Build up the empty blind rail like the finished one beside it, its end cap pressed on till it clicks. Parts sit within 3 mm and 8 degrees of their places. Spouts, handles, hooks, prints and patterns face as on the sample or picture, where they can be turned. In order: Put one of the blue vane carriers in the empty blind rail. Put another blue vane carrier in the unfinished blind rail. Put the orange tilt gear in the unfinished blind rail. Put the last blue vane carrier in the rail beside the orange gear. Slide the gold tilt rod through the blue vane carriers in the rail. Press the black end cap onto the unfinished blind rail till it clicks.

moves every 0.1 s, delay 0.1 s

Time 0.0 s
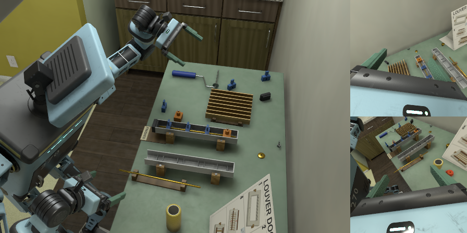C545 R450724405549553569580503440110e382755340 L515693528582544464446541427110e459730592

hold
B499501501
B498505504
B496511508
B493517513
B490522517
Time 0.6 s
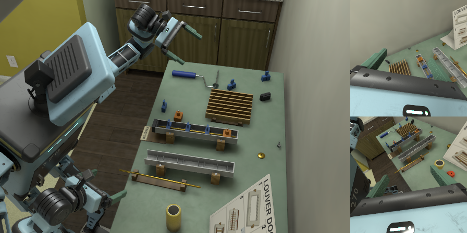C545 R451725408548553570581503441110e384755342 L514692531583544465447541426110e458730596

B488525519
B487529522
B486532525
B485534526
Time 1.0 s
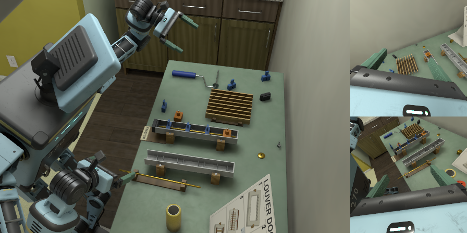C545 R456724425544553573584503446110e392755355 L511693552584544470451541423110e451730613

B484535527
B483535528
B484535527
B485534526
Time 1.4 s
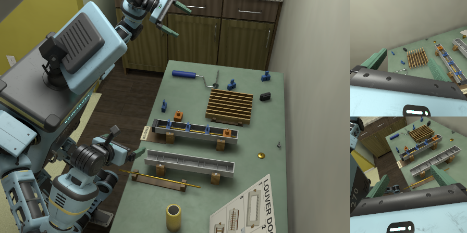C545 R461724449538553576588503453110e403755374 L506693581587544477457541419110e441730636

B485532525
B486529523
B488526520
B491522517
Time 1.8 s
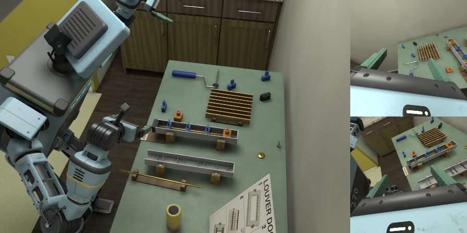C545 R463724472532553578592503460110e412755393 L498693607588544483464541416110e429730656

B493517514
B495512510
B497507505
hold
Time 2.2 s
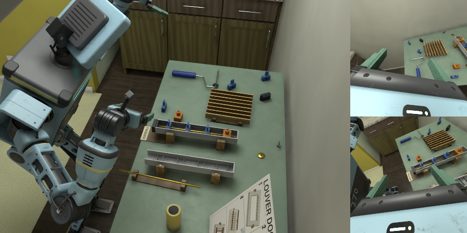C545 R464724485529553580593503464110e416755403 L493693621589544487467541415110e422730668

hold
hold
hold
hold
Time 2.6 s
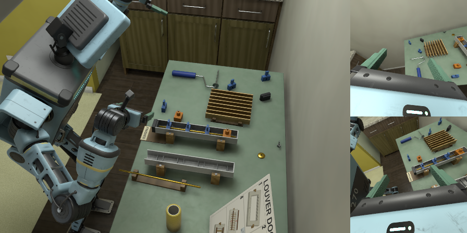C545 R464725485529553580593503464110e416755404 L493693621589544488468541415110e422730668

hold
hold
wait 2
L502501501499500501500
L504503502497499501500
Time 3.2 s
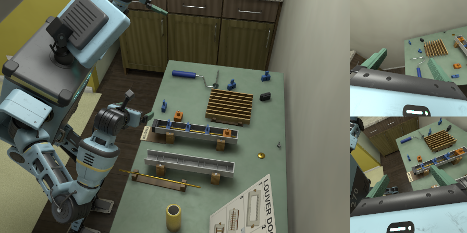C545 R464724485529553580593503464110e416755404 L493693621589544488468541415110e422730668

L506505503496499502500
L508507504495499503500
L509508504494498504500e506508498
L512510504492498505500
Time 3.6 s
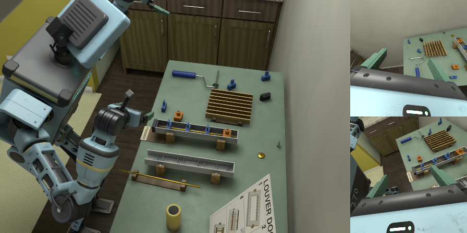C545 R464724485529553580593503464110e416755404 L495695623588546486468535412110e422731668

L514512504491498505500
L516516504490497506500e507509496
L518518504489497507500e511512494
L520519503489497508500e511510494
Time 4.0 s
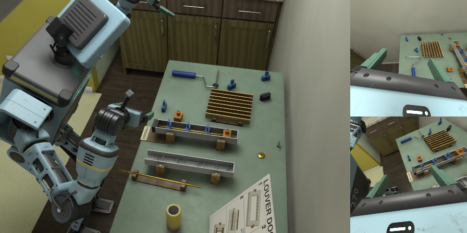C545 R464724485529553580593503464110e416755404 L501700625584551483469520407110e425735667

L521522501489497508500e510510494
L523524499488496509500e512511493
L524526497487496510500e515512491
L525527494488497511500e516511490
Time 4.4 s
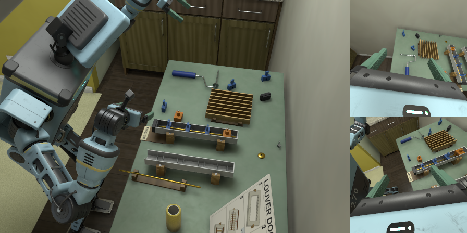C545 R464725485529553580593503464110e416755404 L510710625578558477472499404110e430740664

L526530490489497511500e516510489
L526532487489496512500e517509488
L526533484489496512500
L526533481491496513500
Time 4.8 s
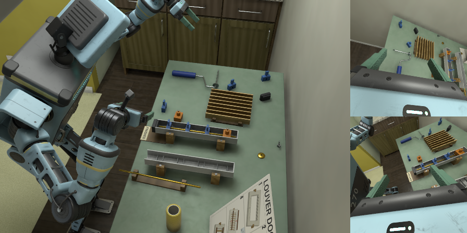C545 R464724485529553580593503464110e416755404 L522723621569566470480478405110e437744659

L526533478492496513500e521504484
L525532475493495513500e520502484
L523532474495495513500e521502482
L521531472496496512500e521499482
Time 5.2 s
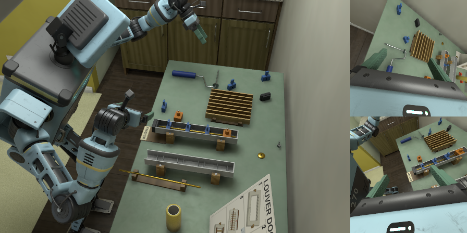C545 R464724485529553580593503464110e416755404 L533738612557574465492462408110e447746652

L520530471498495512500e521497481
L519529472500495511500e521495480
L517527472501495510500e520493480
L515524474502494510500e519491480
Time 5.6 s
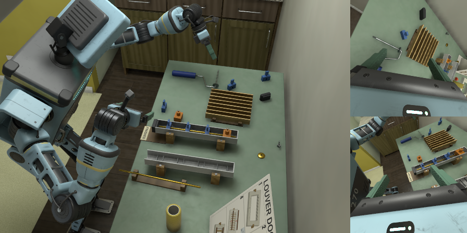C545 R464724485529553580593503464110e416755404 L542751600545582465506459409110e456745644

L514522477504494509500e519489479
L514519480505493507500e517487480
L513516483506493506500e516486480
L512513486507493505500e515485480
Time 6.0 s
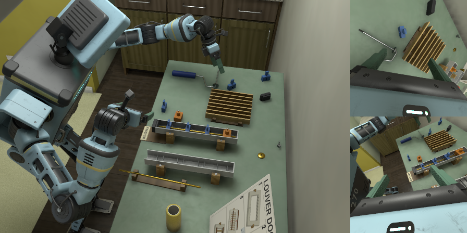C545 R464724485529553580593503464110e416755404 L549761589536590474520465408110e465740635

L512510490508492504500e513484481
L512506494509492502500e511483482
L511504497509492501500e510484483
L511501500508492500500e508484485
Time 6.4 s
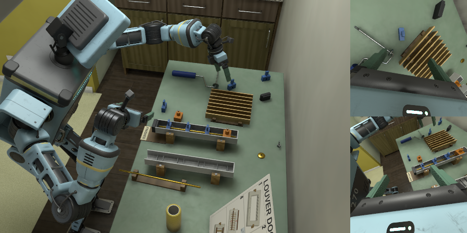C545 R464724485529553580593503464110e416755404 L554766585532594489532478408110e471733626

L511499502508492499500e508483485
L511495504508493499500e505484486
L510494506508493498500e505487487
L509492507508493497500e504487489
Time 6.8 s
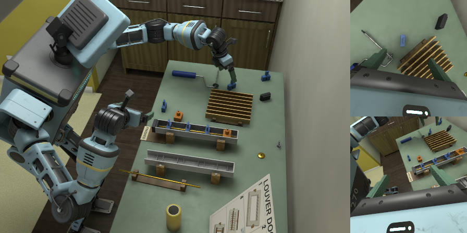C545 R464724485529553580593503464110e416755404 L559766586533594504543489410110e474726620

L508491507507493497500e502486491
L508491507506494498500e503486489
L507491507505495498500e502490491
L505492506504496498500e501493494
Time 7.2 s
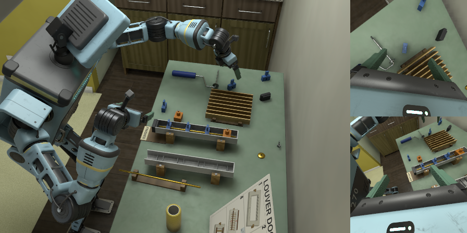C545 R464724485529553580593503464110e416755404 L563762589535592518551497414110e476720615

L504493506503497498500e501493496
L503495505503498498500
L502496502502498498500
L501498500
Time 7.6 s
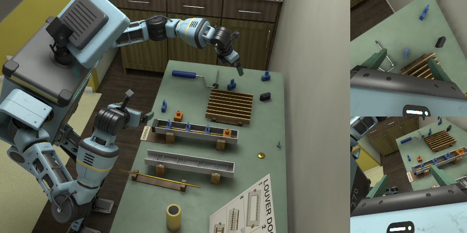C545 R464724485529553580593503465110e416755404 L565759591537590524556500417110e476718613

hold
hold
R503505510498499500460 L500500500
R507512521496499501460
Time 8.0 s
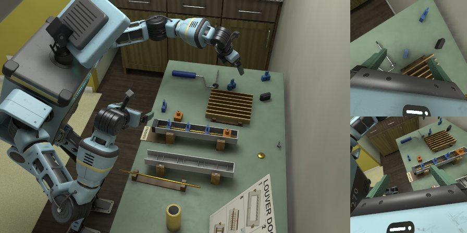C545 R464725486529553580593503465110e416755404 L565759591537589525556500417110e476717612

R511517532494498502460
R513521539492498502460
R513523543491498502463
R513523544491497501500
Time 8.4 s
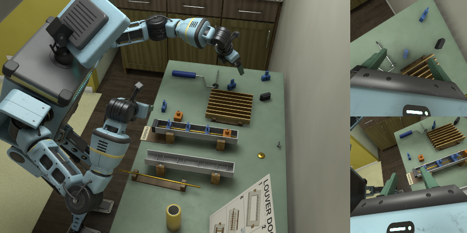C545 R469733501525562575594502467054e425754412 L565759592537589525556500417110e476717612

R513523543492497501500
R514524543492498502500
R514524543491498502500
R514523543491497502500
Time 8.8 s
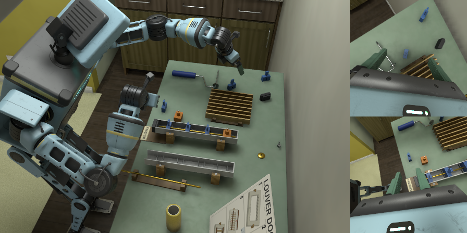C545 R475744522519573566596501471039e439751431 L565759591537589525556500417110e476717612

R514523543491497502500
R514524543491498502500
R513526541491498501500
R512529537491497502500
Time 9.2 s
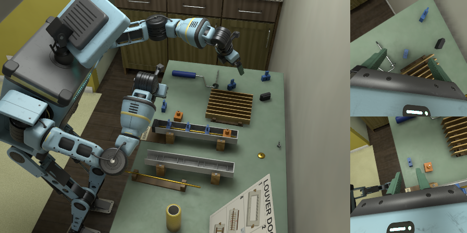C545 R480754539514581557597500475039e446748444 L565759592537589525556500417110e476717612

R511534531491497502500
R508536524492497501500
R505531513494498501500
R502523505496499501500
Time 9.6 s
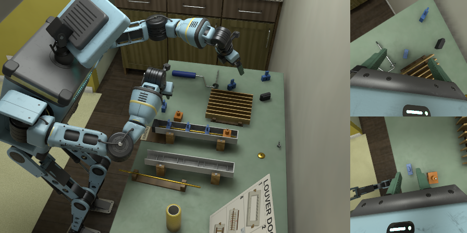C545 R484768552510588546598500480039e449747460 L565759592537589525556500417110e476717612

R501515501
R500508500499500500500
R500504500
R500501500
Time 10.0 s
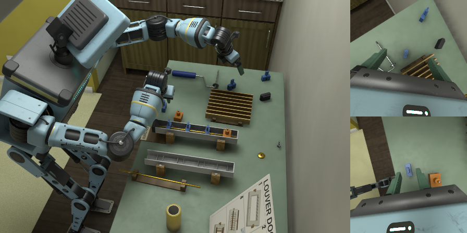C545 R485774552509590543598500480039e448749462 L565759591537589525556500417110e476717612

hold
hold
R499509503
R499519506500501500500
R500523506
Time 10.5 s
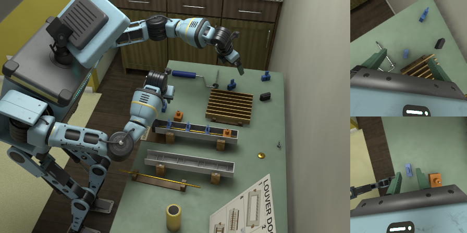C545 R484777553509590543598500480039e448751463 L565759591537589525556500417110e476717612

R501521505
R500516504
R500510503
R500505501
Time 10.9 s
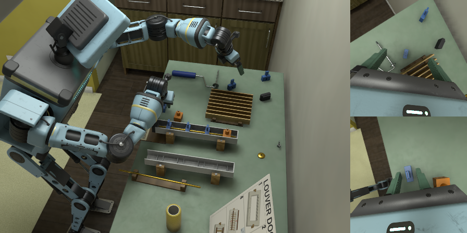C545 R485785555509590543598500479039e447754464 L565759592537589525556500417110e476717612

R500503501
hold
hold
hold
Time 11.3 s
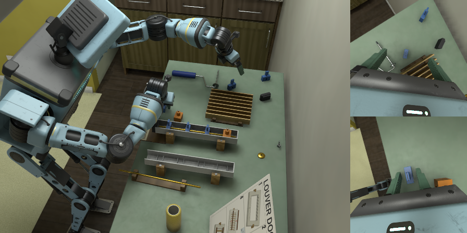C545 R485786556509590543598500479039e447755464 L565759592537589525556500417110e476717612

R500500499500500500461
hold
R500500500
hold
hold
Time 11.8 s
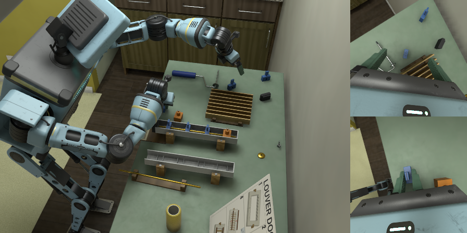C545 R485786556509590543598500479016e447755464 L565759592537589525556500417110e476717612

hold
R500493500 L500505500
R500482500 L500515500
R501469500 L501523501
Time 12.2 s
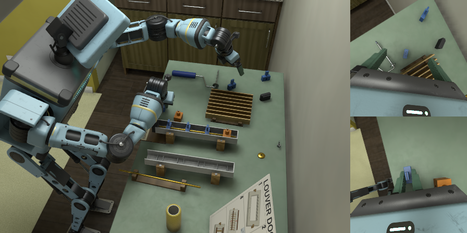C545 R485784556509590543598500479016e447754464 L565760591537589525556500417110e476718613

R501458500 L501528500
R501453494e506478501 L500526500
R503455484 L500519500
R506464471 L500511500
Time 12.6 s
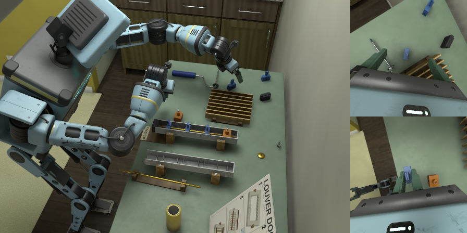C545 R485766554509590543598500479016e449746465 L565771592537589525556500417110e476723613

R508477460 L500507500500500501500
R510488453500499501500 L500505500
R510495450
R510498450 L500500500
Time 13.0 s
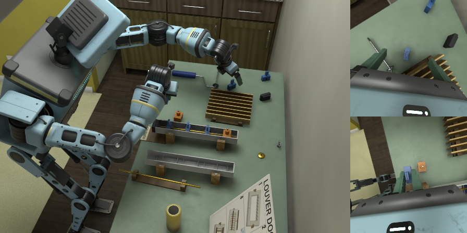C545 R489757536509590544598500480016e449741454 L565774592536590525556500417110e476724613

R510500450
R510499450
R510499449
R510499449500499500500
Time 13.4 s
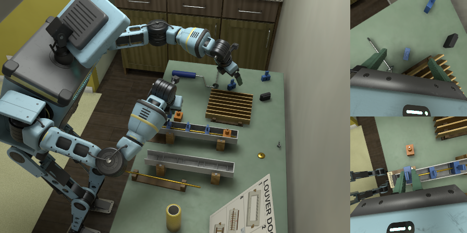C545 R494756514509590544598500480016e445742438 L565774592536590525556500417110e476725613

R510499450
R510498450
R510499450
R511499450
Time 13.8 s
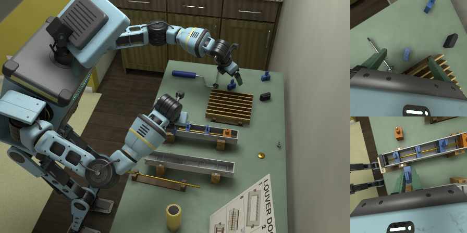C545 R498756491508590544598500481016e440741426 L565774592536590525556500417110e476724613

R510499451e490499484
R509499456
R507499465
R504499478
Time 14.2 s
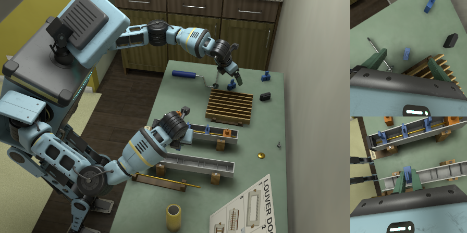C545 R503755471508589544598500481016e436741419 L565774592536590525556500417110e476725613

R502500491
hold
hold
hold
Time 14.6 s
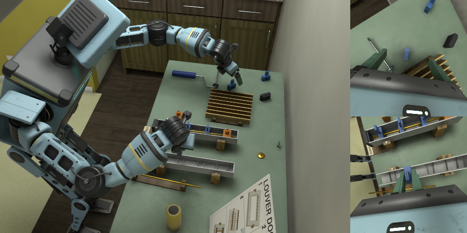C545 R503755467508590544598500481016e435740417 L565774592536590525556500417110e477725613

L500512501500501500460
L501524503500501500460
L502529504500501500460
L503526504500500500460
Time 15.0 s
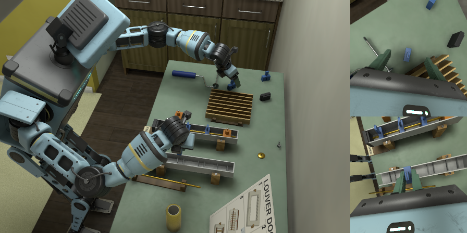C545 R503755467508590544598500481016e435740417 L565781593536590525556500417083e476727613

L503519502500500500463
L503512501
L502507501
L501504501
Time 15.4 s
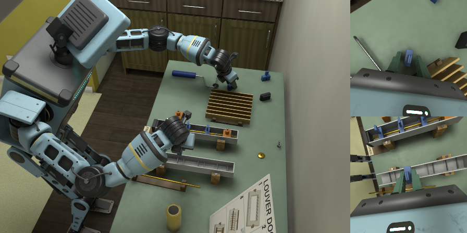C545 R503755467508590544598500481016e435740417 L567788594536590525555500417039e477731612

hold
hold
L500500500500500500461
hold
hold
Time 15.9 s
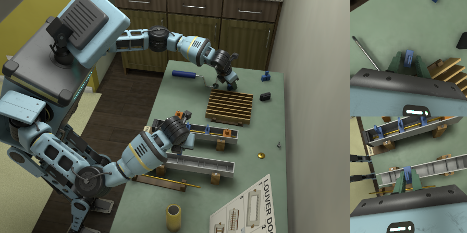C545 R503755467508590544598500481016e435740417 L567789594536590525555500417032e477732612

hold
R500501500 L500498500
R500509500 L500487500
R500518500 L500473500
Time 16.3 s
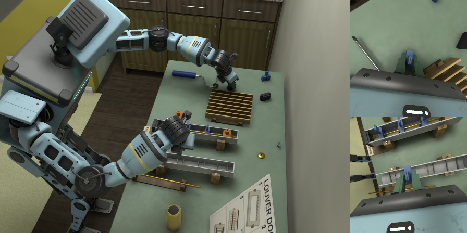C545 R503755468508590544598500481016e435740417 L567789594536590525555500417016e477732612

R500520499 L499459500
R499517499 L499452499500501500500
R499511500 L498455496500507500500
R500507500 L496463492500514500500
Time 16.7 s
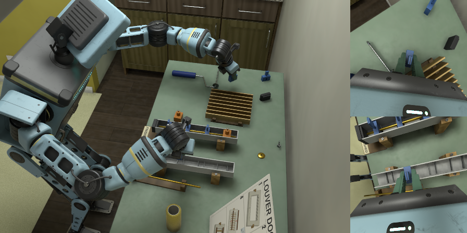C545 R503763467508590544598500481016e433744416 L567773594537590524555500416016e477724613

R500503500 L492472487500518500500
R500502500 L488480482500519500500e493488516
R500501500 L485487479500518500500e494493515
L484491476500518500500e495497512
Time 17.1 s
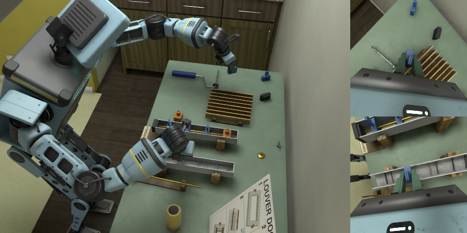C545 R503765467508590544598500481016e432745416 L564760588542590515533500406016e474718619

L482496474500519501500
L480495472499519500500
L477501469500519500500
L477499468500518500500
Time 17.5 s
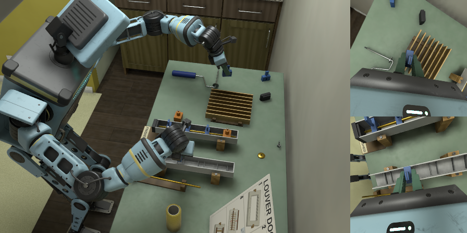C545 R503765467508590544598500481016e432744416 L556757576544590502505500400016e472718624

L477499467500518501500
L476499467500519501500
L476500467500519500500
L476500468499519500500
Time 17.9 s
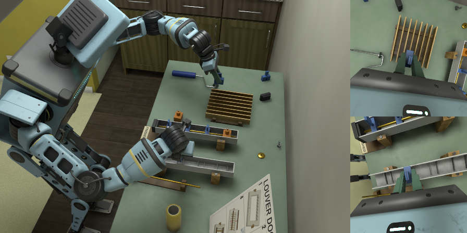C545 R503765467508590544598500481016e432744416 L545756562543590490477500403016e471718625

L475500468499519501500e501499498
L475499468500519500500e503497494
L476499467500518500500
L475499468500518500500
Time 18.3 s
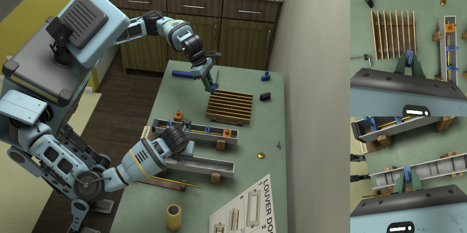C545 R503765467508590544598500481016e433745416 L535756548539590478450500413016e472718624

L475499468500519500500
L475500468500519501500
L475500468500518501500
L475500468500519500500
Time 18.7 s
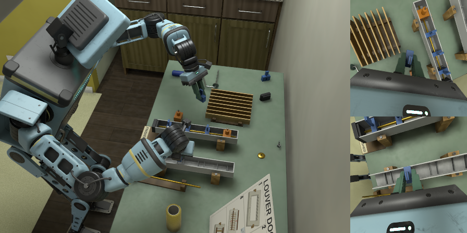C545 R503765467508590544598500481016e433745416 L524756533531590468428500431016e474719619

L475499469500519500500
L475499469500518500500e505499483
L474500469500518500500e505498481
L474500469500519500500e505501480
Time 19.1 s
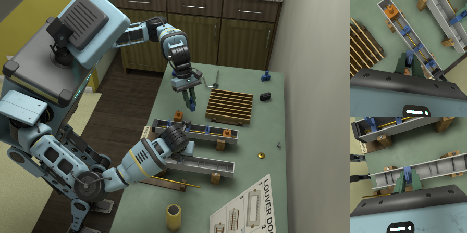C545 R503765467508590544598500481016e433745416 L513755519521590461412500453016e476720612

L474500469500519501500e505503478
L475499469500519501500e504501478
L475499469499518500500
L474499469499518500500
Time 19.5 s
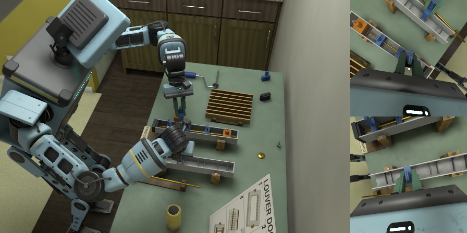C545 R503765467508590543598500481016e433745416 L502755505508590457402499481016e479720603

L474499470500519500500
L475499471500518500500
L480500476500515500500
L485500482500511500500
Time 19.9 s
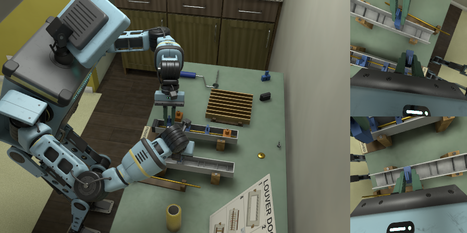C545 R503765467508590544598500481016e433745416 L491755492496589455400500508016e480721591

L492499491500506500500
L497500497
L500500500
hold
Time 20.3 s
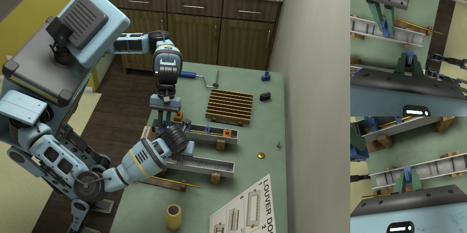C545 R503765467508590544598500481016e433745416 L486755487491589456402500519016e480721586

hold
R500502500500499500500
R500504500501499500500
R500505500
R500505500
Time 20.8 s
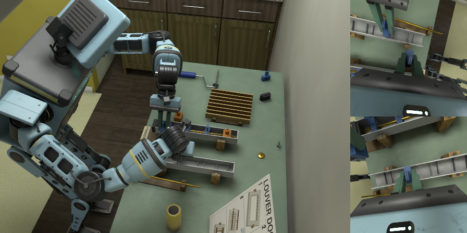C545 R503766467508589544598500482016e433745416 L486755487491589456402500519016e480721586

R500507500
R500510500
R500512500
R500512500
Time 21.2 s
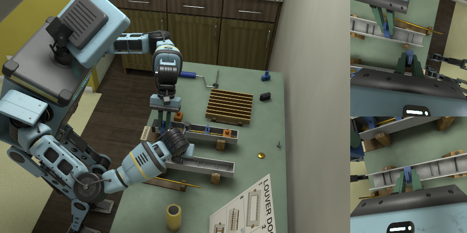C545 R503769467508589544598500482016e432747416 L486755487491589456402500519016e480721586

R500510500
R500508500
R500506500
R500504500
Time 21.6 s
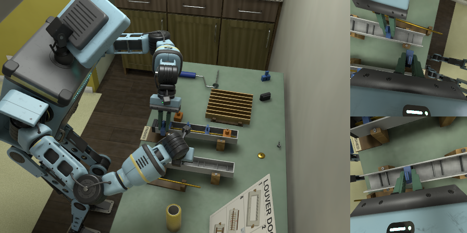C545 R503774467508589544598500482016e431749416 L486755487491589456402500519016e480721586

R500502500
hold
hold
R500500500500500500511
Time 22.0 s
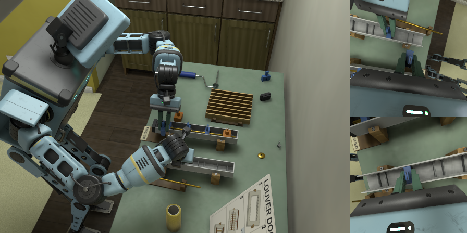C545 R503775467508589544598500482016e431750416 L487755487491589456402500519016e480721586

hold
hold
hold
R500498500
R500488500
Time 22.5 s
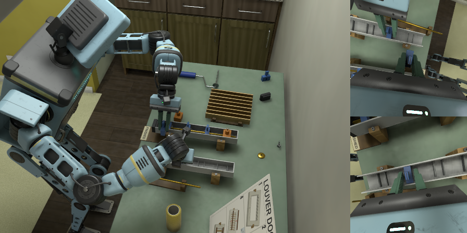C545 R503775467508589544598500482027e431750416 L486755487491589456402500519016e480721586

R498477499500501500500
R492474494500506500500
R486477488499511500500
R486485487499514501500
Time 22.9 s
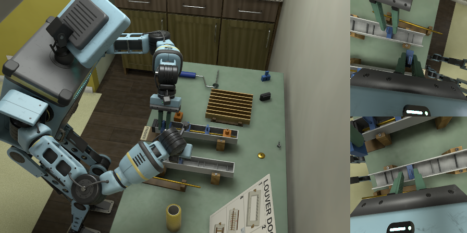C545 R500765465512590543596500474027e429746412 L487755487491589456402500519016e480721586

R488493489499516501500 L499500498
R488498489499517501500 L498503489
R487498488499517501500 L495507478
R486498486499517501500 L492514469
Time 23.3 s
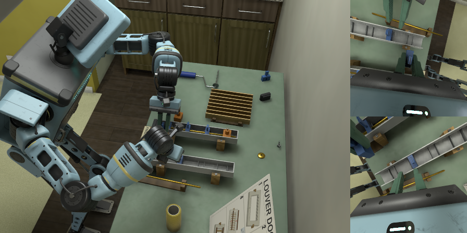C545 R495762460520590538588500453027e424746407 L486756484491589456402500519016e480721584

R484497485499517501500 L492519465
R482497484500517501500 L494522472
R482498483499517502500 L496520483
R481498483499517502500 L498514492
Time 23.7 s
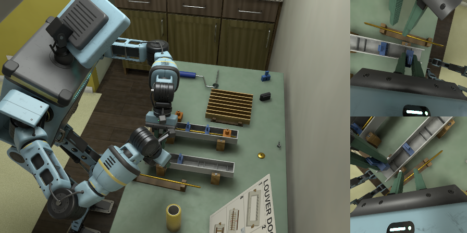C545 R488761453528591531573501432027e416746400 L483764471491590456402500519016e478724572

R481498484499517501500 L499508497
R480498483499517501500 L500505499
R480498482499517501500
R481498483499517501500 L501501501
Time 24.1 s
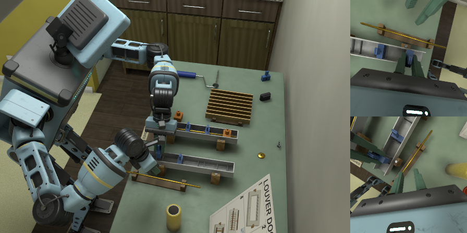C545 R480760446533592521553501415027e407745394 L482767470491589456402500519016e478727570

R482498484499516501500
R485498486499514501500 L500500500
R488499489499510501500
R493500494500505501500
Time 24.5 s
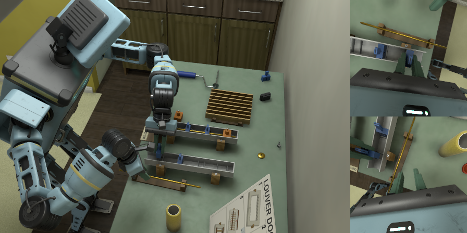C545 R473760439536592512532500405027e399743390 L483768470491589456402500519016e478727570

hold
hold
L500500499500499500500
L499501497501498501500
L499501497501498501500
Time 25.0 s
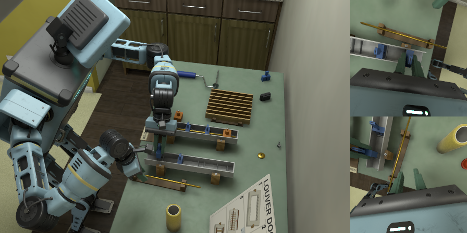C545 R472760438536593511529500404027e397742389 L483768469492590456402499518016e478727569

L500502499500499500500
L500503500
L500505501
L500507500
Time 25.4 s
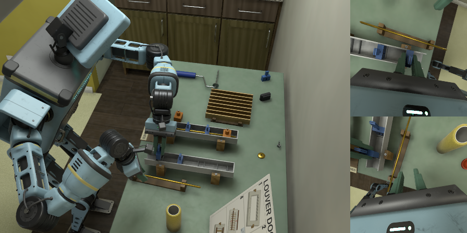C545 R472760438536593511529500404027e397742389 L482768469492590456401499517016e478727569

L500509500
L500511500
L500513500
L500511500
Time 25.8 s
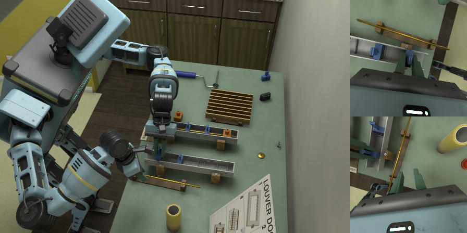C545 R472760438536593511530500404027e397742389 L482772469492590456401499517016e478729569

L500508500
L500506500
L500505500
hold
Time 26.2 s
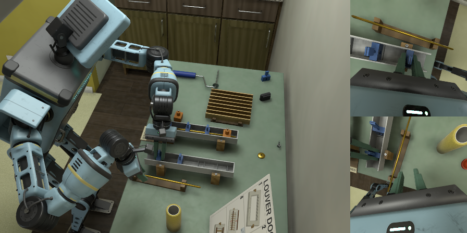C545 R472760438536593511530500404027e397742389 L482776469492590456401499517016e478731569

hold
hold
L500500500500500500532
hold
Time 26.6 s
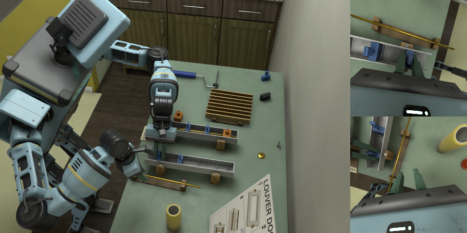C545 R472760438536593511530500404027e397742389 L482777469492590456401499517016e477731569

hold
hold
hold
hold
R504500504 L500493500
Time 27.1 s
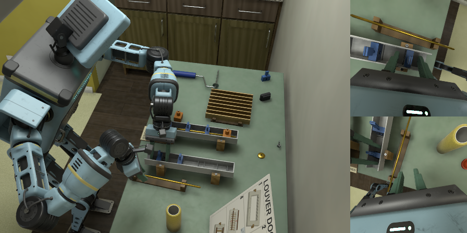C545 R472760438536593511530500404027e397742389 L482777469492590456401499517048e477731569

R511500511 L500480500
R519500520 L502471507
R526500527 L506468521500501500500
R531500532 L510474535499502500500e507486532
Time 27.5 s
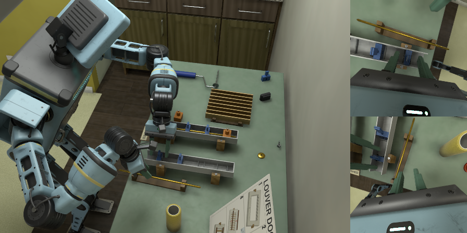C545 R476760443536593511529500404027e403743392 L483769470492590456401499517048e478728570

R533500534 L512484545
R532500534 L513494550499502501500
R532499533 L513498551
R528500529 L513501551500502500500
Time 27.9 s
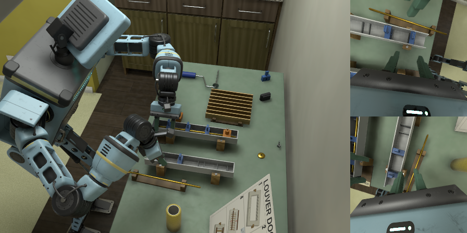C545 R490760457535593511529500404027e421745404 L487762488491589455402499519048e480725588

R522500522 L513500551499502500500
R514500514499500499500 L514500551
L514500551500501501500
L513502551500502501500e487502542
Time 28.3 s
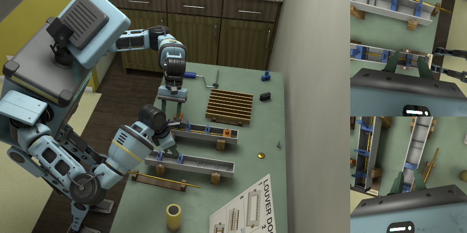C545 R500760468536593511530500404027e431744414 L494762514490588454402500521048e476728613

R500500499 L513504550499502500500e485502540
R500500500 L513511547499502500500
L511521542
L508525530500502501500
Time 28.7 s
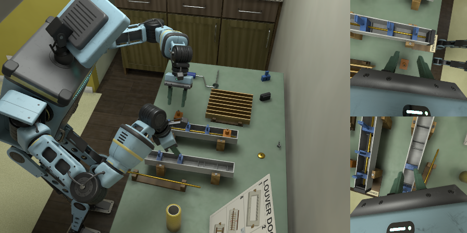C545 R500760468536593511529500404027e431743413 L499764533489588453403500524048e471729626

L504524515
L502519506
L500512501
L500506500
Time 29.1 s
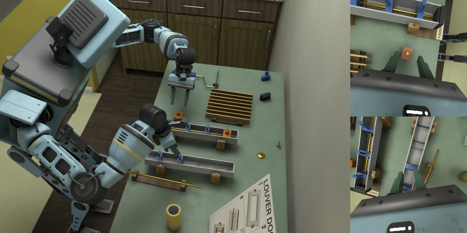C545 R500760468536593511530500404027e431743413 L501774541487587453403499525048e467734632

hold
hold
hold
L501510496
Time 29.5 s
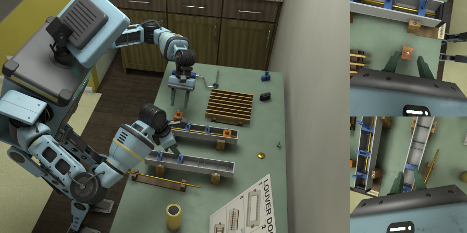C545 R500760468536593511530500404027e431743413 L501775541487588453403499525048e467735632

L501520493499501500500
L500524493
L500521494
L499516495
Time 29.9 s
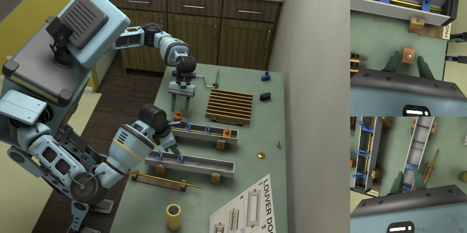C545 R500760468536593511530500404027e431743413 L501783539487587453404499526048e468738631

L499510497
L499506499
L499504499
hold
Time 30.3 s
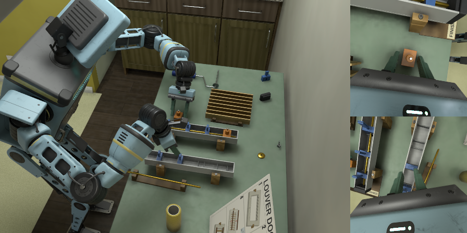C545 R500760468536593511530500404027e431743413 L501788538487587453403499526048e468740630

hold
hold
L500499500500500500460
L500500500500500500460
L500500500500500500460
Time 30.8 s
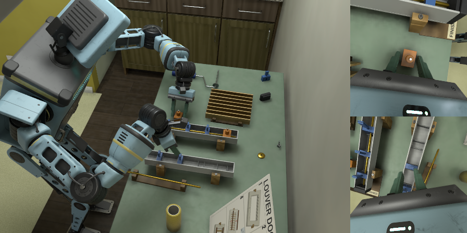C545 R500760468536593511530500404027e431743413 L500788538487587453403499526037e468741630

L500500500500500500468
hold
hold
L500494500
L500483500e502489501
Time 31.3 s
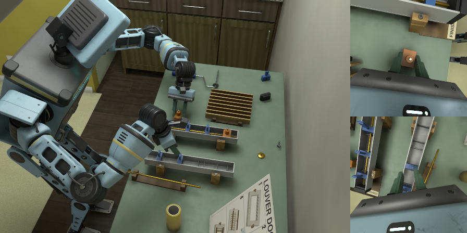C545 R500760468536593511530500404027e431743413 L500788538487587453403499526031e468741630

L500470500
L500460501
L504455497500498500500
L508455491501493500500
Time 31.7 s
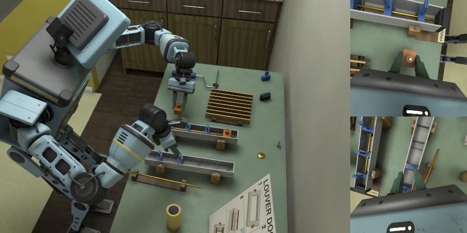C545 R500759468536593511530500404027e431743413 L501773538487587453403500526031e469735630

L516462483501489500500
L525473474500487500500
L531483466499487500500
L533491464500488499500
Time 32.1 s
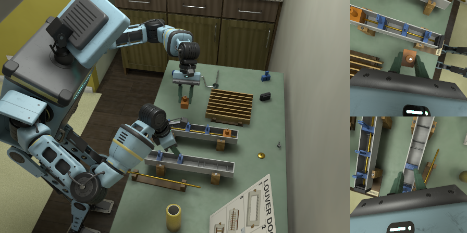C545 R500760468536593511530500404027e431743413 L509759529494587452400499510031e473728622

L534496463500489499500e511489460
L534498463500489499500e509491457
L534498464500490499500e507494454
L533499464500490499500e504493453
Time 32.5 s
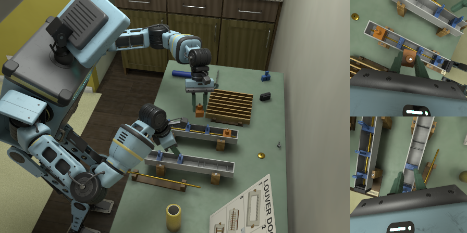C545 R500759468536593511529500404027e431743413 L524757513502588452400499493031e479724604

L529499468500491499500
L524499475499493499500
L516500484499495499500
hold
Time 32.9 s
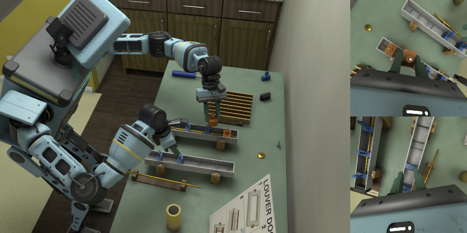C545 R500760467536593511529500404027e431743413 L536756501508587452402499481031e480721584

L502500499
L501500501500500500500
hold
hold
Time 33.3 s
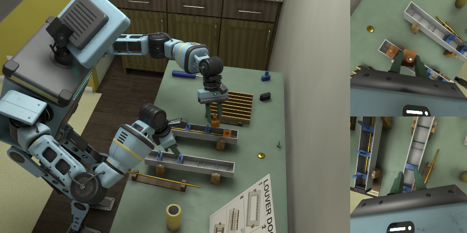C545 R500760468536593511530500404027e431743413 L537756500509587452402500480031e480721582

B501502497
B505507487
B510514474
B514520461
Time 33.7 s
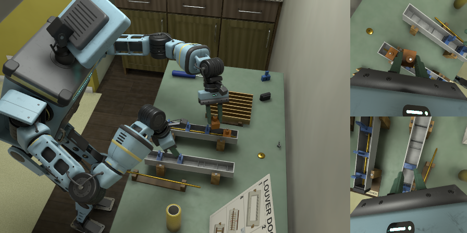C545 R499759466536593510527500404027e430743413 L537756497508587452401500483031e481721581

B518526451
B521529444
B523531440
B523531440
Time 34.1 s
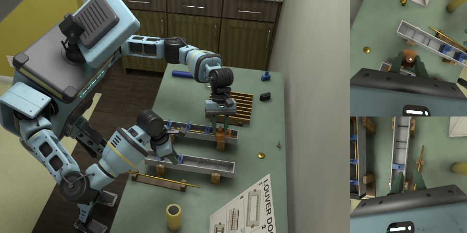C545 R499759455537593504512500401027e423743414 L541756480501587451400500498031e497721573

B521529444
B518526451
B514521460
B510514472
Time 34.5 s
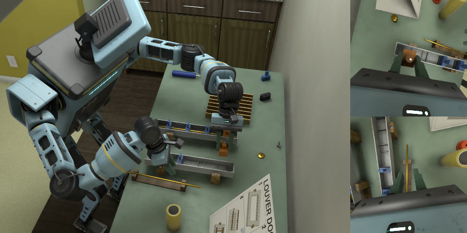C545 R497760444537593498496500400027e414743416 L543756462492587452401499514031e515721560

B505507486
hold
hold
hold
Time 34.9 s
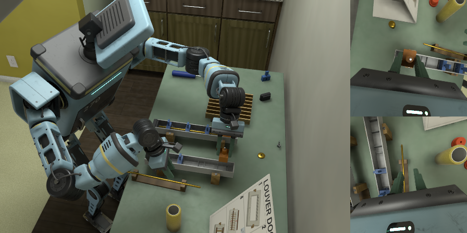C545 R496760442537593497492500400027e411743417 L542756458491587452402500518031e520721555

hold
hold
hold
hold
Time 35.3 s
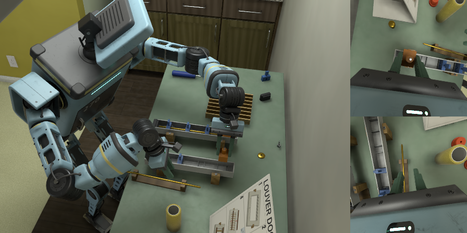C545 R496760442537593497492500400027e411743417 L542756458491587452402500518031e519721555

L500510500
L501520499
L502522499
L502518500
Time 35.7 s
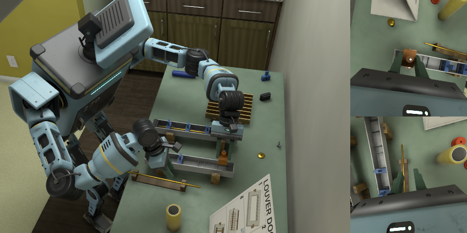C545 R496760442537593497492500400027e411743417 L542762458491587452402500518031e520723555

L501512500500500499500
L500506500
L500503500
L500502500
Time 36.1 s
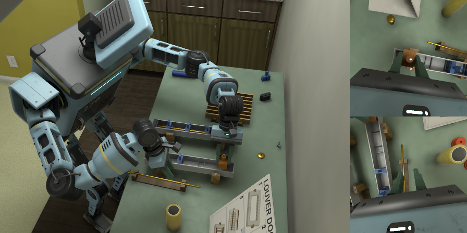C545 R495760442537593497492500400027e411743417 L543766458491587452402500518031e520726555

hold
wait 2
L500503501500500501500
L501505502500499502500
L501506502
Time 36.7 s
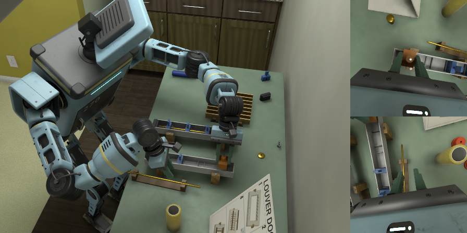C545 R495760442537593497492500400027e411743417 L542767458491587452402500518031e520726556

L500505501
L500507500
L500509499
L500511500
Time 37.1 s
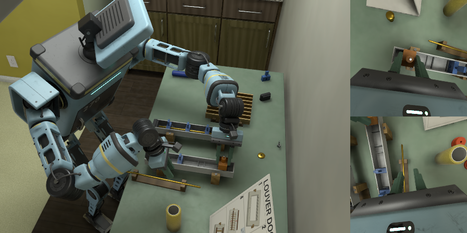C545 R495760442537593497492500400027e411743417 L543770458490587452402499517031e520728556

L500512500
L500511500
L500508500
L500506500
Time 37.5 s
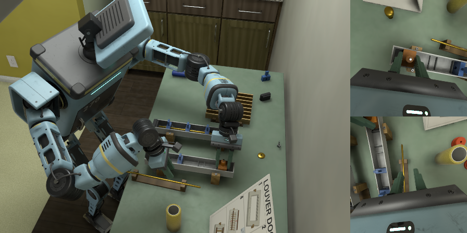C545 R496760442537593497492500400027e411743417 L543775458490587452402499517031e520730556

L500505500
hold
hold
hold
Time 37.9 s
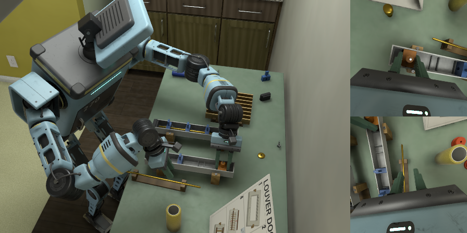C545 R495760442537593497492500400027e411743417 L543777458490587452402498517031e520731556

L500500500500500500511
hold
hold
hold
L500493500
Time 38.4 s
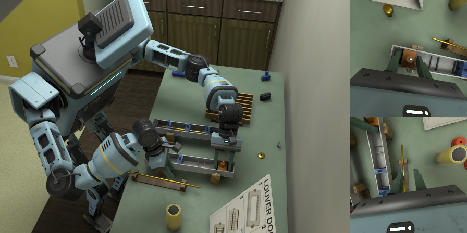C545 R496760442537593497492500400027e411743417 L543777458490587452402498517042e520731556

L500481500
L503472506500497500500
L508470517500491500500
L514476528500486500500
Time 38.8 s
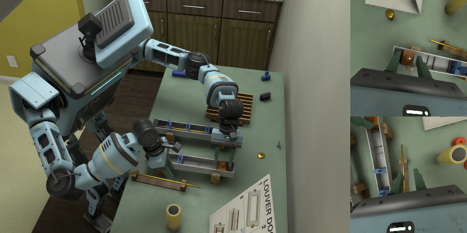C545 R495760442537593497492500400027e411743417 L543770459491587452401499516042e521728557

L517486534500484500500
L519495539500483500500
L521499544500482500500
L523500548500482501500
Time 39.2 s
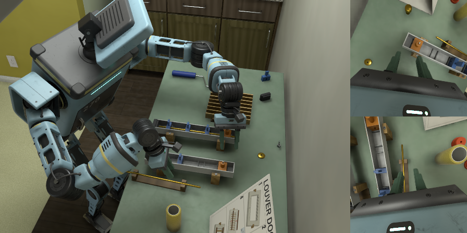C545 R496760442537593497492500400027e411743417 L550763473503587451400499493042e526724573

L523500549500483501500
L523500549501483500500
L523500548501483500500e500495539
L523500549500483500500
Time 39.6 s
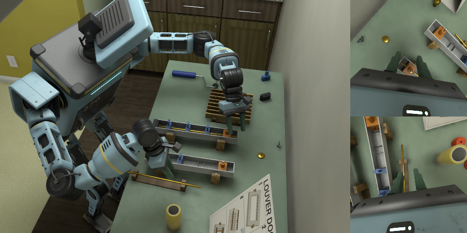C545 R496760442537593497492500400027e411743417 L561763497516588455407498463042e528723598

L523500550500483500500
L523501550501483501500
L523500549501483501500
L522501549501482500500
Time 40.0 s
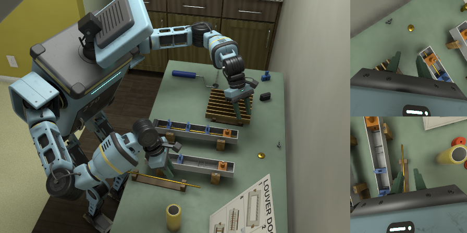C545 R495760442537593497492500400027e411743417 L569762517526588460418498443042e527723610

L522501550500482500500
L522500550500483500500e490498529
L523500550501483500500e491497524
L522500549501483500500e490498523
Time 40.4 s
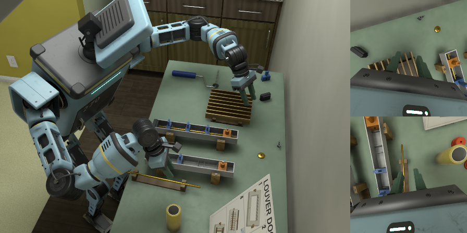C545 R495760442537593497492500400027e411743417 L579763539535588468436498423042e522723623

L522501550500483500500
L522500550500483500500
L522501550501483501500
L522500550501483500500
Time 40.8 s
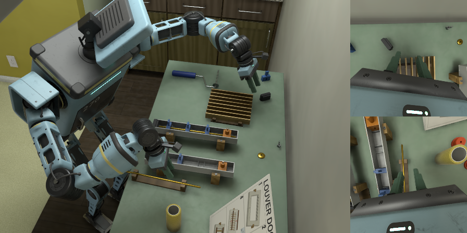C545 R495760442537593497492500400027e411743417 L588763561542588479458498409042e518723633

L521500551500482500500
L521500550500482500500
L521500550501483500500
L520503548501483500500
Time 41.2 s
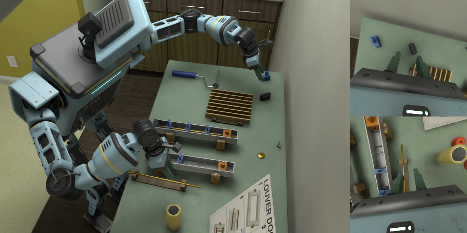C545 R495760442537593497492500400027e411743417 L598763583546588491483498401042e515724638

L518507544500482500500
L516512538500482500500
L513519531501483500500e500500499
L509523522501485500500
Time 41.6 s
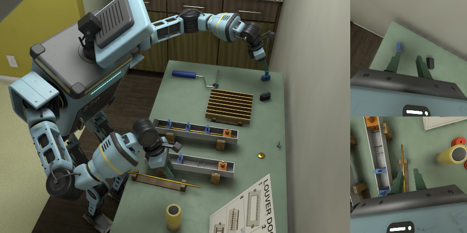C545 R495760442537593497492500400027e411743417 L606767605546589505513499401042e514725639

L505521512500489500500
L501517505500493500500
L500511502
L500506500500498500500
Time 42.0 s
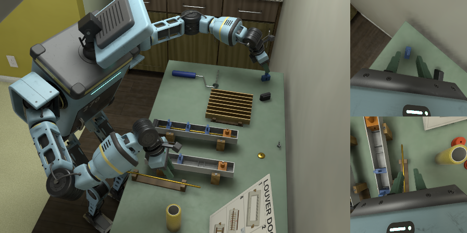C545 R496760442537593497492500400027e411743417 L608775610544589512527500404042e515726638

hold
hold
L500500500
hold
L502505501500501500500
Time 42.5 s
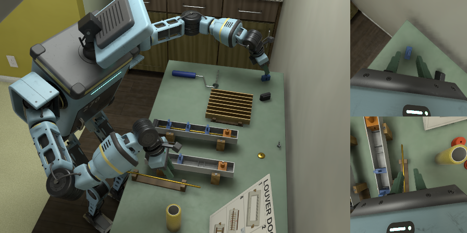C545 R495760442537593497492500400027e411743417 L608776610544589513529500404042e515726638

L505514501
L507520501501501500500
L507522501
L506518500
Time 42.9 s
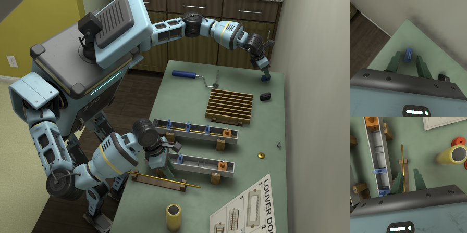C545 R496760442537593497492500400027e411743417 L610783610544589513528500404042e516728636

L503512501
L502507500
L501504500
L501502500
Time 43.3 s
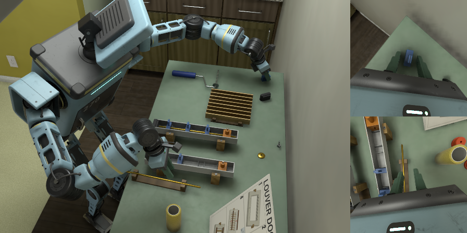C545 R495760442537593497492500400027e411743417 L612788610544589513528500404042e517730634

hold
L500500500
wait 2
L500500500500500500460
L500500500499500500460
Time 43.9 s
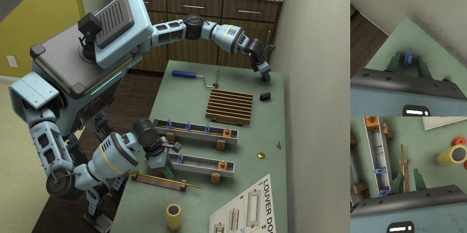C545 R495760442537593497492500400027e411743417 L612788610544589513528500404042e517730634

L500500500499500500468
hold
hold
hold
L500493500
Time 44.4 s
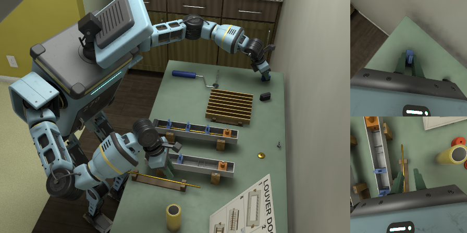C545 R495760442537593497492500400027e411743417 L612788610545589512528499404016e517730634

L500479500
L499464500500501500500
L498454499501503500500
L496452493500507500500
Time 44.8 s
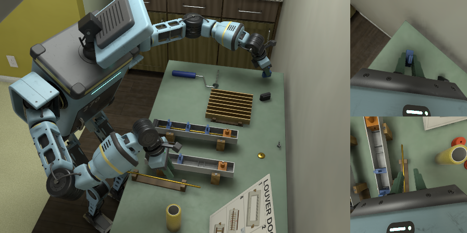C545 R496760442537593497492500400027e411743417 L612779610545589512527499404016e517728635

L490457482500513500500
L484468471500518500500
L479481463500519500500
L475491457500519500500e498495505
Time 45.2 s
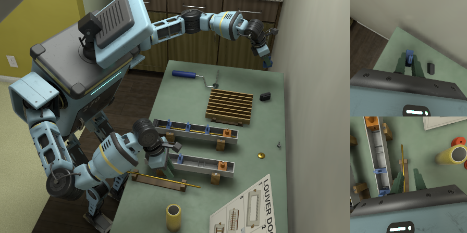C545 R495760442537593497492500400027e411743417 L608761603547588504509500400016e515723638

L473497453500518500500
L472499451500517500500
L471501450500517501500
L471501450500517501500
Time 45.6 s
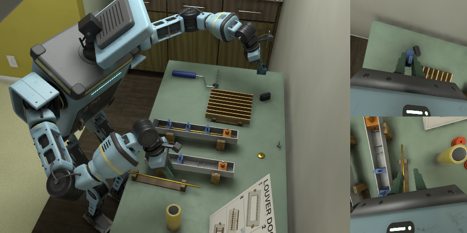C545 R495760442537593497492500400027e412744417 L596758583546588492482500402016e514722639

L471500451500517500500
L470500451500518500500
L470500451500518500500e507496487
L471500451500517500500
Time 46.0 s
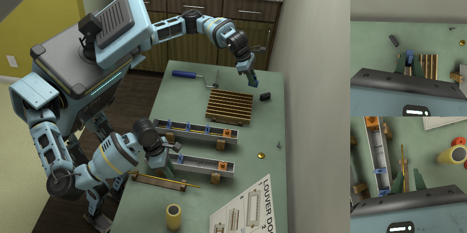C545 R495760442537593497492500400027e412744417 L583759561542588480457500410016e517723634

L471499451500517500500
L470501451500517501500
L470500451499517501500
L470500451500517500500e510498473
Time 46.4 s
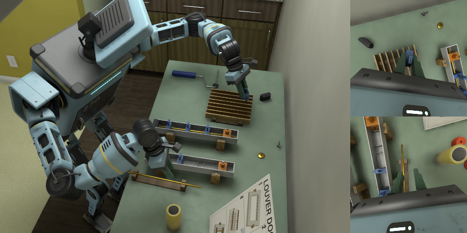C545 R496760442537593497492500400027e411743417 L571759539535589470435500424016e521722626

L470500451500517500500e509496472
L470499451500517500500e508497470
L470499452500517500500e508499465
L469501452500517500500e507501463
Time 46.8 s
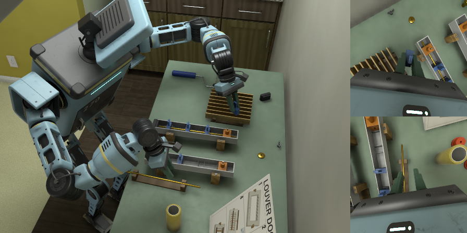C545 R496759442537593497492500400027e411743417 L558758517526589462417500443016e526721613

L470501452500517500500e505501462
L470498452499517500500e502496462
L469500452500517500500e500497460
L469500452500518500500
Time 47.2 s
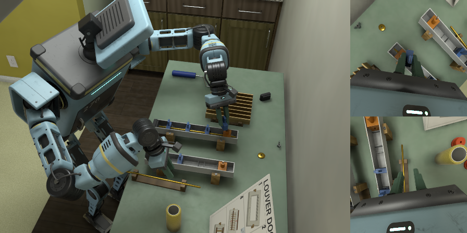C545 R496759442537593497492500400027e411743417 L544759496515589456406500467016e528720596

L469502452500518500500
L471501455499518500500
L473504459500518500500
L477508465500517500500
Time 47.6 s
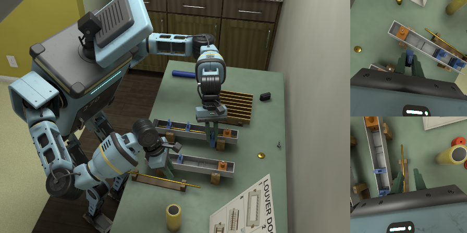C545 R496760442537593497492500400027e411743417 L531759475503589454400500494016e527721577

L481514472500514500500
L488516482499509500500
L494512491499505500500
L498508497500503500500
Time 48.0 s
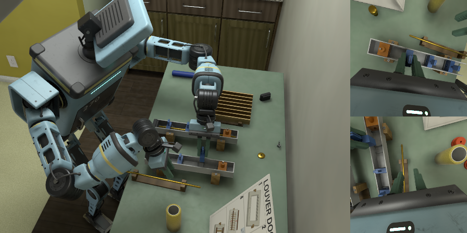C545 R495760442537593497492500400027e411743417 L523764462493589454401500514016e523724564

L499505500
L500502500500501500500
hold
hold
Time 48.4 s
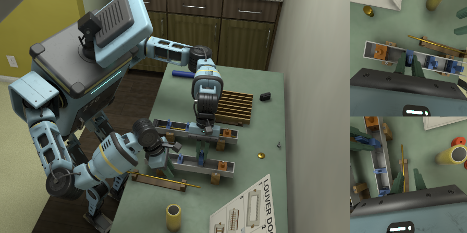C545 R495760442537593497492500400027e411743417 L522767462492589454402500518016e523726564

hold
L500502501500500501500
L500504501500501502500
L501505500
L500505500
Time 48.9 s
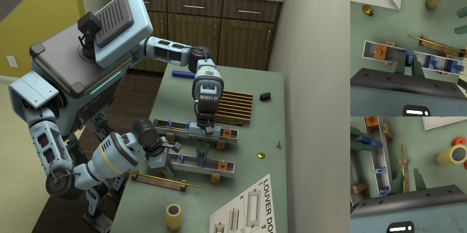C545 R495760442537593497492500400027e411743417 L522768462490588454402499518016e523727564

L500507500
L500509500
L500511500
L500512500
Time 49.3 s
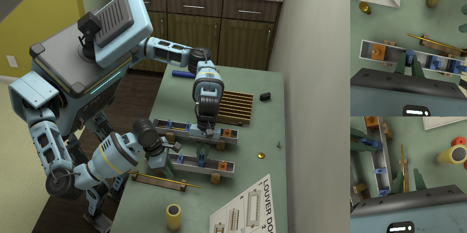C545 R495760442537593497492500400027e411743417 L523771462490588454402498519016e523728564

L500511500
L500508500
L501506500
L501505500
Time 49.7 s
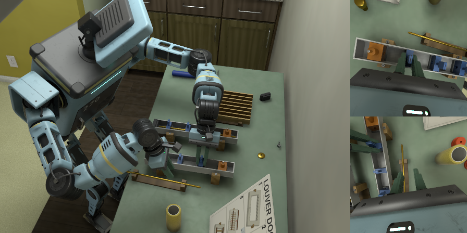C545 R495760442537593497492500400027e411743417 L522775462490588454402498519016e523731564

hold
hold
hold
hold
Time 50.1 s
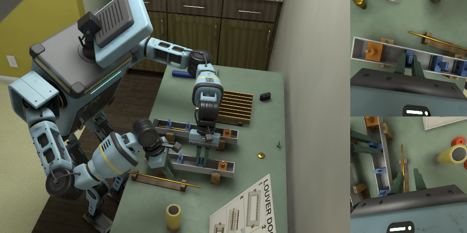C545 R495760442537593497492500400027e411743417 L522776462490588454402498518016e523731564

L501500500500500500540
L501500500500500500540
L500500500500500499540
L499500500500500499526
hold
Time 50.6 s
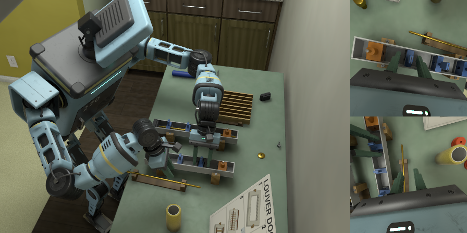C545 R496760442537593497492500400027e411743417 L523776462490588454402498518049e523731564

hold
R504500503 L500492500
R510501510 L500479500
R517501518 L505471507500499500500
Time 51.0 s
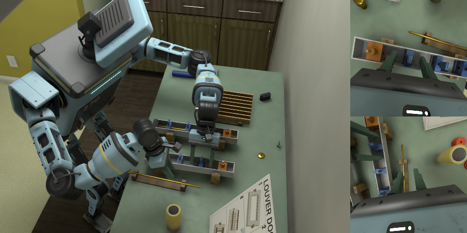C545 R496760442537593497492500400027e412743417 L523775462490588454402499518061e523731564

R524501523 L514471521501496500500
R528501527 L524477533501494500500
R529502528 L530488541500494500500
R525502525 L531496545500494501500e510496542
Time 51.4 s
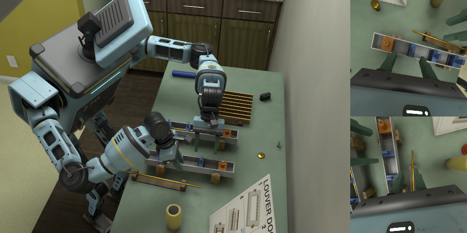C545 R506760452537593497492500400027e422742424 L528764470493589455401499513061e526725571

R520501519 L531499545501494501500
R512500512 L531499545501494500500
R505498505 L531498544500494500500
L532502545501494500500
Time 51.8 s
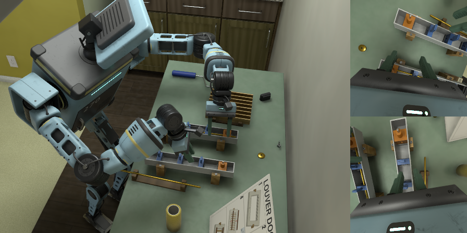C545 R514761460537593497492500400027e431741431 L542762490497589454400498504061e528724590

L532501545501494500500
L531500545501495500500
L531500545501495500500
L532501545501494500500e494498530
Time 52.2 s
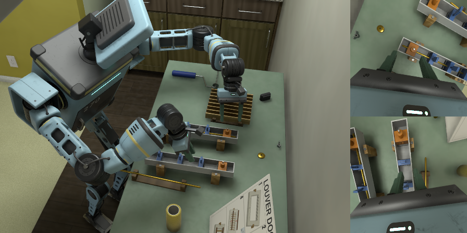C545 R514761461537593497492500400027e431741431 L555762510501589455400499495061e527725606

L532501545500494500500
L532500545500494500500
L531500545501494500500
L531500545501494500500
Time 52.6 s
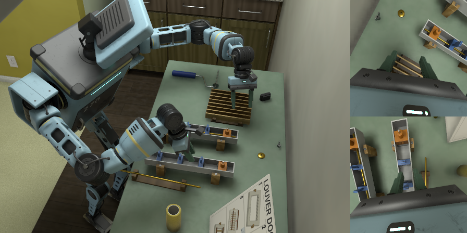C545 R514761461537593497492500400027e431741431 L569762530505589456401499486061e524725618

L532500545501494500500
L532500545501494500500
L531500545500495499500
L531502545500494499500e497496509
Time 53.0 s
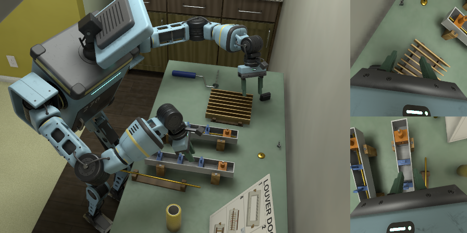C545 R514761461537593497492500400027e431741431 L585762553509590458403499477061e521726626

L531504545501494500500
L530511541501493500500
L526523535501493500500
L519528526501494499500
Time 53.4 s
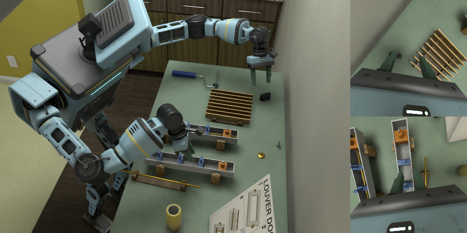C545 R514761461537593497492500400027e431741431 L596765570513590459405499469061e521725627

L510526514500495499500
R500500500 L504520506
L501513502501498500500
L501506500
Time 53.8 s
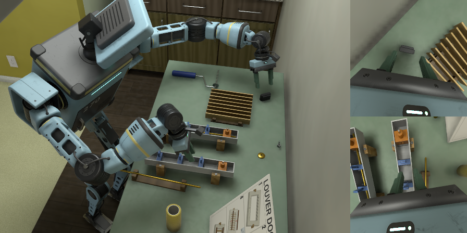C545 R514761461537593497492500400027e431741431 L601776578516590460407500462061e521729627

L500502499500500500500
hold
hold
L502509497500501500506
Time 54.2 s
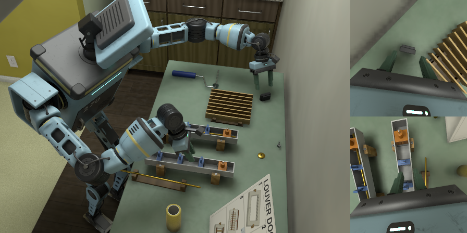C545 R514761461537593497492500400027e431741431 L602777578516591461408500461061e521730627

L505519495500502500500
L505523494500502500500
L504521494
L502515496
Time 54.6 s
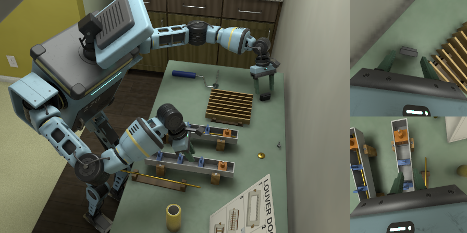C545 R514761461537593497492500400027e431741431 L603784576515591460407500463067e522732624

L501510497
L500505499
L500503500
hold
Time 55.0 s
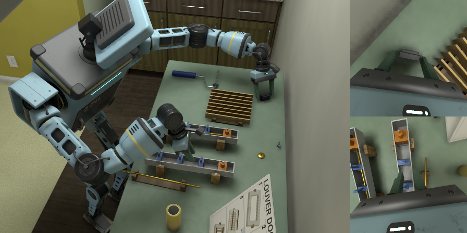C545 R514761461537593497492500400027e431741431 L604789575515590460407500463067e523734622

L500501500
hold
hold
L500500500500500500460
L500500500500500500460
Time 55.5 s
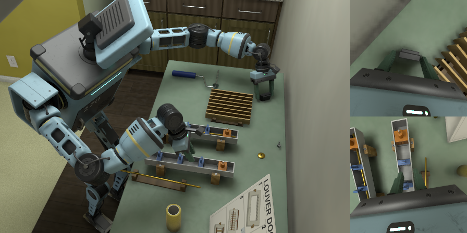C545 R514761461537593497492500400027e431741431 L604789575516591460407500463067e523734622

L500500500500500500460
L500500500500500500490
L500498500500500500490
L500489500500500500490
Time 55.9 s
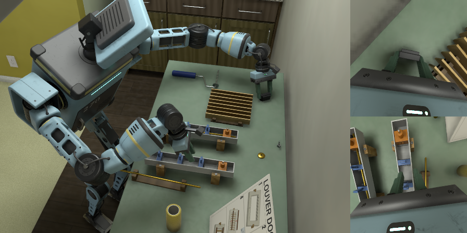C545 R514761461537593497492500400027e431741431 L604789575516591460407500463048e523734622

L500478500
L500466500
L500458500
L499455501
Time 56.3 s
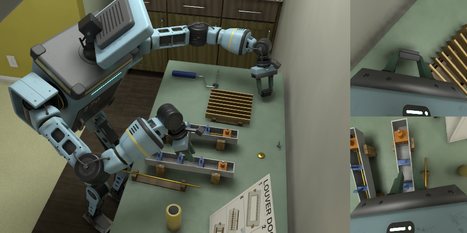C545 R514761461537593497492500400027e431741431 L604778575516590460407500463048e523729623

L499457500
L500464500
L500473500
L500486500
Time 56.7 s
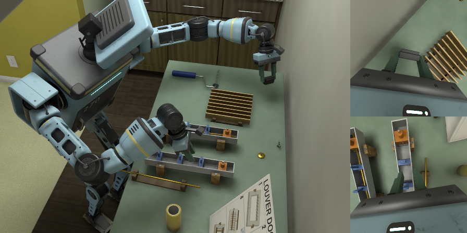C545 R514761461537593497492500400027e431741431 L604762575516590460407500464048e523724622

L500496500
L500500500
hold
B499499500
B494497498
B483492495
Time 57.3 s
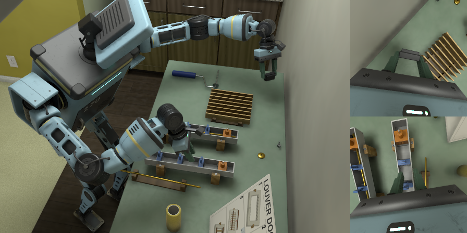C545 R514761461537593497492500400027e431741431 L603759575515591460407500463048e523723621

B471486491
B461481488
B452477485
B446475483
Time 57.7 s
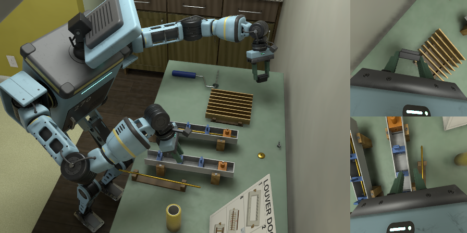C545 R500761460537593496489500401027e416741432 L592759571514591460406500466048e513723620

B444474483
B444474483
B447475483
B452477485
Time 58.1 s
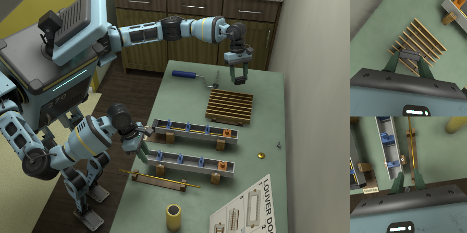C545 R468761459537593494484500401027e383741436 L566758566512590459404500471048e490723619

B460481488
B470486491
B481491494
hold
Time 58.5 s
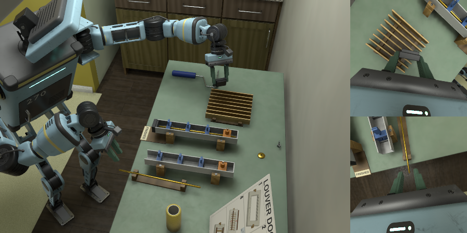C545 R443760460537593492480500402027e356741440 L545758563511590459403500475048e471723618

hold
hold
hold
hold
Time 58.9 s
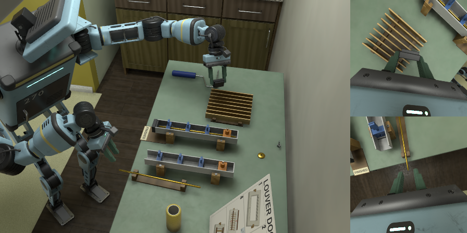C545 R443761460537593492480500402027e356741440 L545759562511591459403500475048e471723618

hold
hold
hold
R501507500504501499500 L491500495500496500500
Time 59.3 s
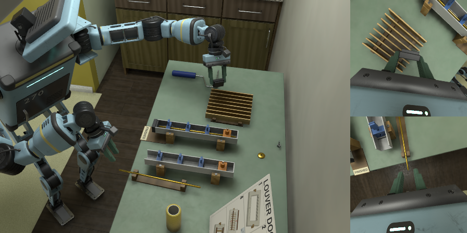C545 R443761460537593492480500402027e356741440 L545759562511590459403500475048e471723618

R502515501509502498500 L481499488500491500500
R503522501513502497500 L471498483500487500500
R504524501514502496500 L465498478500484500500
R503520500512502497500 L462499477500482500500
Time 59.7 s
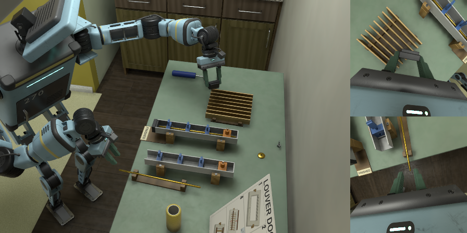C545 R444766460539592503478512403027e354746440 L538758558516590460407500463048e469724625

R502514501509502498500 L461499476500481501500
R501509501506501498500 L460498476500481501500
R501506500503501499500 L460498476500482500500
L460498476500481500500
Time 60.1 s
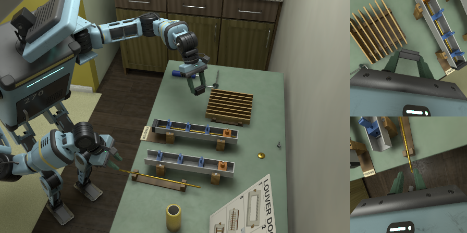C545 R445773461542589515476527407027e351753440 L521757547526591466421500439048e467724630

L461498476500481501500e505493485
L461498477500481501500
L460498477499481500500
L460498476499481500500
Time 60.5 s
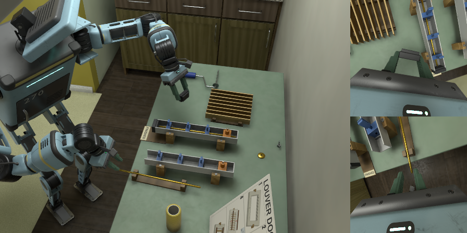C545 R445774460543589515476527407027e351753440 L503756537534591475440500420048e469722624

L460497476500482500500
R500500500 L460498477500482500500
L462499478500482500500e504493460
L468499482500485501500e501492463
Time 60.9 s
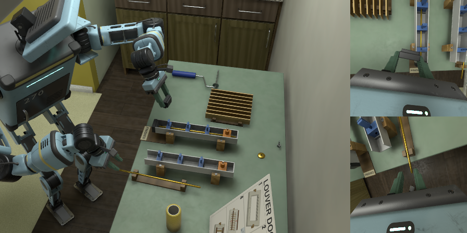C545 R445774460543589515476527407027e351753440 L486756526540590485465500406048e472720610

L476498487500489501500e500494473
L487499493500494500500
L496501498500498500500
hold
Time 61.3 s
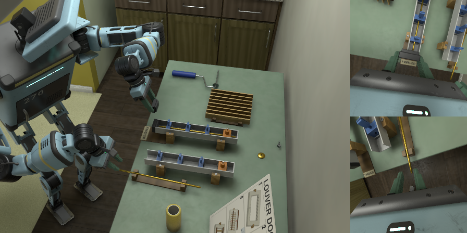C545 R445774460542589515476527407027e351753440 L475755520542591492481500402048e473718597

hold
hold
hold
R502509501
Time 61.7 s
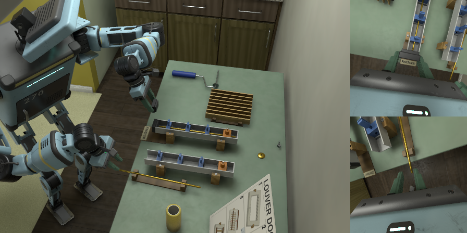C545 R445774460543589515476527407027e351753440 L475755520541591492481500402048e473718598

R505518501
R506521501
R505518501
R503513502
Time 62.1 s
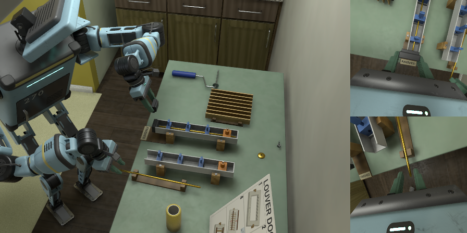C545 R447781461542589515476527407027e351756441 L475755520541591492481500402048e473718598

R502508501
R501504500
R501503500
hold
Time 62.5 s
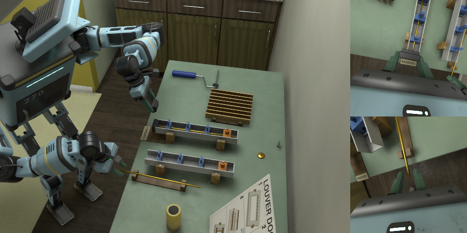C545 R448784461543589515476527407027e351758442 L475755520541591492481500402048e473718598

hold
hold
R499500500500500500473
hold
R500500500
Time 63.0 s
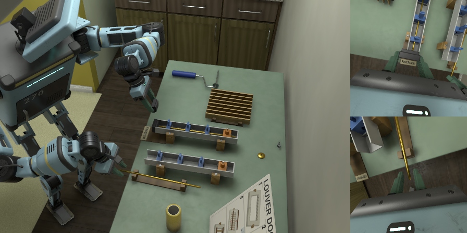C545 R448784461543589515476527407019e351758442 L475755520541591492481500402048e473718598

hold
hold
hold
R500493500
R500482500
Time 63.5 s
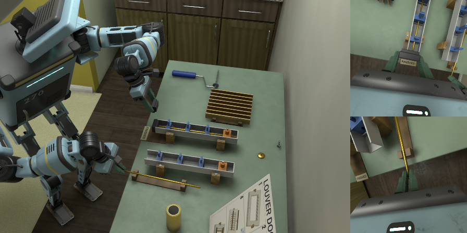C545 R448784461543589515476527407005e351758442 L475755520541591492481500402048e473718598

R500469500
R500458500
R494456504499499500500
R481464510497499501500
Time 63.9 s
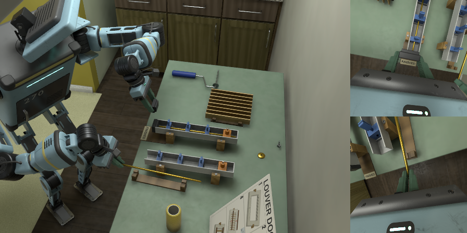C545 R448772461543589515476527407005e354752441 L475755520541591492481500402048e473718598

R468476516494499501500
R460487521493498502500
R456496523493498502500
R455500523494498502500e482500489
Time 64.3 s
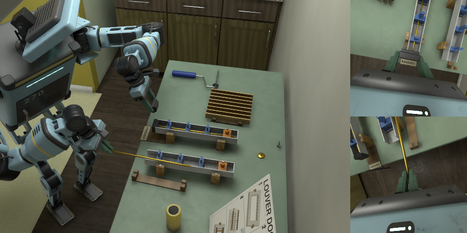C545 R435760468541591509477519405005e350747437 L475755520541591492481500402048e473718598

R455501524495498502500e481491487
R454502524494498503500e482482486 L500500500
R454504524494498503500e484477487
R455509523494498503500e487481490
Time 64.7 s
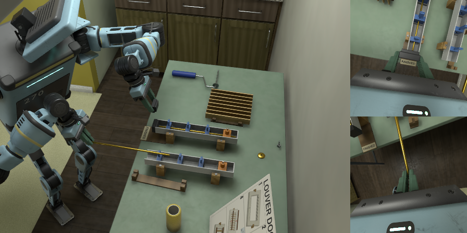C545 R416760477539592501479509403005e342744432 L475755520541591492481500402048e473718598

R464518518494498502500e491495495
R479529511496499501500
R490532505
R496524502500500501500
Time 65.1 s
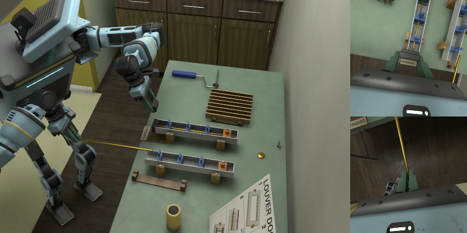C545 R401768485537593493481500402005e338741429 L475755520541591492481500402048e473718598

R499515501
R501508501
R501504500
hold
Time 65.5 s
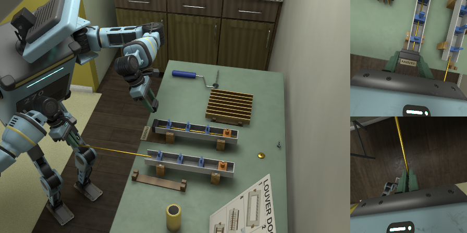C545 R400775485536593493481500402005e336746429 L475755520541591492481500402048e473718598

hold
hold
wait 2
R504502498500499499500
R509504496
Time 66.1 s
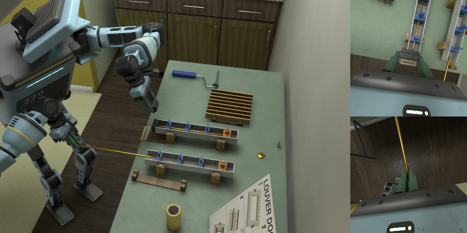C545 R400776485537593493481500402005e336746429 L475755520541591492481500402048e473718598

R510503497
R508501498
R507500499499500499500
R507500499
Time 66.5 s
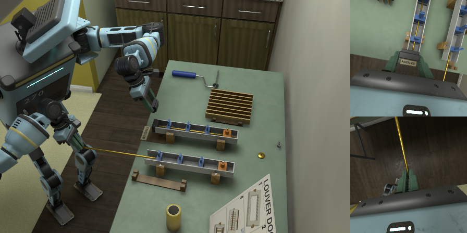C545 R404777484537593493482500402005e337747430 L475755520541591492481500402048e473718598

R508499499
R507500498
R504500499
hold
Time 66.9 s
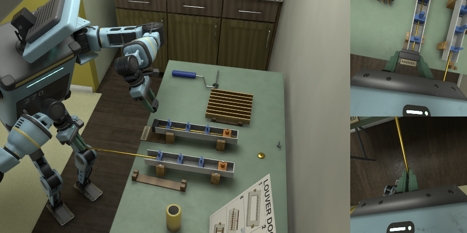C545 R407777483538592493482500402005e338747431 L475755520541591492481500402048e473718598

hold
R511500498
R522500496
R528500494
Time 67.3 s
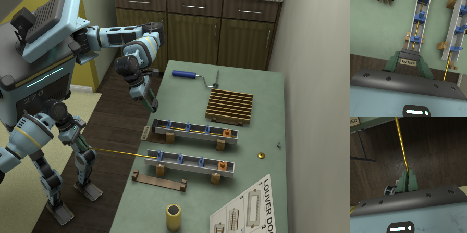C545 R412777483537593493482500402005e341746432 L475755520542591492481500402048e473718598

R529500494
R529500494
R529499494
R529499494
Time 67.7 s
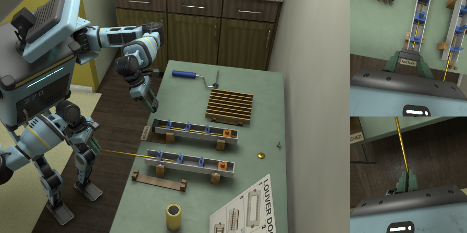C545 R423777481537593493482500402005e346746434 L475755520541591492481500402048e473718598

R529500494
R529500494
R529500494
R529500494
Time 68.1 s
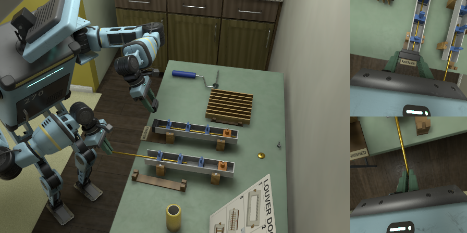C545 R436777478537593493482500402005e353745438 L475755520542591492481500402048e473718598

R529500494
R529500494
R529500494
R528499494
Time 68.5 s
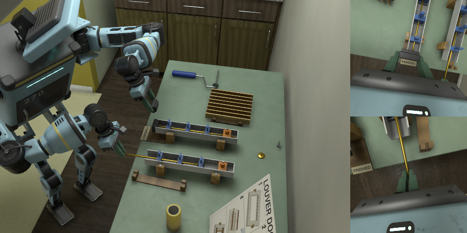C545 R449777476537593494482500402005e360743444 L475755520541591492481500402048e473718598

R526499494
R519499496
R511500498499501499500
R506500499
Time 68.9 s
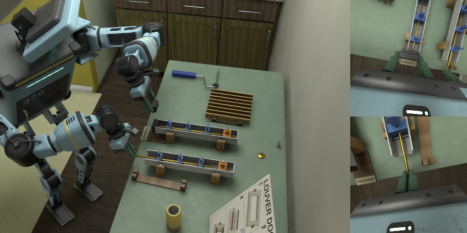C545 R458777474537593494482500402005e367741450 L475755520541591492481500402048e473718598

R503500499
hold
hold
hold
R506499499
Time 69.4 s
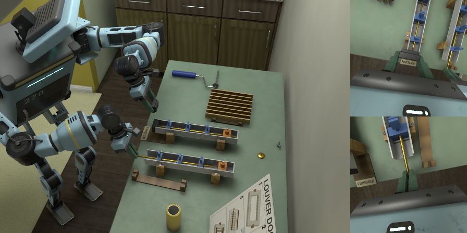C545 R460777474537593493482500402005e368740451 L475755520541591492481500402048e473718598

R512499498
R516499497
R517499497
R518499497
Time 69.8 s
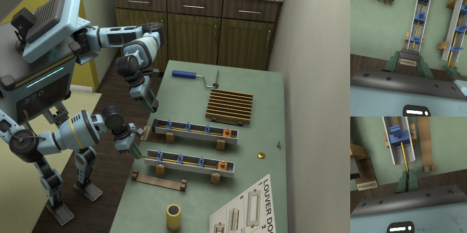C545 R465777473537593493482500402005e372738456 L475755520541591492481500402048e473718598

R519500496
R519500496
R517499496
R513499497
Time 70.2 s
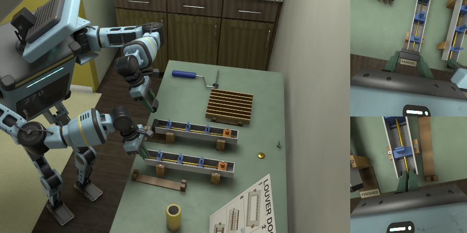C545 R472777472537593493482500402005e377736461 L475755520541591492481500402048e473718598

R508499498
R505499499
R503499499
hold
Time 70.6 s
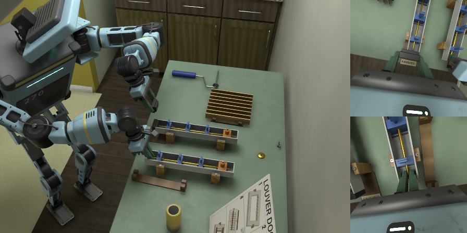C545 R476777471537593493482500402005e380735466 L475755520541591492481500402048e473718598

hold
hold
hold
hold
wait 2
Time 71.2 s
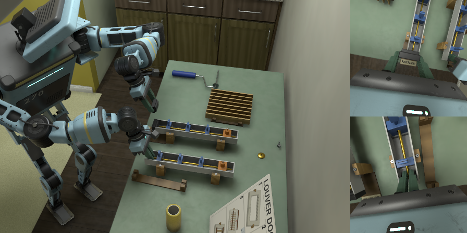C545 R476777471537593493482500402005e380734467 L475755520541591492481500402048e473718598

hold
hold
hold
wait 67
R500500499500500499510
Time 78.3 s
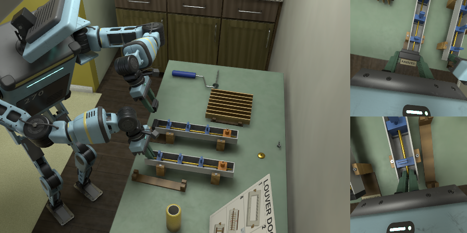C545 R476777471537593493482500402005e380734467 L475755520541591492481500402048e473718598

R500500499500500499508
hold
hold
R500495501
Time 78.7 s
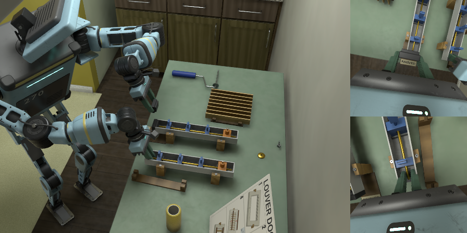C545 R476777471538592493482500402013e379735466 L475755520541591492481500402048e473718598

R498482501
R492471499
R481468493
R469473487
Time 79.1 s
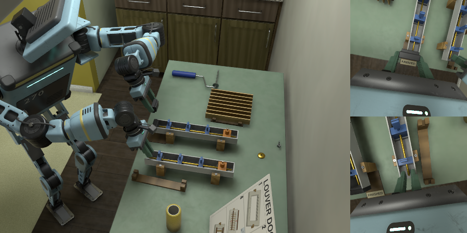C545 R474768471538592493482500402013e379732464 L475755520541591492481500402048e473718598

R458484482
R451494479 L498500495
R448498478501500501500 L495502484
R448498478 L492503471
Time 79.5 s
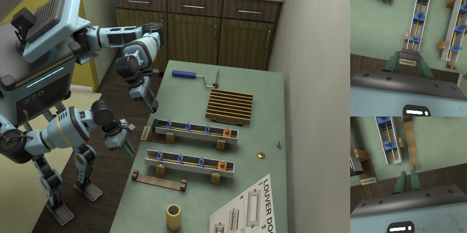C545 R455761462538592493482500402013e366732447 L474755518541591492481500402048e473718597

R448498477 L489504460
R448499477 L486505453
R448499478 L484506449
R452498480 L485507449
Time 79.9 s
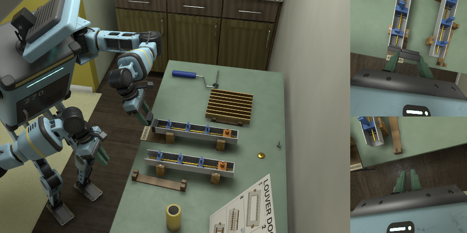C545 R433760452538592493482500402013e346735432 L469757500541591492481500402048e471718580

R461498484 L485512451e481500454
R474499489 L487519456
R488501494 L490530464
R497501498 L493536474
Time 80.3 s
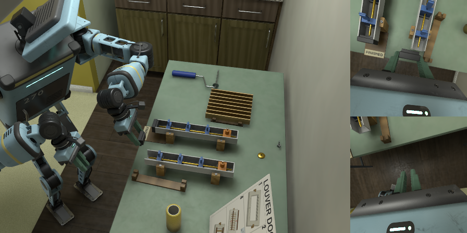C545 R418759445538592493482500402013e330736426 L463764480541591492481500402048e463719560

L497532486
L499523494
L500514499
L500507500500499500500
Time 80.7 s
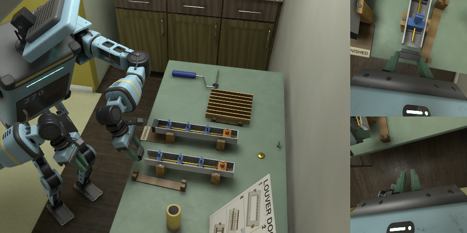C545 R418759445538592493482500402013e329736425 L462777474541591492481500402048e459726553

L500504500
L500502500500500500500
hold
hold
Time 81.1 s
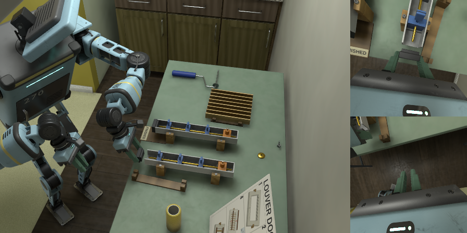C545 R418759445538592493482500402013e329736425 L462778474542591492482500402048e459727553

L503500499500500501500
L505500498
L506500498
L505500499
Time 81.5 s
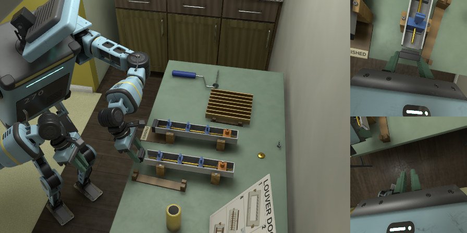C545 R418759445538592493482500402013e329736425 L463778474541591492482500402048e459727553

L505500499
L504500499
L503500499
L503500500
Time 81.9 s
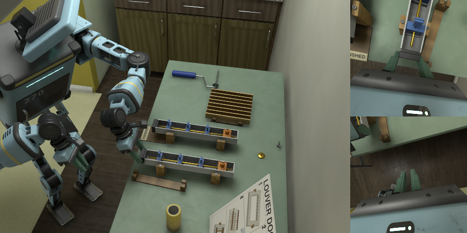C545 R418759445538592493482500402013e329736425 L465778473541591492482500402048e459727553

L503501500
L503502500
L504502499
L505499499
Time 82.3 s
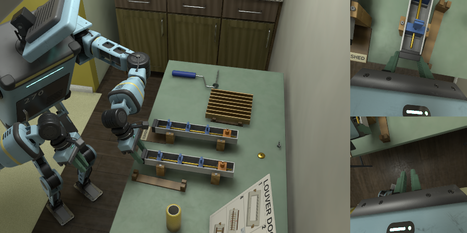C545 R418759445538592493482500402013e329736425 L466779473540591492482500402048e459728553

L508500498
L512500498
L515500497
L517500497499500499500
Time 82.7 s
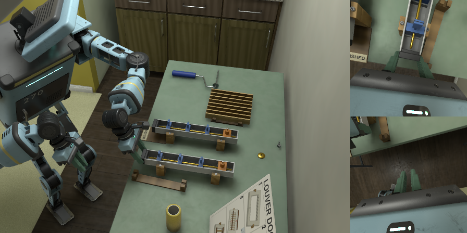C545 R417759446538592493482500402013e329736425 L466779473539592493481500402048e459728553

L517500497
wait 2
L518500497
hold
L520500496
hold
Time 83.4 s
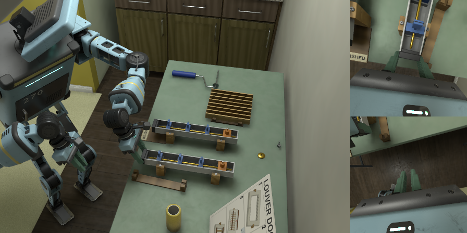C545 R417759446538592493482500402013e329736425 L466779473538592493481500402048e459728553

R503502499 L520499496
hold
hold
L513499497
L507500498
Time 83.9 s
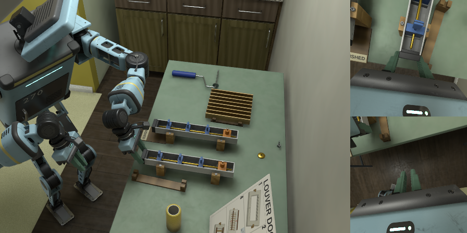C545 R417759446538592493482500402013e329736425 L467779473540591493482500402048e459728553

L503500499
L500500500
hold
hold
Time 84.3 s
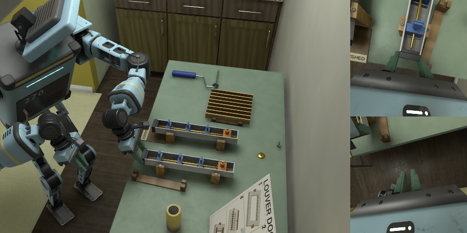C545 R418759445538592493482500402013e329736425 L467779473540591493482500402048e459728553

hold
L500500500499500500522
hold
hold
hold
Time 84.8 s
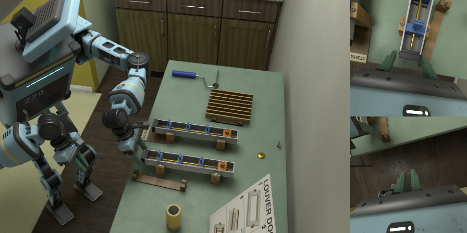C545 R418759445538592493482500402013e329736425 L467779473540591492482500402070e459728553

hold
hold
L497494500
L492485502
L486474503
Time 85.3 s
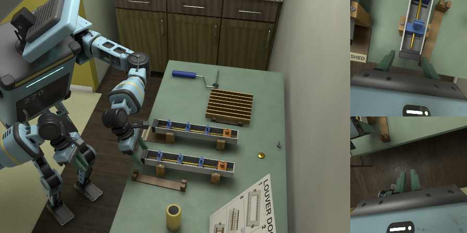C545 R418759445538592493482500402013e329736425 L466778473540591492482499402070e459728553

L482466504
L478461504
L477460505e496474498
L479465504e495470499
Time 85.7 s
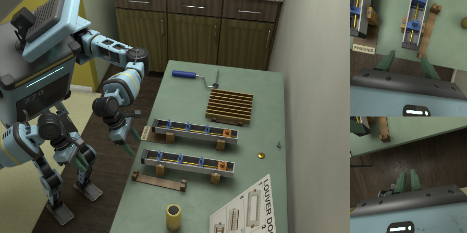C545 R418759445538592493482500402013e329736425 L459764474540591492482499402070e459721553

L484472503e494471498
L490482502e495480500
L496493501e498492500
L499499500e499498499
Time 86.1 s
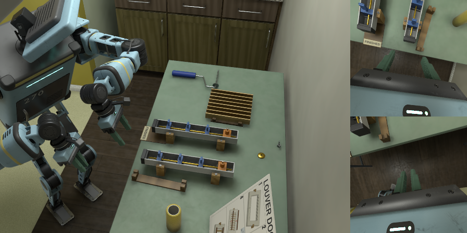C545 R418759445538592493482500402013e329736425 L451752476540591492482499402070e457709552

hold
hold
hold
hold
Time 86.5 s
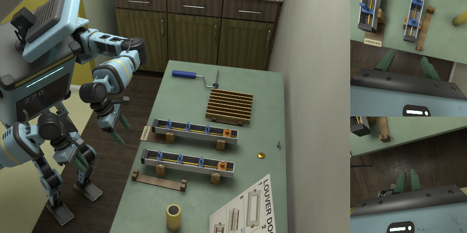C545 R418759445538592493482500402013e329736425 L451751476540591492482499402070e456709552

hold
hold
hold
hold
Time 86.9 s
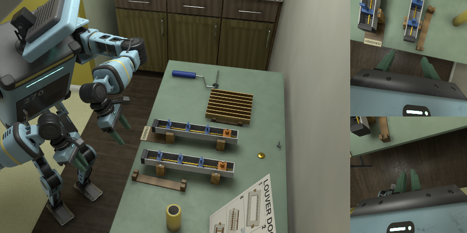C545 R418759445538592493482500402013e329736425 L451751476540591492482499402070e456709552

hold
hold
hold
hold
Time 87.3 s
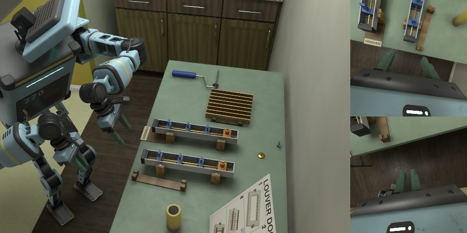C545 R418759445538592493482500402013e329736425 L451751476540591492482499402070e456709552

done
